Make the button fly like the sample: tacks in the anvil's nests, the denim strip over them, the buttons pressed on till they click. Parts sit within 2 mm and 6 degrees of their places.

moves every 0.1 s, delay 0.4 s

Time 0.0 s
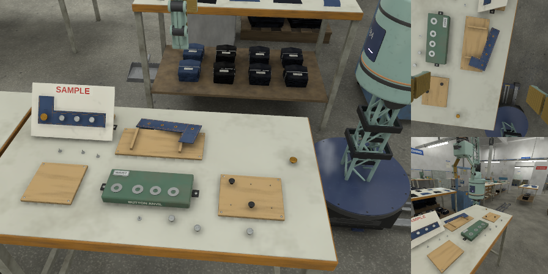C543 R489589440500600500509500600176e574433479

hold
B504500501
B514500504
B527500509
B540500513
B549499515
B555498517
B557498518
B556498518
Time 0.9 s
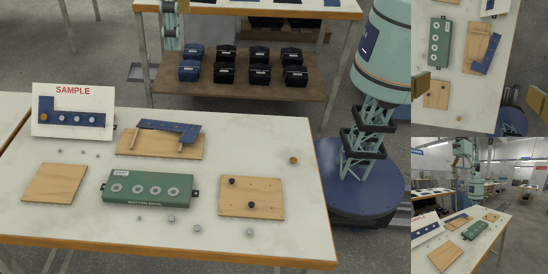C543 R483589437499600500507500600176e569432478

B551497516
B542496513
B531497509
B518499506
hold
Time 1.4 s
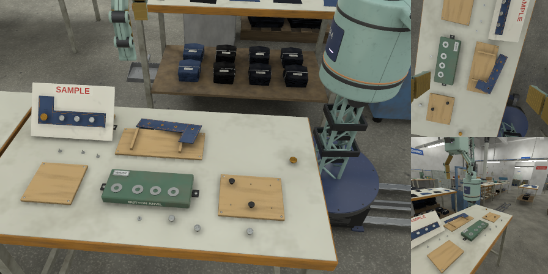C543 R461590428500600500502500600176e543433474

hold
hold
hold
hold
hold
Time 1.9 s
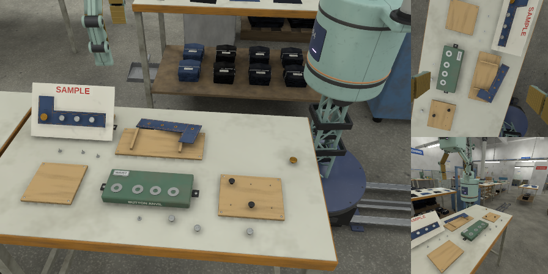C543 R450589424501600500498500600176e530433472

R500501500
R500504500e500504500
R500509500e500509500
R500514500e500514500
R500518500e500518500
R500522500e499521500
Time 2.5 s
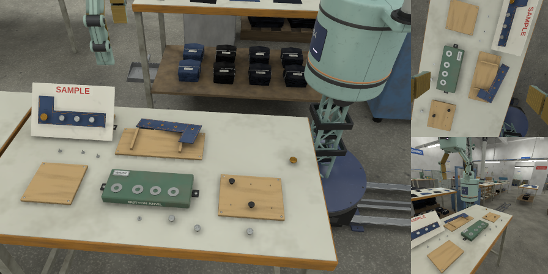C543 R450589424500600500498500600176e531433472

R500526500e498523499
R500524500e499522499
R500522500e500521500
R500520500e500521500
R500521500e500521500
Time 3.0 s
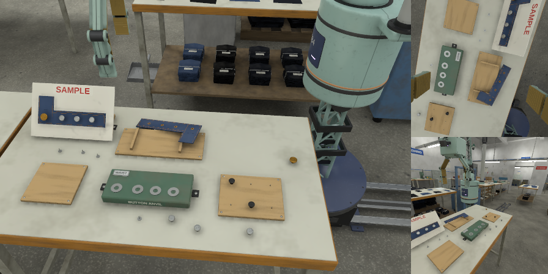C543 R450597424500600500498500600176e530441472

R500520500e501520500
R500520500e500520500
R500519500e500520500
R500521500e500520500
R500520500e500520500
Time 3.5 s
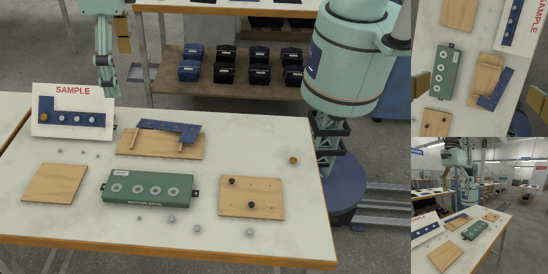C543 R450611424500600500498500600176e530453471

R500520500e500520500
R500519500e501520500
R500520500e501520500
R500520500e500520500
R500520500e500520500
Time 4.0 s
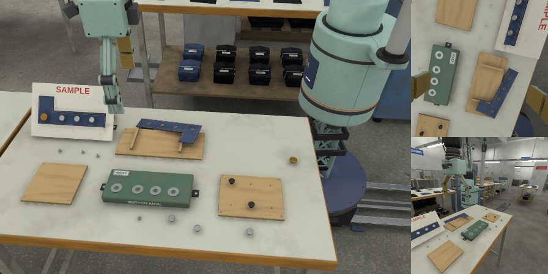C543 R450621424500600500498500600176e530464471

R500520500e500520500
R500520500e500520500
R500519500e500520500
R500520500e500520500
R500519500e501519500
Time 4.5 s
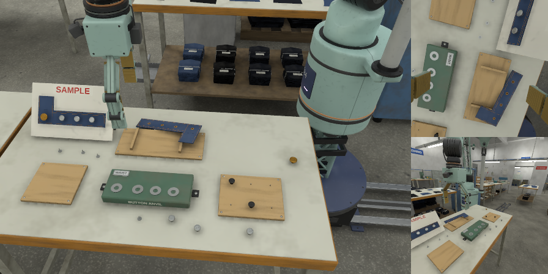C543 R450631424500600500498500600176e530475471

R500515500e502518501
R500509500e503513502
R500504500
hold
hold
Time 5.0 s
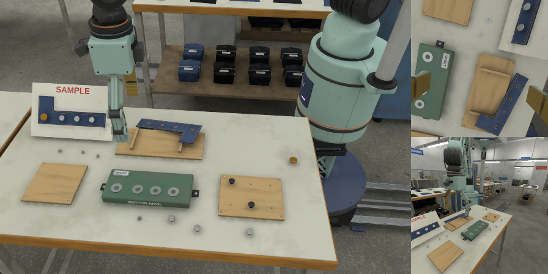C543 R450643424500600500498500600176e530486471

hold
hold
R490502499500500500460
R478503498500500500460
R466504497500500500460
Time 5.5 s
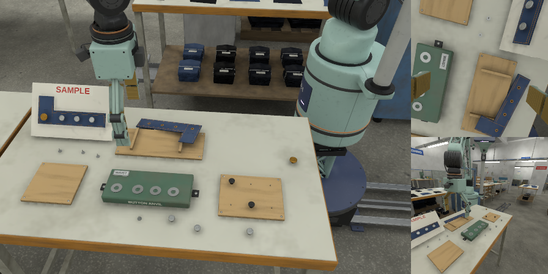C543 R450645424500600500498500600176e531489472

R459504497500501500460
R456505497500501500460
R456506496500501501460
R456504496499501502460
R455505497499500502460
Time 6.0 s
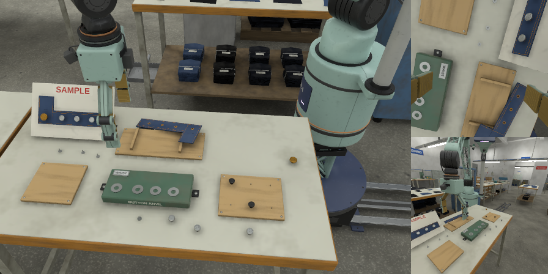C543 R442646423500600500498500600163e525494471

R455507499499500502460
R456509500500501502460
R457510504500501502460
R459514506499500502460
R467522508499500502468
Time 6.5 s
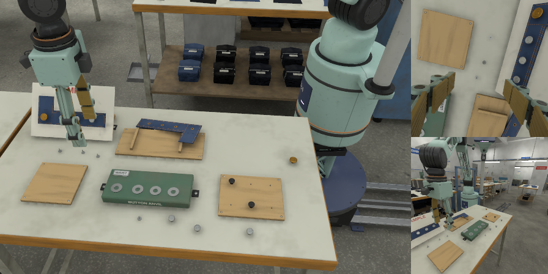C543 R418648422502600500500500600091e510510469

R476528507
R487527504500501502500
R495520502
R500512501
R501507500
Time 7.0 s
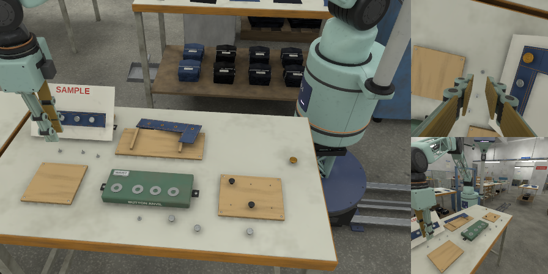C543 R396655425502600500501500600019e496529470

hold
R500501500
hold
hold
R500506500
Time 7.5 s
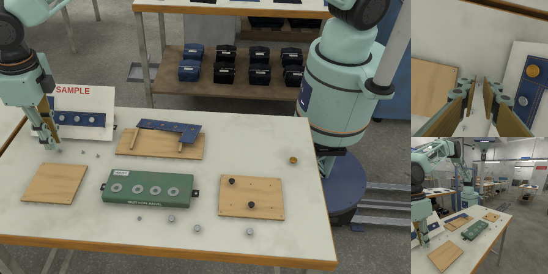C543 R393665426501600500501500600016e492535469

R499512501
R499513501
R499507500
R500502500
R500502500
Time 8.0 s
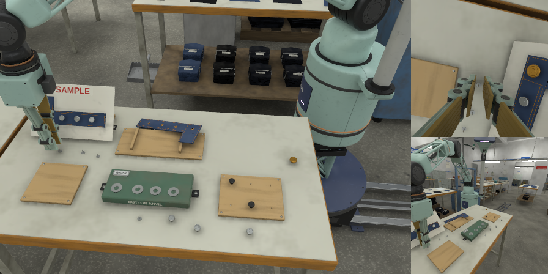C543 R393665426500600500501500600016e492535469

hold
hold
R500500500500500500484
hold
hold
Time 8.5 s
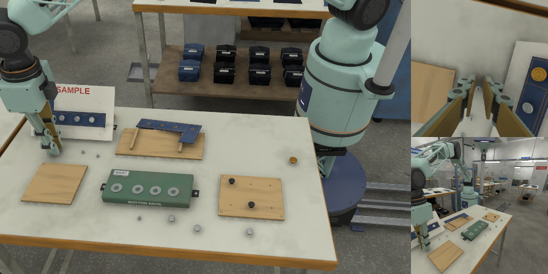C543 R393670426500600500501500600016e491537469

hold
hold
hold
hold
hold
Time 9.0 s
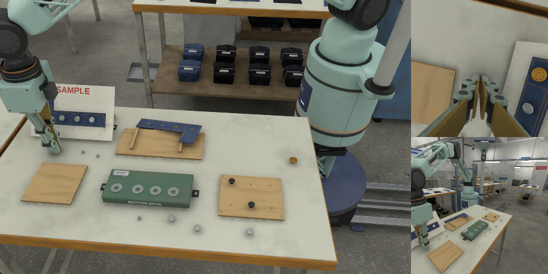C543 R393670426500600500501500600001e491537469

R503489498
R507478495
R519473486500501500500
R531479476500502500500
R539487470
R541494468501502499500
R542500467500502499500
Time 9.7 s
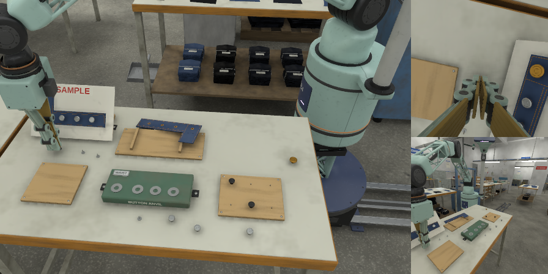C543 R393667426500600500501500600001e493534469

R542500467500502499500
R543499468499502499500
R542500468
R540500469500502498500
R537502471500502498500
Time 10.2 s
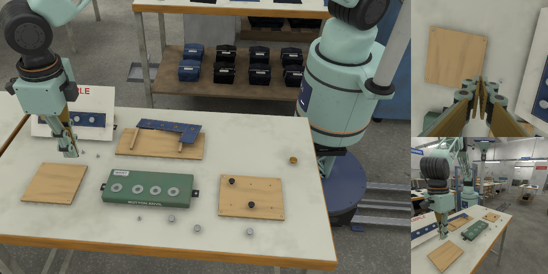C543 R411659411499600500505500600001e506520461

R528503479
R518503486
R510504493
R505504496
hold
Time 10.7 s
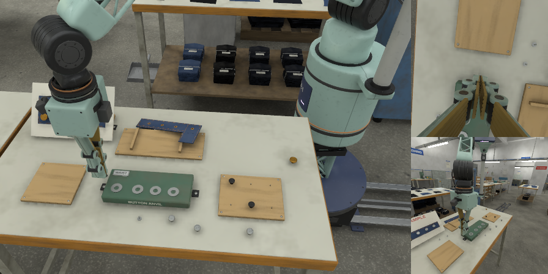C543 R436660392499600501509499600001e518513451

hold
hold
hold
R500503500500501500500
R500506499
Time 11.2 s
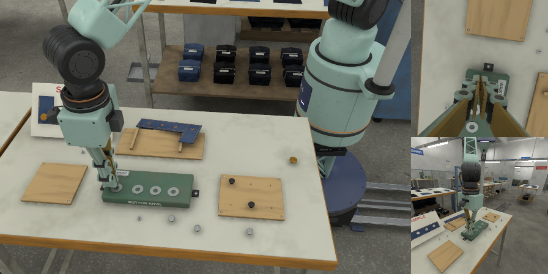C543 R441661388500600500509500600001e521513448

R499507499
R499504500
R500502500
R500501500500500500510
hold
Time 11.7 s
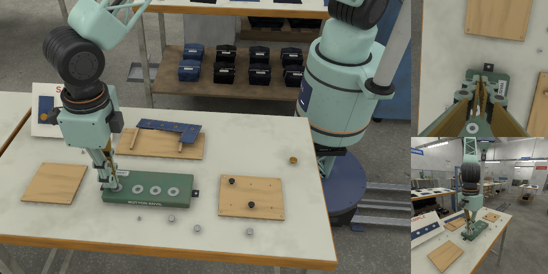C543 R441662388500600500510500600001e520514448

R500500500
hold
hold
hold
R497489504
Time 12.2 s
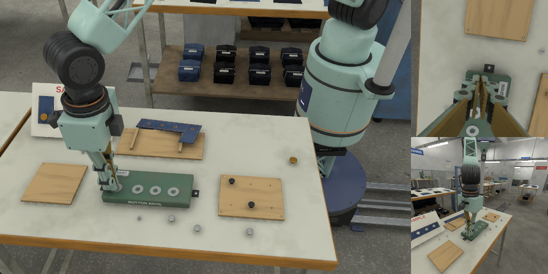C543 R441664388500600500510500600008e520515447

R492480509
R481478521
R472486532
R466494540
R465497541
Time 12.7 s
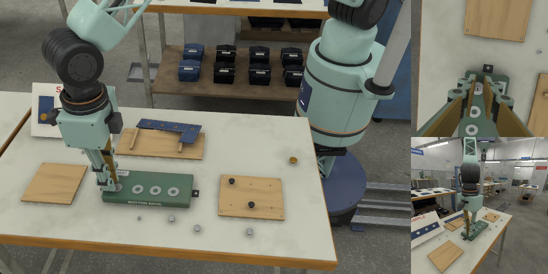C543 R441663388500600500510500600016e520514448

R464501541
R465503541
R467510538
R471516533
R480519522
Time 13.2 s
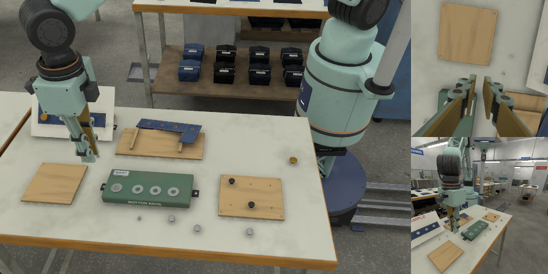C543 R424655408501600500510500600016e513512459

R490518511
R497513503
R500508501
R501504500
hold
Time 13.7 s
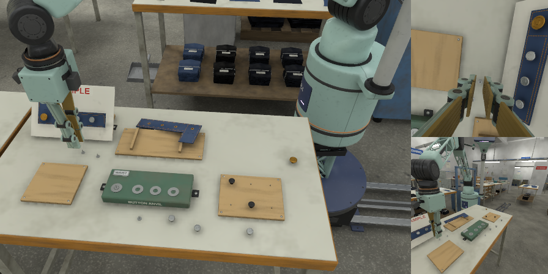C543 R410662425502600499510500600016e502519469

hold
hold
hold
R500506499
R500511499
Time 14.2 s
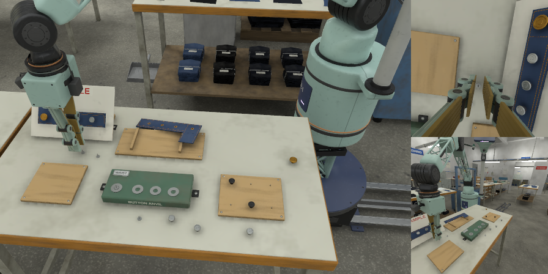C543 R410665425500600500510500600016e501521469

R500512500
R500507500
R500503500
hold
R500500500
R500500500499500500484
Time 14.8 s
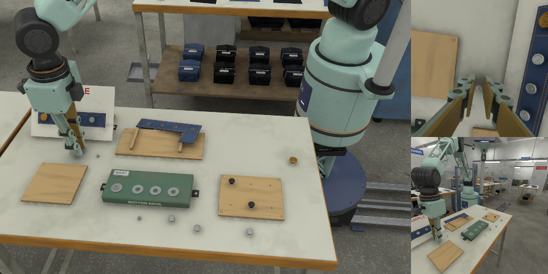C543 R410669425500600500510500600016e500523468

hold
hold
hold
hold
hold
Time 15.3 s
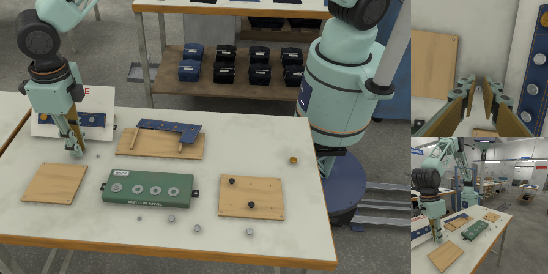C543 R410670425500600500510500600011e500523468

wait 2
R502489498
R505478495
R516471487
R528477478501501500500
R536484471501502500500
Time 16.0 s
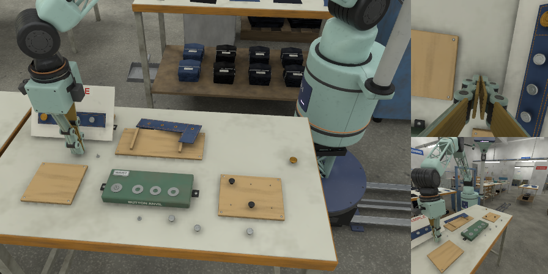C543 R410670425500600499510501600001e500523468

R539492468501502499500
R540498467501502498500
R541500466500502499500
R541500466499502499500
R540501467499502499500
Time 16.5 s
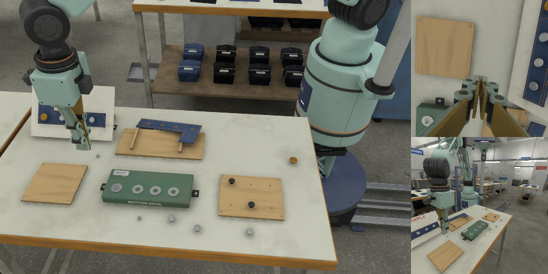C543 R418659418499600499511501599001e510512465

R538503469500502498500
R535503471500502498500
R526504478
R516505486
R508506494
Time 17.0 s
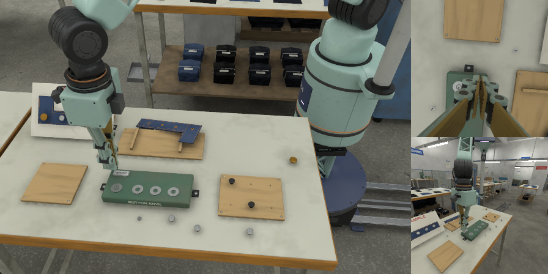C543 R442658397499600500515500599001e523506454

R503505498
R501503500
hold
R500500500
hold
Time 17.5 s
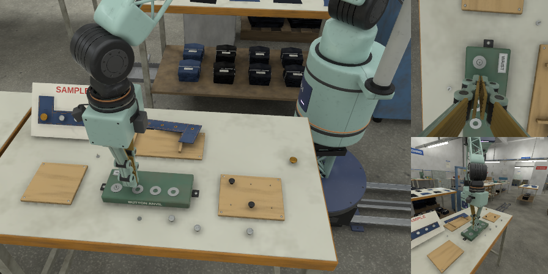C543 R455660387500600501517499599001e528506447

hold
R500503499
R500506499
R500507499
R500504500
R500503500
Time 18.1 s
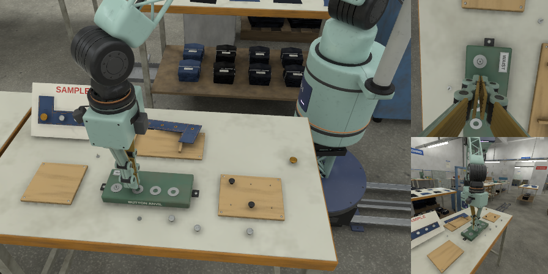C543 R455661387500600500517500599001e528506447

R500502500500500500510
R500501500
hold
hold
hold
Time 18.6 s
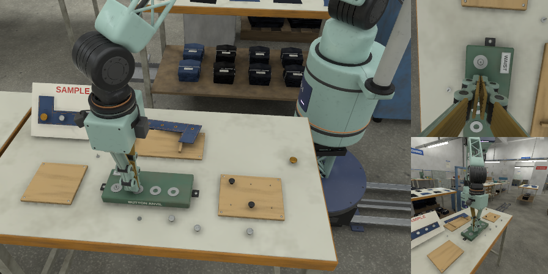C543 R455663387500600500517500599001e527508446

hold
R496491504
R490482510500501500500
R480481521499502500500
R470488531500502500500
R464494537500502500500
R463498537500503500500
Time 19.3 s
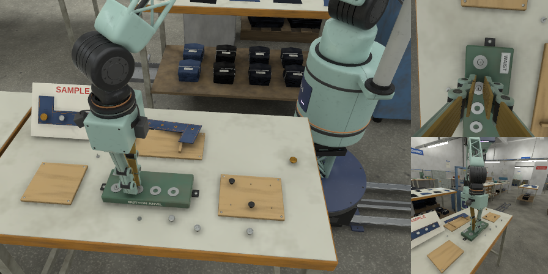C543 R454663387500600500517500599016e527507447

R462501538500503500500
R463503537
R465507535501502501500
R470513531501503501500
R479517521
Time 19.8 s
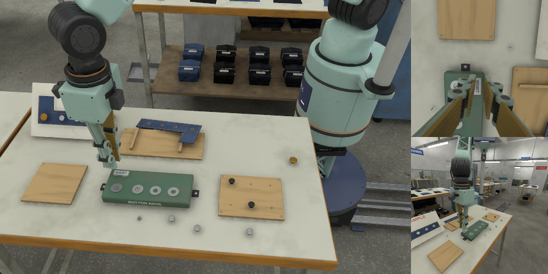C543 R441656401500600500520500598016e520506458

R490516511
R497512503
R500507500
R500502499
R500501499
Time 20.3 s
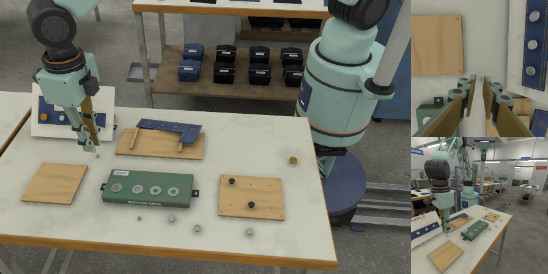C543 R423660420501600499525500597016e509513467

hold
hold
hold
hold
R501500500
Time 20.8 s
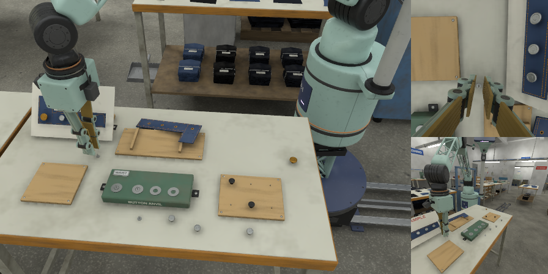C543 R421665421500600500525500597016e508514467

hold
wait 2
R500506500
R500511500
R500512500
R500507500
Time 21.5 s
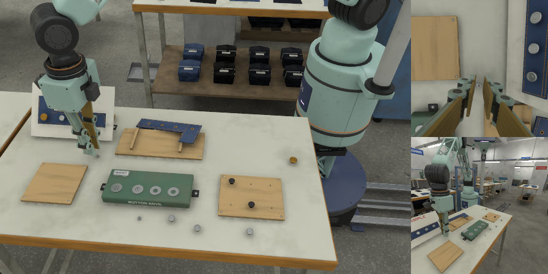C543 R421665421500600500525500597016e508514467

R500504500
hold
hold
R500500500500500500484
hold
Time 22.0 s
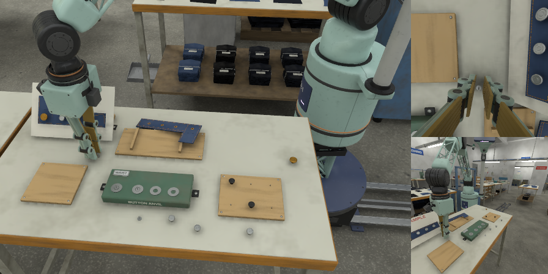C543 R421669421500600500525500597016e507516466

hold
hold
hold
hold
hold
hold
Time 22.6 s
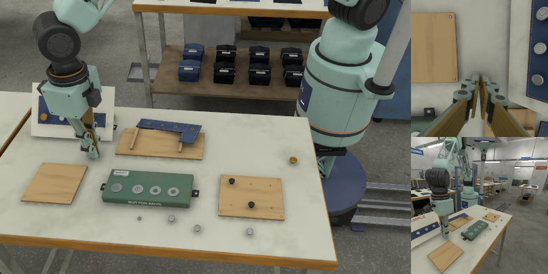C543 R421670421500600500525500597003e506516466

R502489498
R506479496
R516472488
R526475479
R535483473
R539492470
R540498468
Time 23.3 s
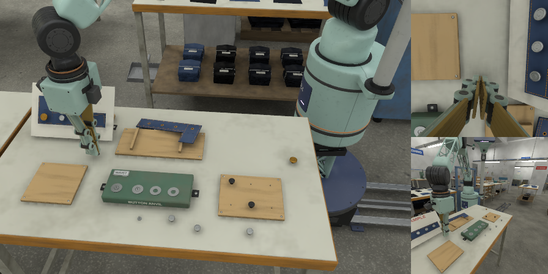C543 R422665421500600500525500597001e508514466

R541499468
R541501469
R540501469
R537501470
R534503474
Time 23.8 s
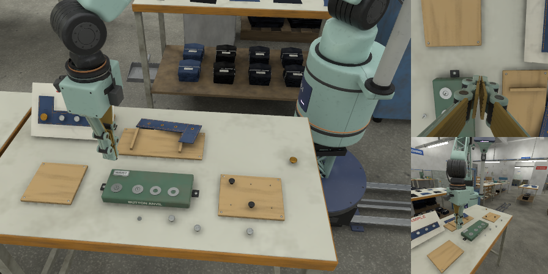C543 R441657406499600500525500597001e521504459

R526505481
R517505487
R508506494
R503506498
hold
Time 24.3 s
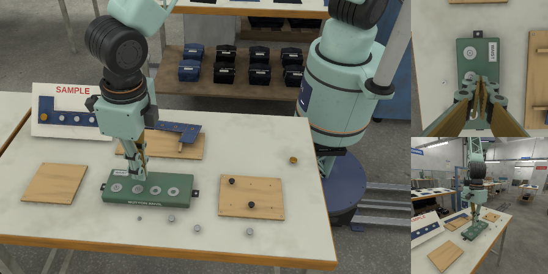C543 R460658391499600501525500597001e533501449

hold
hold
R500503499
R500507499
R500507499
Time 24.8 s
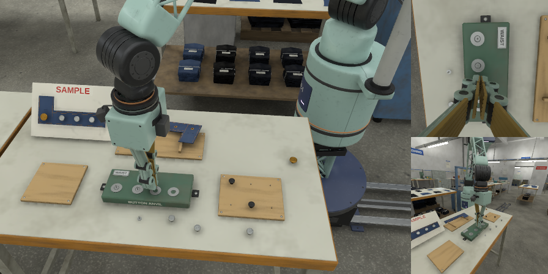C543 R466661386500600500525500597001e534501447

R500504500
R500502500
R500502500500500500510
hold
hold
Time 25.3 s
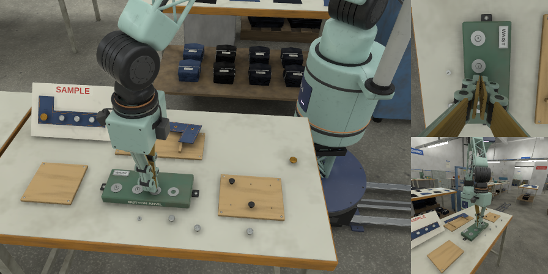C543 R466663386500600500525500597001e533503446

hold
hold
hold
R499491497
R496484492
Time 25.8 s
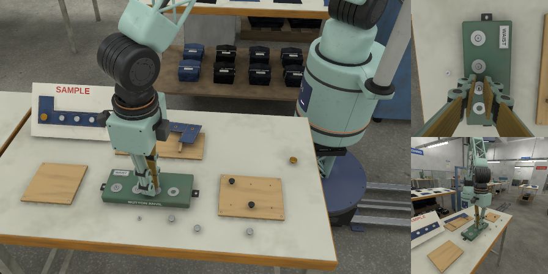C543 R466664386500600500525500597016e533503446

R490484480
R483493469
R482504467
R485512472
R490516482
R496515492
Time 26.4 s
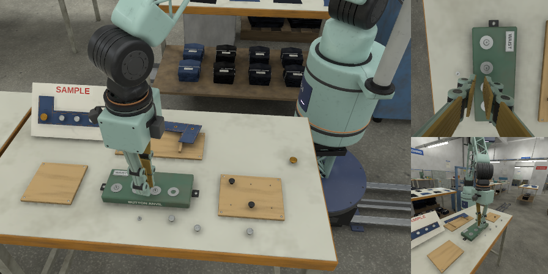C543 R463658380500600500525500597016e534503445

R499510498
R500506499
hold
R499501500
hold
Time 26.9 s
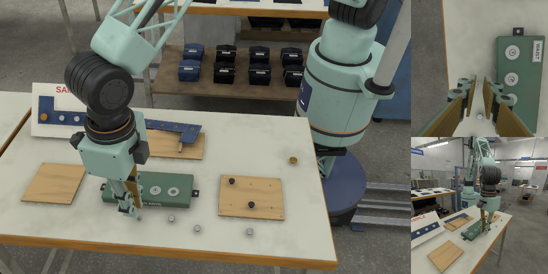C543 R458664370501600501525499597016e529515437

hold
R500506500
R500511500
R500512500
R500507500
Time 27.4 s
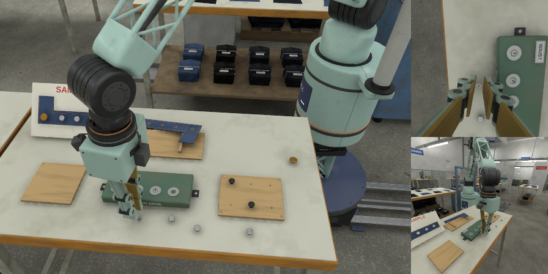C543 R457665369500600500525500597016e529515437

R500504500
hold
R500501500
R500500500500500501484
hold
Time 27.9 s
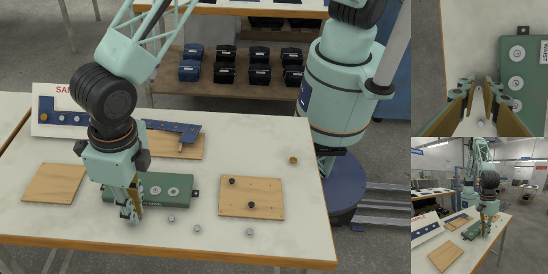C543 R457669369500600500525500597016e527517436

hold
hold
hold
hold
hold
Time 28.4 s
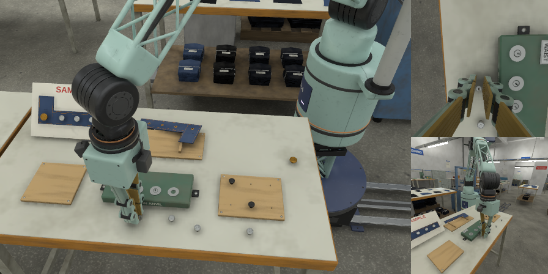C543 R457670369500600500525500597014e528517436

hold
R501489501
R505477504
R516470513
R527474521
R535484527
R537496528
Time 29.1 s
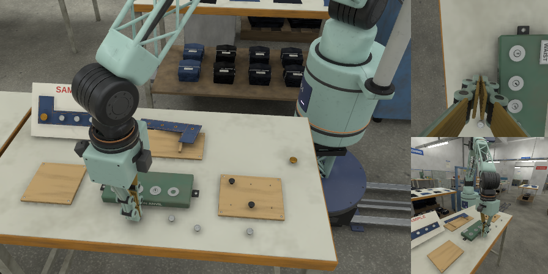C543 R457669369500600500525500597001e528516436

R529504522
R518506515
R509507508
R503507503501501498500
hold
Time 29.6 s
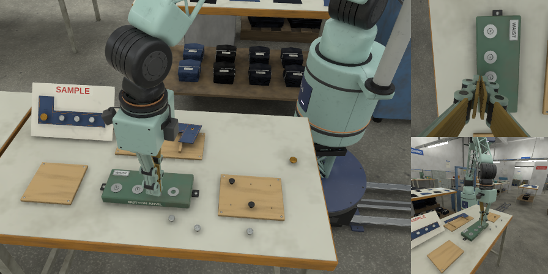C543 R472658381498600499525502597001e539498445

hold
hold
R500504500
R500507500
R500507500
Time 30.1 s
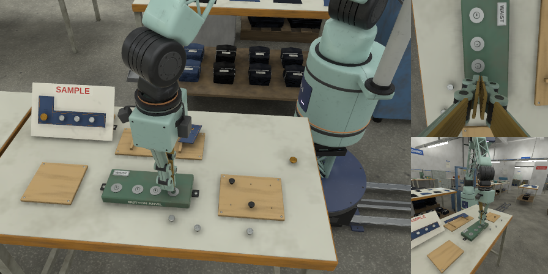C543 R477661385500600500526500597001e540497446

R500504500
R500502500
R500501500500500500510
hold
hold
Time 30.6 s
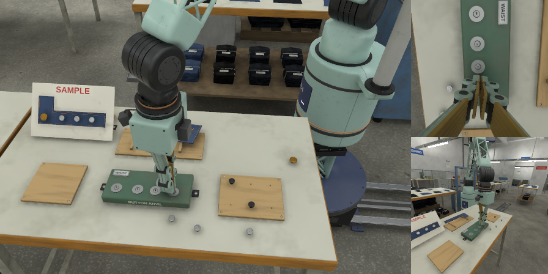C543 R477663385500600500526500597001e539498445

hold
hold
hold
R500489504
R500479511500500499500
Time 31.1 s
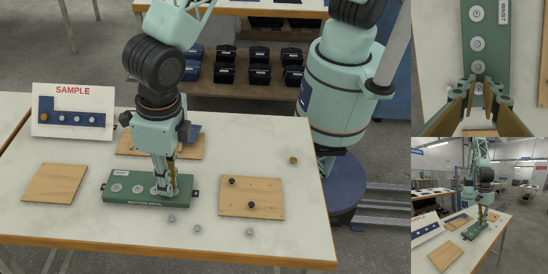C543 R477664385500600500526500597016e539498445

R499476528
R498483543499501497540
R497489553499502497500
R496495555499502497500
R498500556500501496500
R497500557500501496500
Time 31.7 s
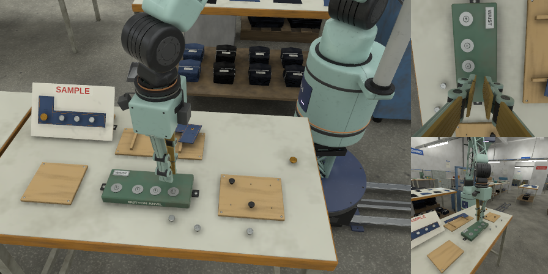C543 R477656393501600500526500597016e541493450

R497501555501501496500
R497501555501502497500
R498505554501502497500
R498509550501501497500
R498513535
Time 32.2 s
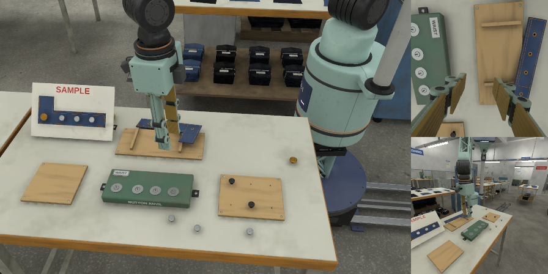C543 R476654423506600496529502596056e539484469

R499514519502501498500
R500513508
R499509503
R500504500
hold
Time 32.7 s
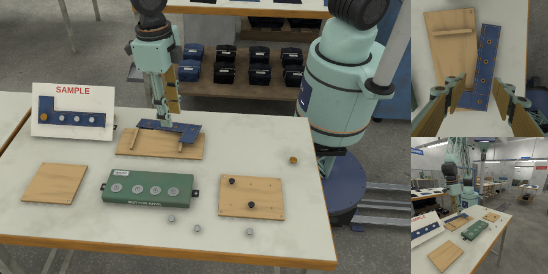C543 R475657447510599494531503595056e534482484

hold
hold
R500506500
R500511500499499501500
R500513500
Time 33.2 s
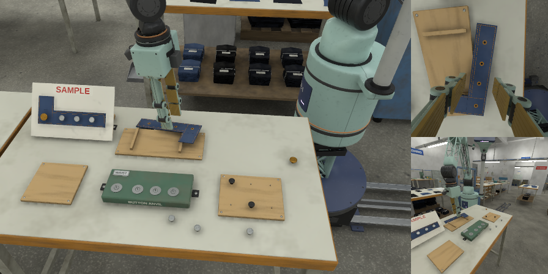C543 R475661449511599496532500595056e531484483

R500509500
R500506500
R500504500
R500503500
hold
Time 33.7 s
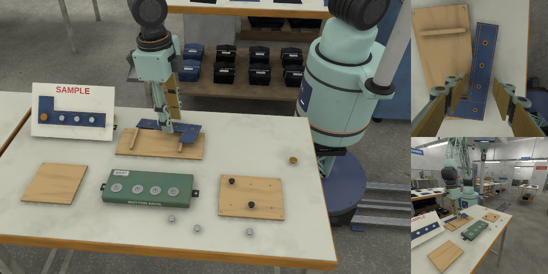C543 R475665449511599495531501595056e529486482

hold
R499500500500500500460
R499500500500500500460
R500500500500500500460
R500500500500500500460
R500500500500500500460
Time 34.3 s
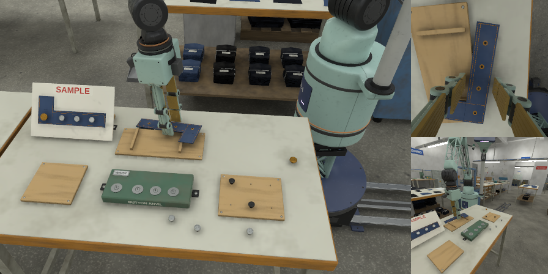C543 R475667449510599495531501595056e528487482

R500500500500501500490
R500500500500501500490
R500500500500500500490
hold
hold
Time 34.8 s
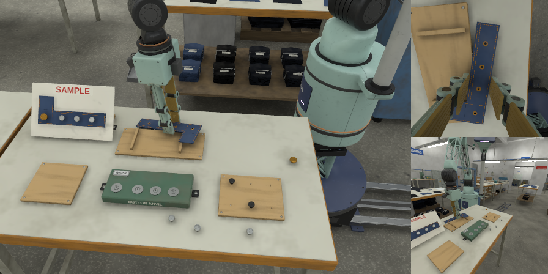C543 R475667449511599495531501595041e528487482

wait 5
R500497500
R500493500500499500500
R500488499500496500500
R499487497499492501500
R499487495499487501500
R499489493499483501500
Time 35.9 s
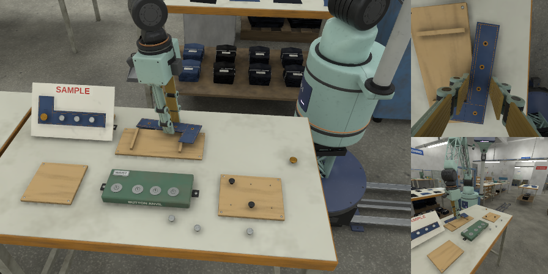C543 R475667449511599495531501595041e528487482

R498491491499482501500
R498493490498481501500
R498494489498481501500
R497496488498481501500
R497497488498482501500
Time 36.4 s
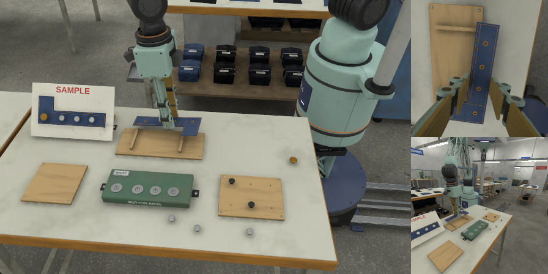C543 R474661447510599495516503599041e532484482

R498498488498482502500
R498497487498481502500
R497498487498481502500
R497499488498482501500
R498499488498482501500
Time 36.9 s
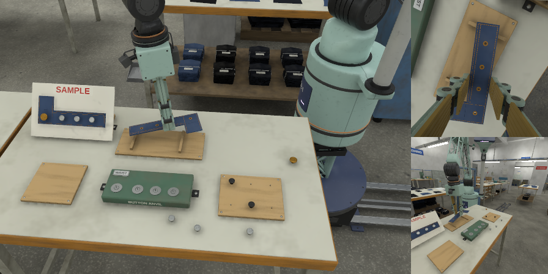C543 R473657441509599496480506598041e533484480

R497499487498481502500
R497499487499481502500
R497500487499481502500
R497500488499482501500
R497500488498482501500
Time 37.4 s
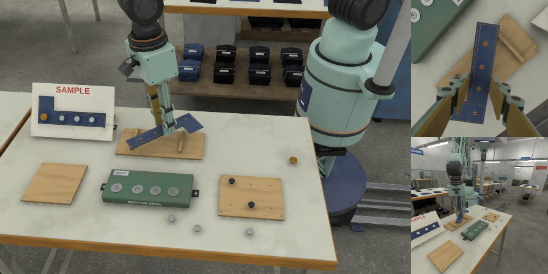C543 R472656434508600496444508582041e534485476

R497500487498481501500
R498500487498481502500
R498501487499482502500
R497500488499482502500
R497500487499481501500
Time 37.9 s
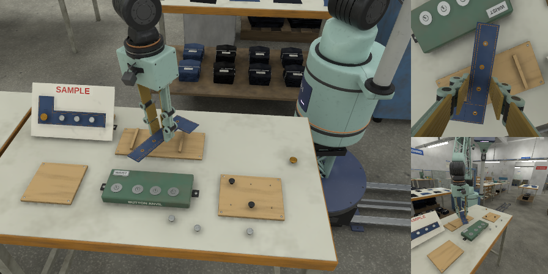C543 R470656427507600497418507557041e534486472

R498499487499481501500
R498500487499481501500
R497500488499481502500
R497501488499482501500
R497500487499482501500
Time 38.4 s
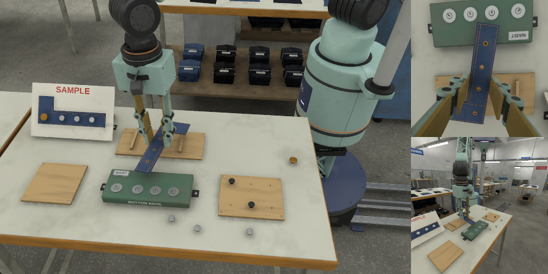C543 R468656421505600497404506528041e534488468

R497500487499481501500
R498500487499481501500
R497500488499481502500
R497500488499481502500
R497499487499481501500
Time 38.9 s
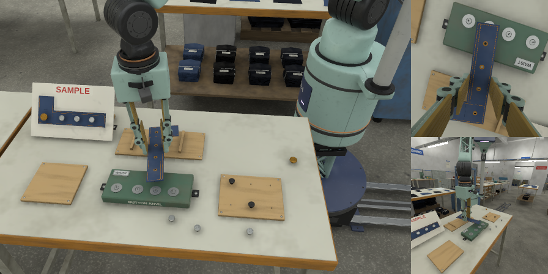C543 R467656413504600498401504488041e534491464

R497500487499482501500
R498500487499482501500
R498501487499481501500
R497501488500481501500
R497500488500481501500
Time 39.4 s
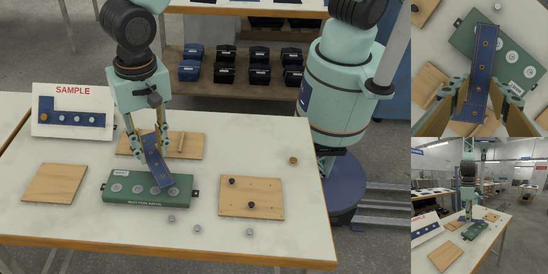C543 R465656406503600498412502453041e534493460

R497499487499481501500
R497501487499482501500
R497502487499482501500
R498501487500481501500
R498501488500481502500
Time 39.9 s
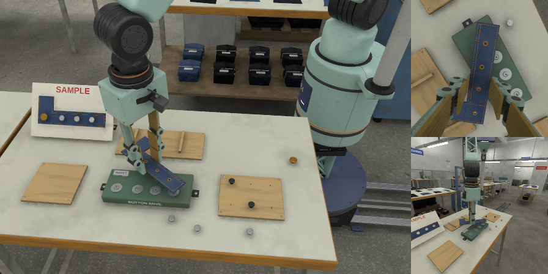C543 R464656399502600499434501425041e533496456

R497501488500481502500
R497502488500482501500
R498503487500484500500
R498505488499488500500
R498505492499493501500
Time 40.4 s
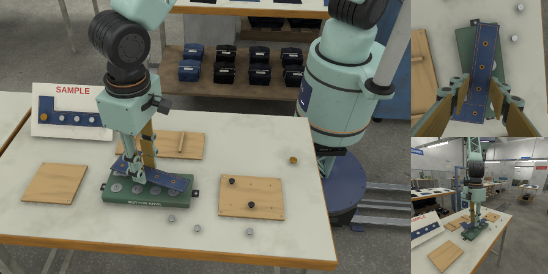C543 R463657393501600500462500408041e533499451

R499505496
hold
R500501500
hold
hold
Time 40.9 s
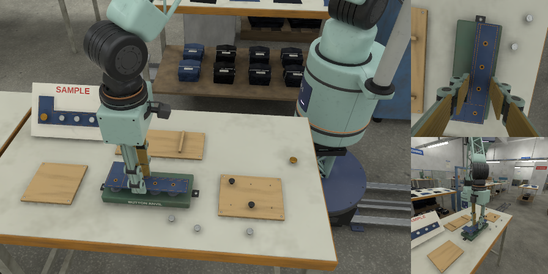C543 R461659386500600500491500400041e532502448

R499501500500500499500
R499502500
R500507500
R500509500
R500510500
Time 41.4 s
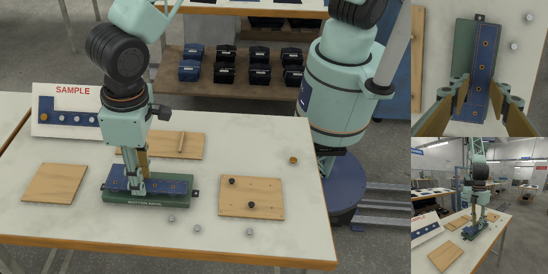C543 R461660386499600499491499400041e532502447

R500507500
hold
hold
hold
hold
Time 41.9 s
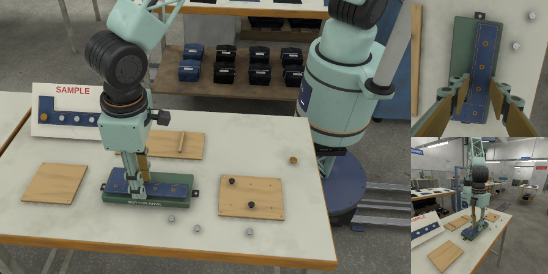C543 R461663386500600499491499400041e530505446

R500500500501500500513
hold
R500501500500500500500
R500500500
hold
hold
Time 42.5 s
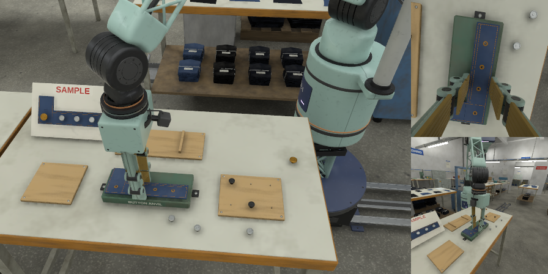C543 R461664386500600500491500400041e530505446

R501498500
R504490496
R509482491500500500474
R521482480500501500500
R532489471
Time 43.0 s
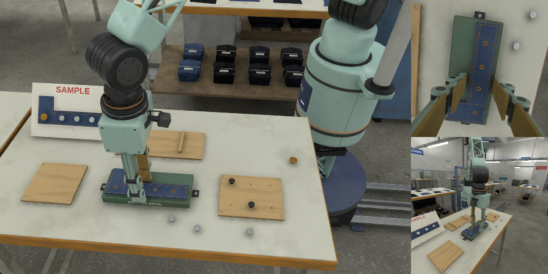C543 R461664386500600500491500400054e530505446

R537499466501501500500
R533508469501501500500
R523515478
R512516489
R504512496
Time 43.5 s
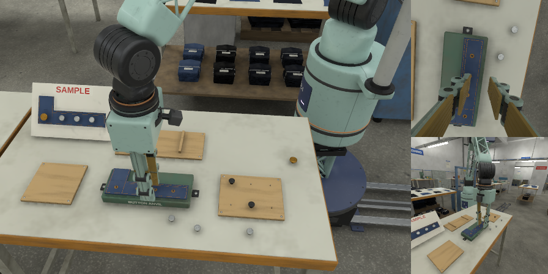C543 R469657378500600499490499401030e537501443

R501508499
R500503500
hold
hold
hold
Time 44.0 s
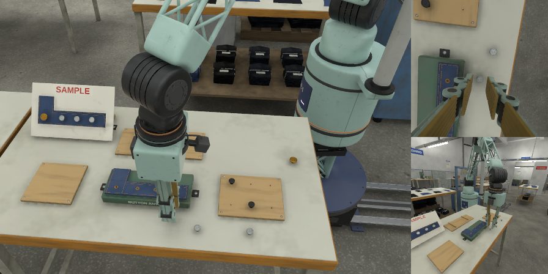C543 R480663368499600501489501401028e542504435

R500507500
R500513501
R500513501
R500507500
hold
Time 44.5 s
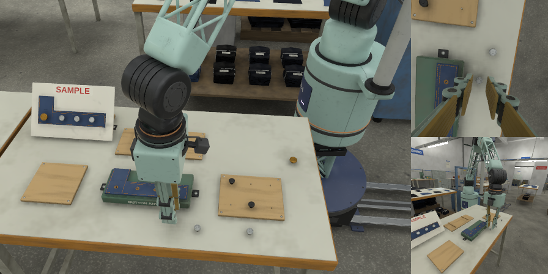C543 R480664367500600500489500401028e541505435

R500502500
R500501500500501500472
hold
R500500500
hold
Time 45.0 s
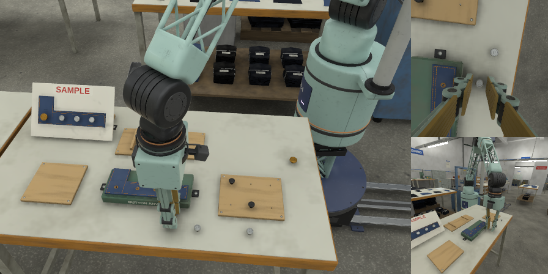C543 R480669367500600500489500401028e540507434

hold
hold
hold
hold
R499490500
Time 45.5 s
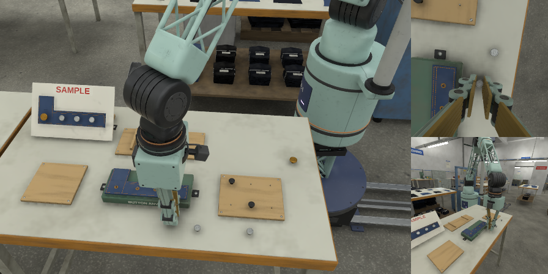C543 R480669368500600500488500401012e540507434

R497480502
R491471508
R483471515
R474478523
R468489528
R468498528
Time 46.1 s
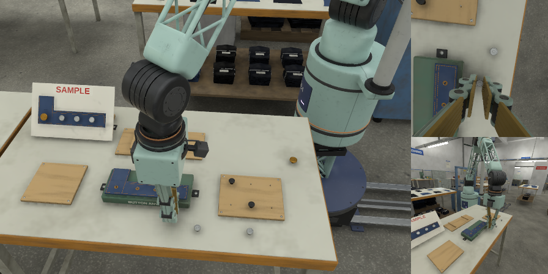C543 R479665368500600500488500401012e541505435

R472501524
R480503518
R487504511
R493504506
R497503503
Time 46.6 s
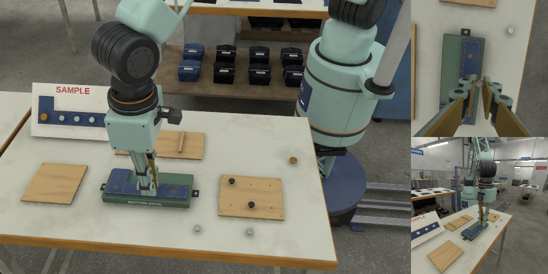C543 R466655380501600500488500401012e535501445

hold
hold
hold
R497506500
R494511501
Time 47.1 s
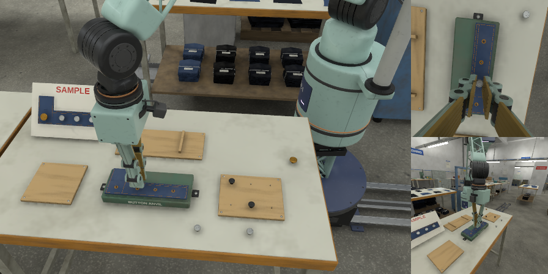C543 R459657386500600500488500401012e531503448

R495511501
R499507500
R500503499
R500502499500500501515
hold
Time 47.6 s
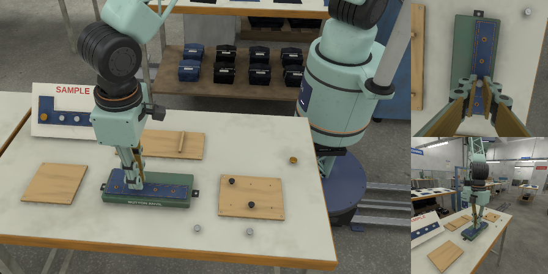C543 R458660386500600501488501401012e530505447

hold
hold
hold
hold
R500496501
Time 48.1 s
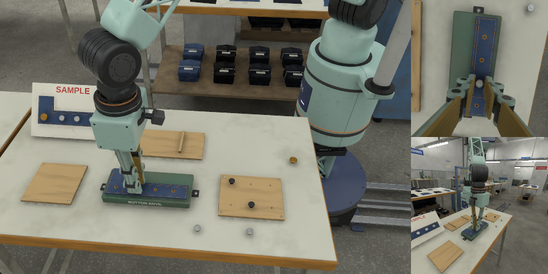C543 R458662386500600500488500401025e529506446

R500492500
R500492500
hold
hold
R501500500500500500472
hold
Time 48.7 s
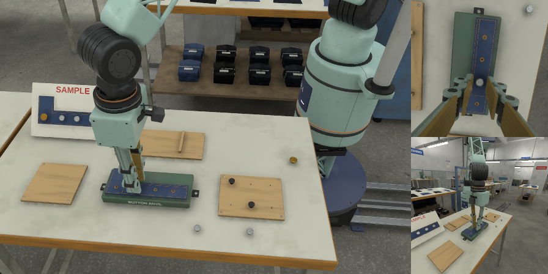C543 R458659386500600500488500401027e530505447

hold
hold
hold
hold
R500501500
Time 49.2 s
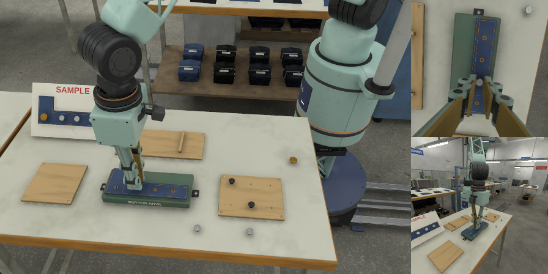C543 R458659386500600500488500401007e530504447

R500504500
R500509500
R500512500
R500512500
R499514500
R500515500
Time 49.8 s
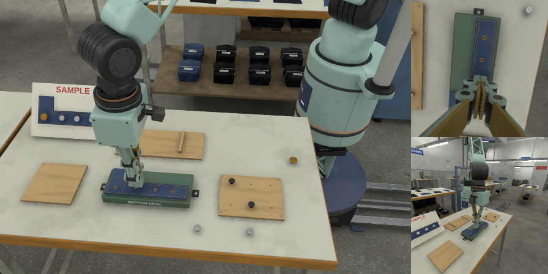C543 R458659386500600500488500401000e530504447

hold
hold
hold
R500505500
R501495499
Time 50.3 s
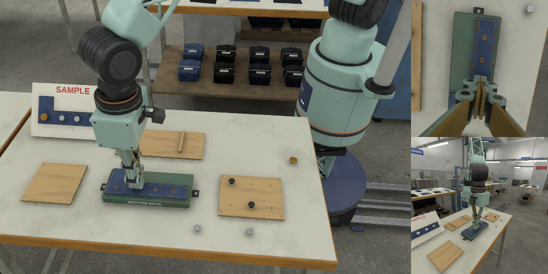C543 R458661386499600500488500401000e530505447

R508486495
R516480489500500500528
R528484482
R537491476
R541496472
R541499472
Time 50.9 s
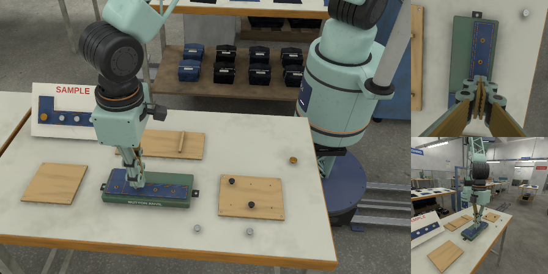C543 R459658385500600500488500401000e531503447

R541502473
R540505474
R535513477
R529519481
R517520488
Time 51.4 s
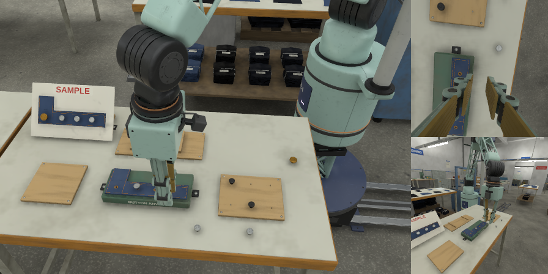C543 R480654371499600501488501401028e544498441

R507516495
R501511500
R500507500
R500503500
hold
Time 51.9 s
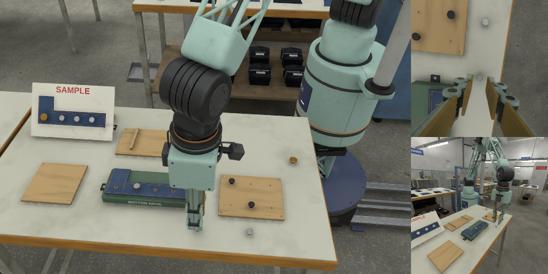C543 R495661361499600501488501401028e551500432

hold
hold
R500506501
R500512501
R500513500
R500508500
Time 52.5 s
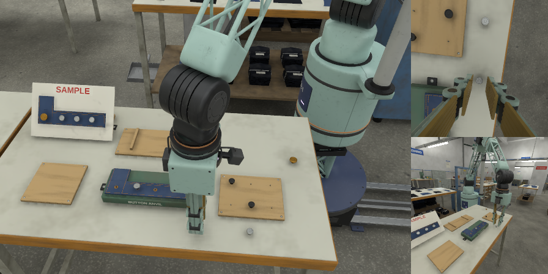C543 R495664361500600500488500401028e550502431

R500504500
hold
hold
R500500500500499500472
hold
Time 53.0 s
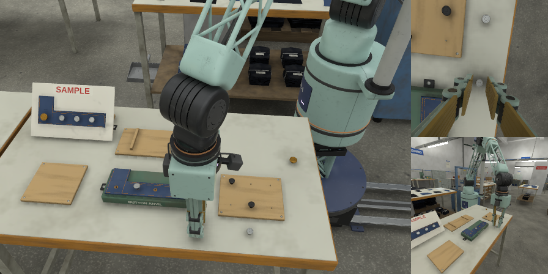C543 R495668361500600500488500401028e549504429

hold
hold
hold
hold
hold
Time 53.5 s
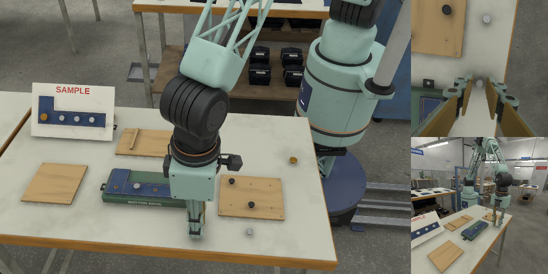C543 R495669361500600500489500401023e549504429

hold
R499489501
R496478504
R488469513
R478471521
R469479529
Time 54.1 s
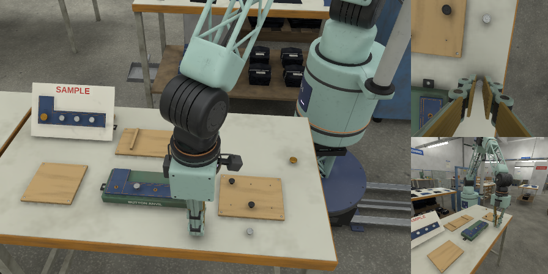C543 R495669361500600500489500401014e549504429

R464491533500501499500
R464499534
R467502531
R476503523
R484503515
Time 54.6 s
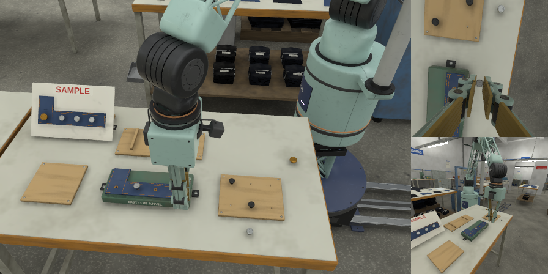C543 R485655371500600500489500401014e547497439

R492503507
R495504504
hold
hold
hold
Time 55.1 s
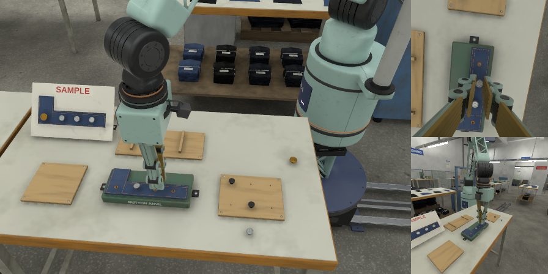C543 R471656384501600499488499401014e538498447

hold
R498505500
R495510500
R495511500
R498507500
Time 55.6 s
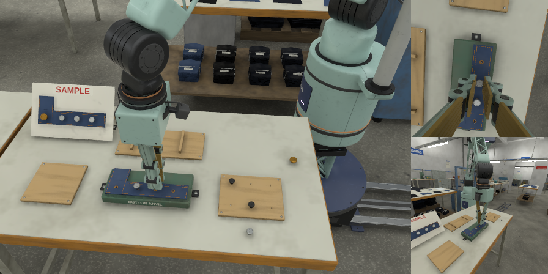C543 R470657385500600500488500401014e538498447

R500504500
R501502500500500501514
hold
hold
hold
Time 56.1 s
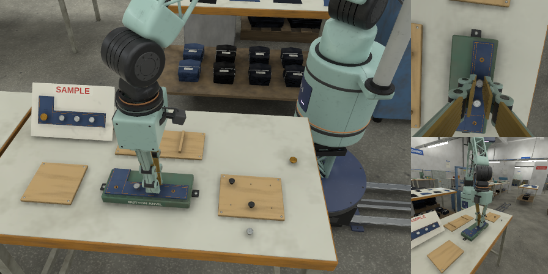C543 R469661385501600500488500401014e535501446

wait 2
R500496500
R500493500
R500494500
R500497500
R500499500500500499472
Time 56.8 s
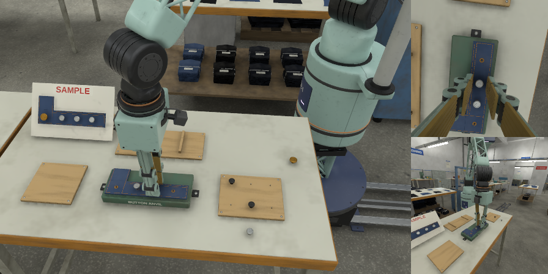C543 R469661385500600500488500401028e536500446

hold
hold
hold
hold
hold
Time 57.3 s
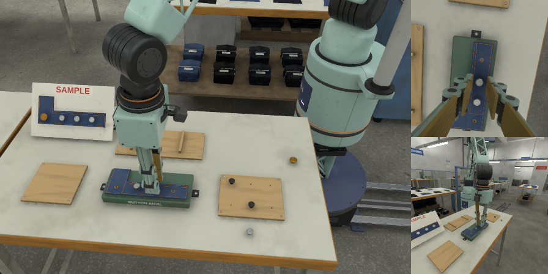C543 R469659385500600500488500401028e536499447

hold
R500504500
R500509500
R500512500
R500513500
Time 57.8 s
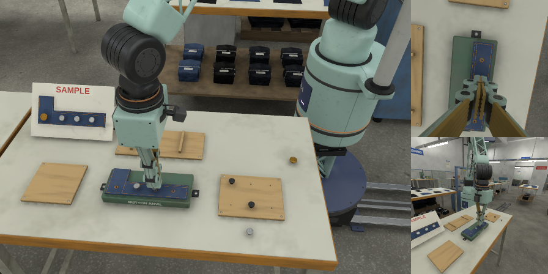C543 R469659385500600500488500401000e536500447

R500514500
R500515500
hold
hold
hold
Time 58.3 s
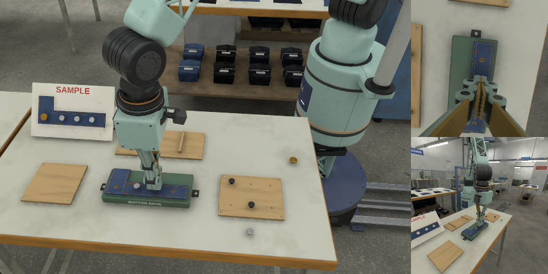C543 R469661385500600500488500401000e535501446

R500505500
R502495499
R510486496
R521479491500500501528
R534483484
R544491480
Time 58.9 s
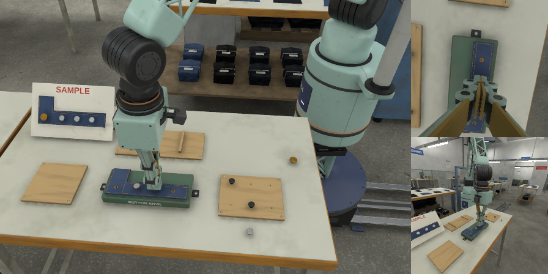C543 R469661385500600500488500401000e536500446

R548497478
R549498478
R548500477
R548500477
R548501478
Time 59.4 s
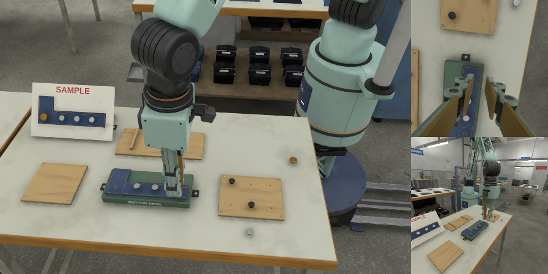C543 R485654377499600500488500401028e546494445

R548504478
R544512480
R538519483
R524521489
R511518495
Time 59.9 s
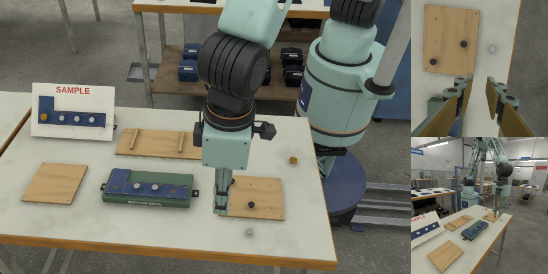C543 R511654365498600500488500401028e561490437

R503513499
R500508499
R499504500
hold
hold
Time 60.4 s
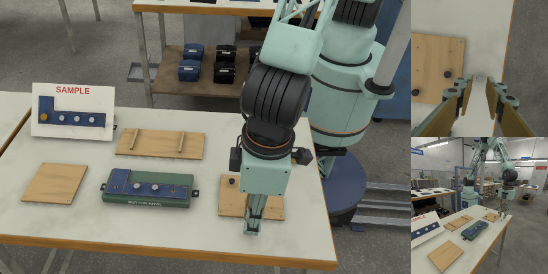C543 R526663358499600501488500401028e568493429

hold
R500506501
R501512501
R500512500
R500507500
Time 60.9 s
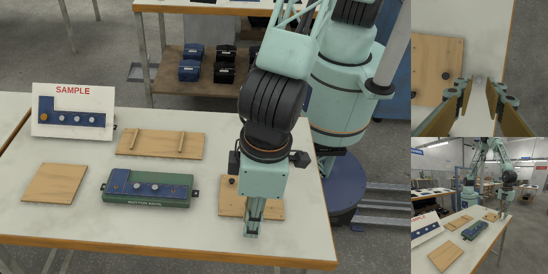C543 R525664358500600500488500401028e567494428

R500504500
hold
hold
R500500500500499500472
hold
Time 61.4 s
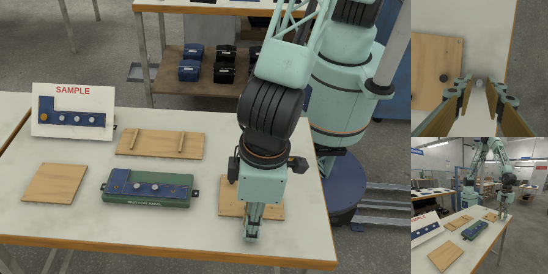C543 R526668358500600500488500401028e566496427

hold
hold
hold
hold
hold
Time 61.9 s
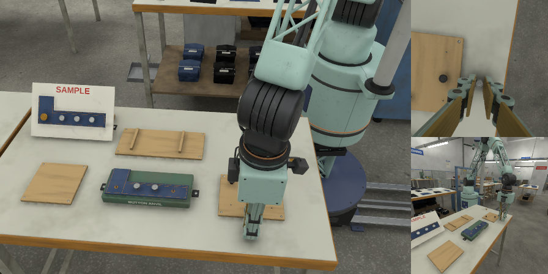C543 R526669358500600500489500401014e566496426

hold
R498488501
R494476503
R482468510
R469471517
R459481524
R454492526
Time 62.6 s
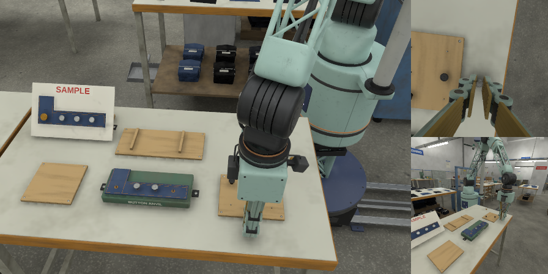C543 R525666359500600500489500401012e566495427

R452499527501501500500
R452500527
R453501526
R456502525
R467503519
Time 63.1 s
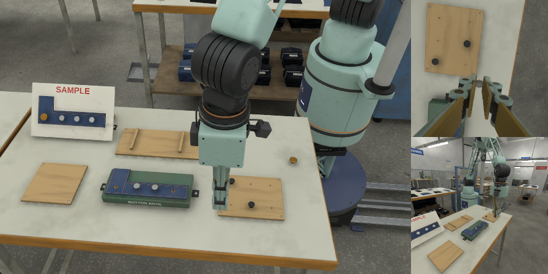C543 R506655370501600499489499401012e559490438

R478504512
R488504506
R494504503
hold
hold
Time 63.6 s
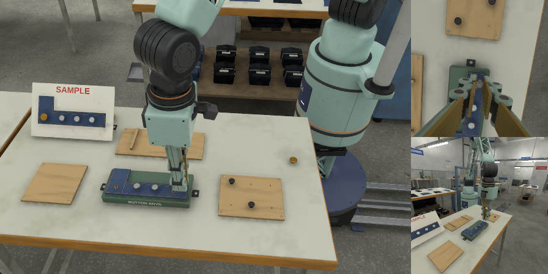C543 R485656382502600499488499401012e546493446

hold
R497506500
R495511501
R496511501
R498506500
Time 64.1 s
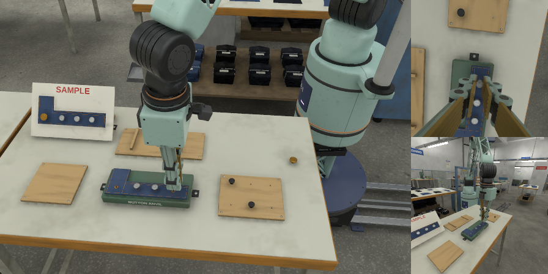C543 R482657384500600500488500401012e544494446

R500504500
R500503500500500500515
hold
hold
hold
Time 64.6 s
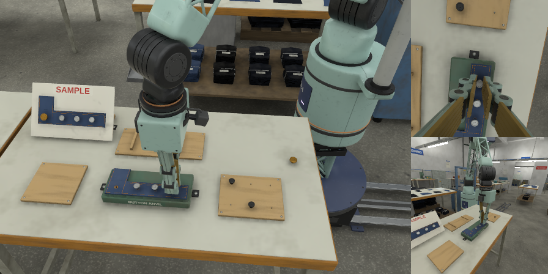C543 R480661384500600500488500401012e542496445

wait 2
R500496500
R500492500
R501493500
R501497500
hold
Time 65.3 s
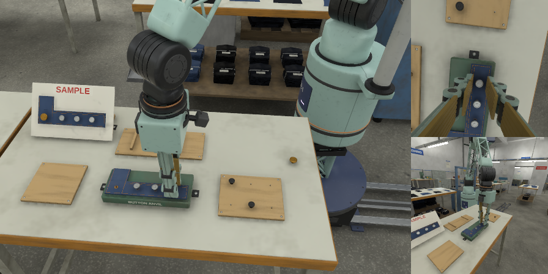C543 R480662384500600500488500401027e541497445

R500499500500500500472
hold
hold
hold
hold
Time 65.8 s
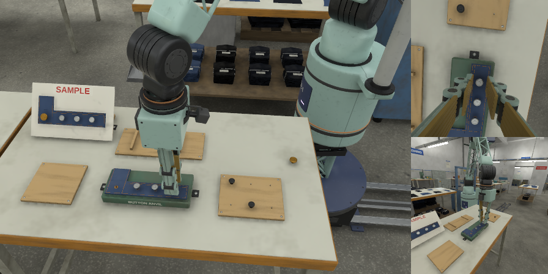C543 R480659384500600500488500401027e542495446

hold
R500501500
R500505500
R500509500
R500511500
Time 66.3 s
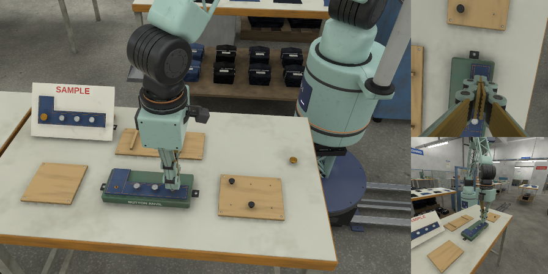C543 R480659384500600500488500401000e542495446

R500513500
R500514500
R500515500
hold
hold
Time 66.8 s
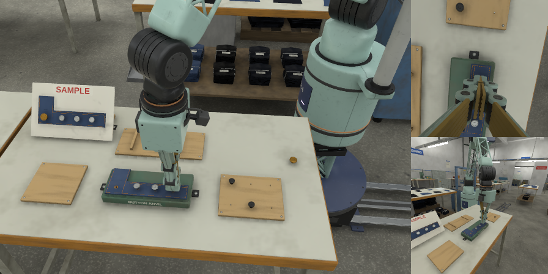C543 R480661384500600500488500401000e542496445

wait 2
R500505500
R502495501
R510486504
R521479508500500500533
R535482513
R545491517
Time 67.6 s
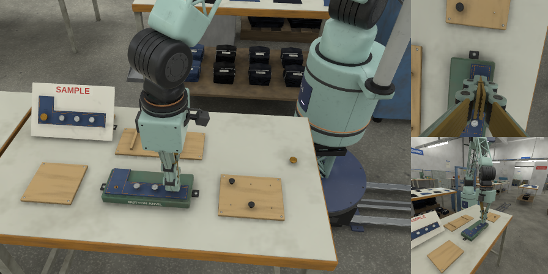C543 R480661384500600500488500401000e542496445

R550497519
R550499520
R551499520
R551499520
R551500519
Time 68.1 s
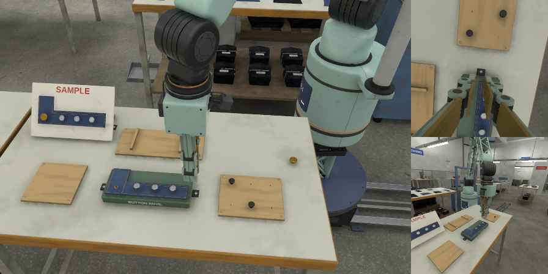C543 R494654389499600499488499401023e552486450

R550500519
R543500516
R524500510
hold
R499501500
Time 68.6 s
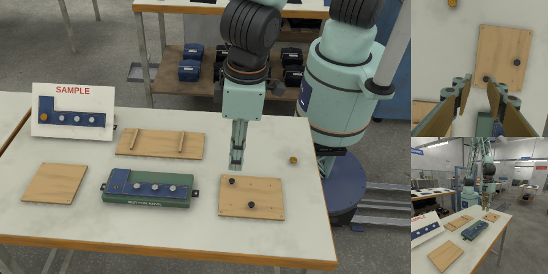C543 R519653398499600499488499401033e568475456

hold
hold
B498500500
B491501497
B479502493
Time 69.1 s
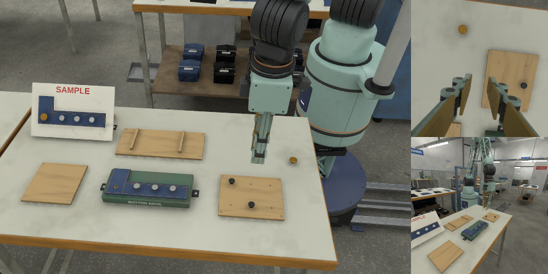C543 R534653404499600500488500401033e574471458

B464503489
B453505486
B447505483
B447504483
B453503485
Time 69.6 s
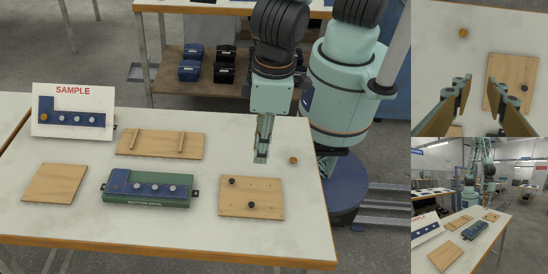C543 R536654404501600500487500401033e576472458

B463502488
B477501492
R500500499500500500500 B491500497
R499500500
hold
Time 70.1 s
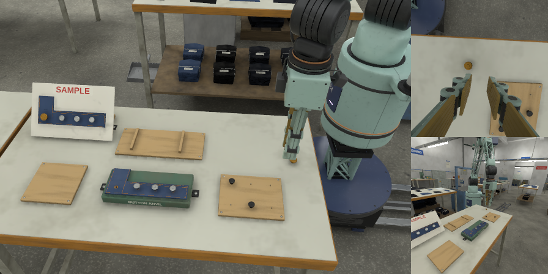C543 R557653408500600500482500402033e599472459

hold
hold
R500502501
R501510508
R502518514
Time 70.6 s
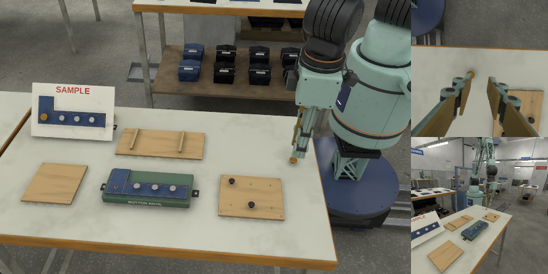C543 R561653409500600500480500402033e605472459

R503521514
R502519509
R501514504
R500509501
hold
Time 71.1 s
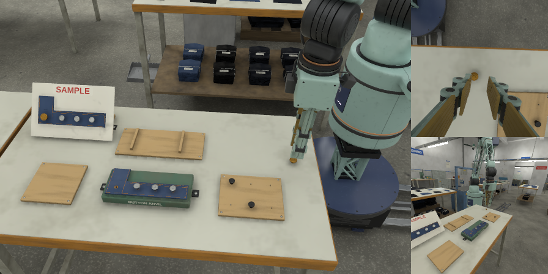C543 R561657412500600500480500402033e603473459

hold
hold
hold
hold
hold
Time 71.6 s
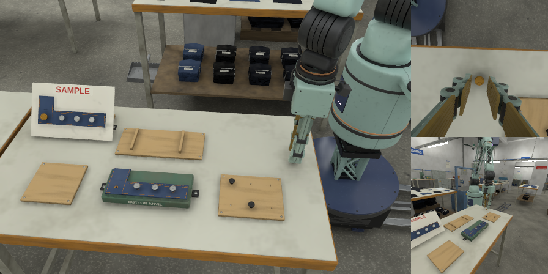C543 R562664414500600500480500402033e599476456

hold
R499500500
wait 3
R500507500
R500513500
R500513500
R500507501
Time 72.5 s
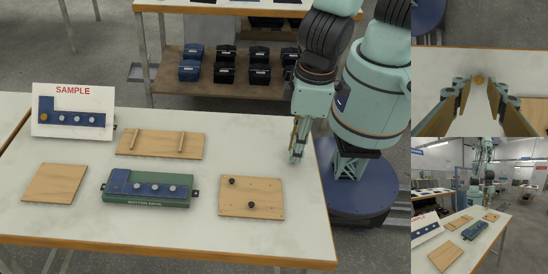C543 R561664414500600500480500402033e599476456

R500503500
R500502500
hold
hold
R500500500500500500467
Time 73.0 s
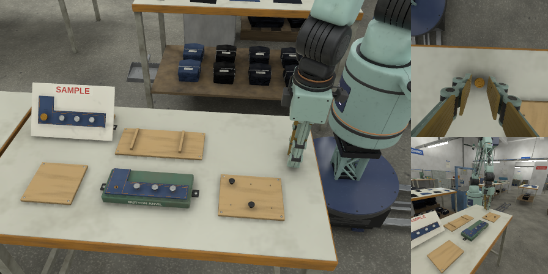C543 R561669414500600500480500402033e597478453

hold
hold
hold
hold
hold
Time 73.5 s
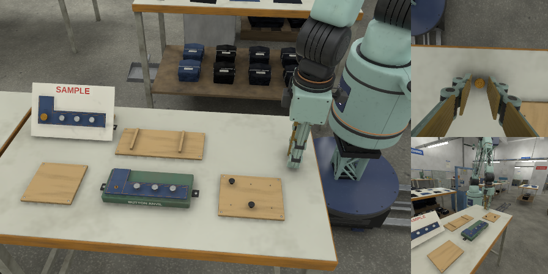C543 R561669415500600500480500402032e596479453

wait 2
R498488499
R494477498
R482470496
R468473492
R456480489
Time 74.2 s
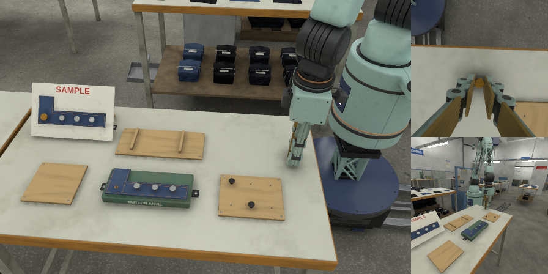C543 R561669415500600500480500402018e596479453

R450491487
R447498487
R447500487
R447501487
R447502487
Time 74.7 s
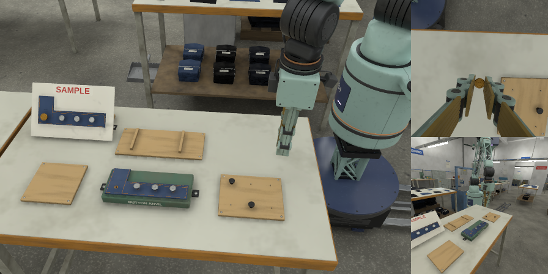C543 R549656411501600500480500402018e596475460

R447501487
R447501487
R447502487
R447502486
R447501486
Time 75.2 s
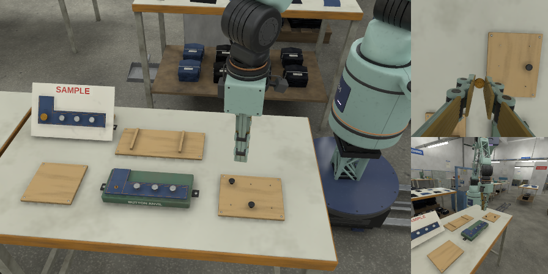C543 R523655405502600501480501402018e581485457

R447501487
R447502487
R447502487
R447502486
R448502486
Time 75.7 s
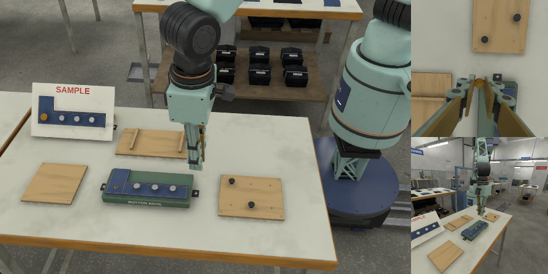C543 R492655398502600501480501402018e566499453

R449503487
R453504488
R464505490
R477505494
R487504497
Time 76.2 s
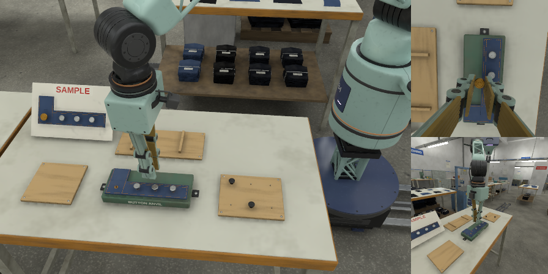C543 R464655391502600501480501402018e550518449

R493504498499499502500
R497504499
hold
hold
hold
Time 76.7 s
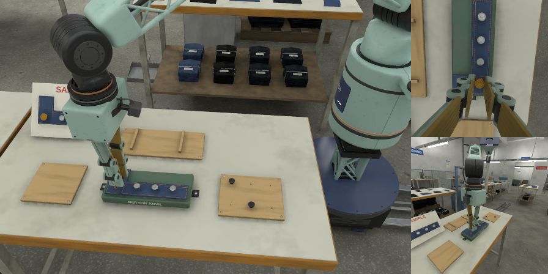C543 R447656387501600500480501402018e540534447

R496503501
R493507502
R494509502
R497508500
R500505500
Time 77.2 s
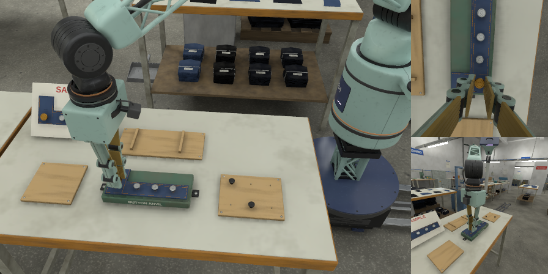C543 R446657387500600500481500402018e540534447

R500505500
R500502500
R500501499500501500514
hold
R500501500500500500500
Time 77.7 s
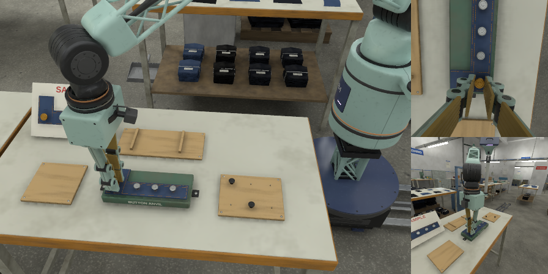C543 R444661387500600500481500402018e538537447

hold
hold
hold
R500495500
R500492500
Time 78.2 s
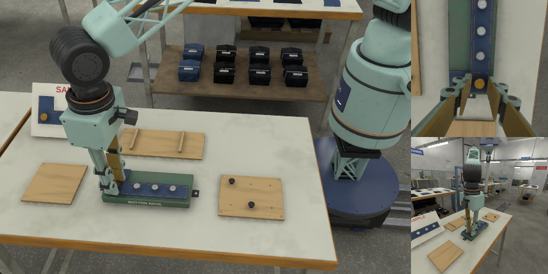C543 R444662387500600500480500402033e538538447

R501492500
hold
hold
R499500500500500500467
hold
hold
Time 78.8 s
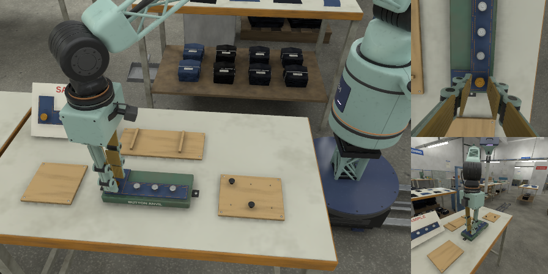C543 R444659387500600500481500402033e539536447

hold
hold
hold
hold
R500504500
R500509500
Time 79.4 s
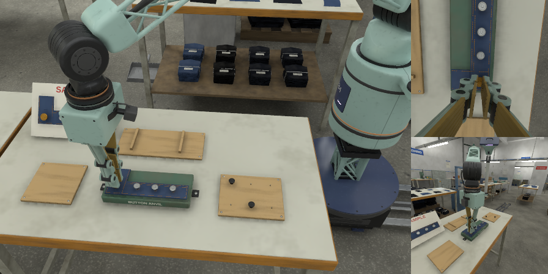C543 R444659387500600500481500402008e539536447

R500512500
R501513500
R500514499
R500515500
hold
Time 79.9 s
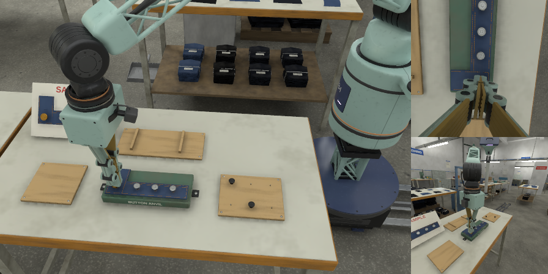C543 R444661387500600500481500402000e538537447

hold
hold
R501505499
R501495499
R500482500
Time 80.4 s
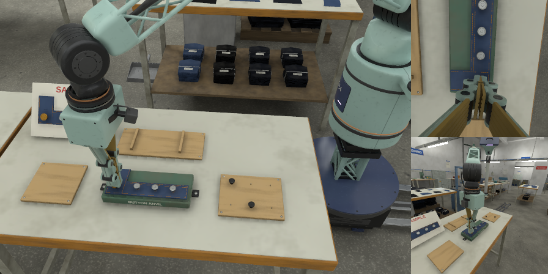C543 R444661387500600500481500402000e538537447

R500469500500500500540
R500461500500500500540
R500459500500500500540
R500461501500500499540
R500466500500500499540
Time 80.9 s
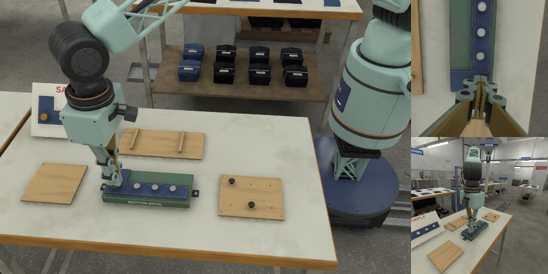C543 R444659387500600500481500402000e539536447

R500478500501500499540
R500485500501500500528
R500492500
R500495500
hold
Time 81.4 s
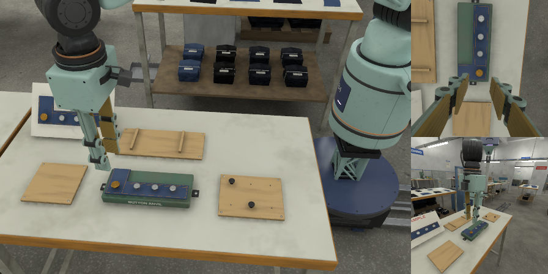C543 R444637387500600499481499402052e542528450

hold
R500500500
hold
hold
hold
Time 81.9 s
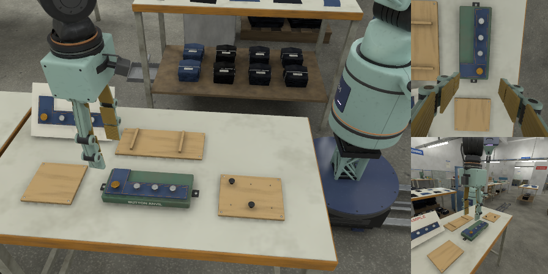C543 R444632387500600500481500402080e543527450

hold
hold
hold
hold
hold
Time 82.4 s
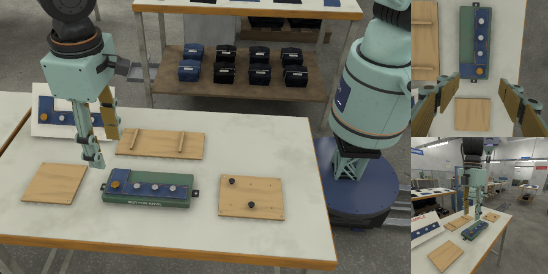C543 R444632387500600500481500402080e543527450

hold
hold
hold
hold
hold
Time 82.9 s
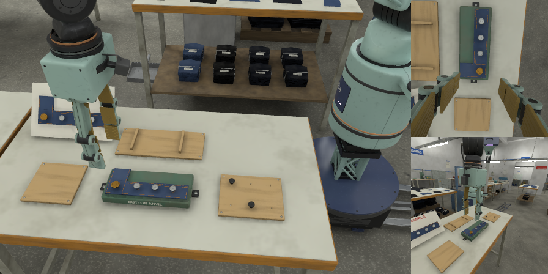C543 R444632387500600500481500402080e543527450

done
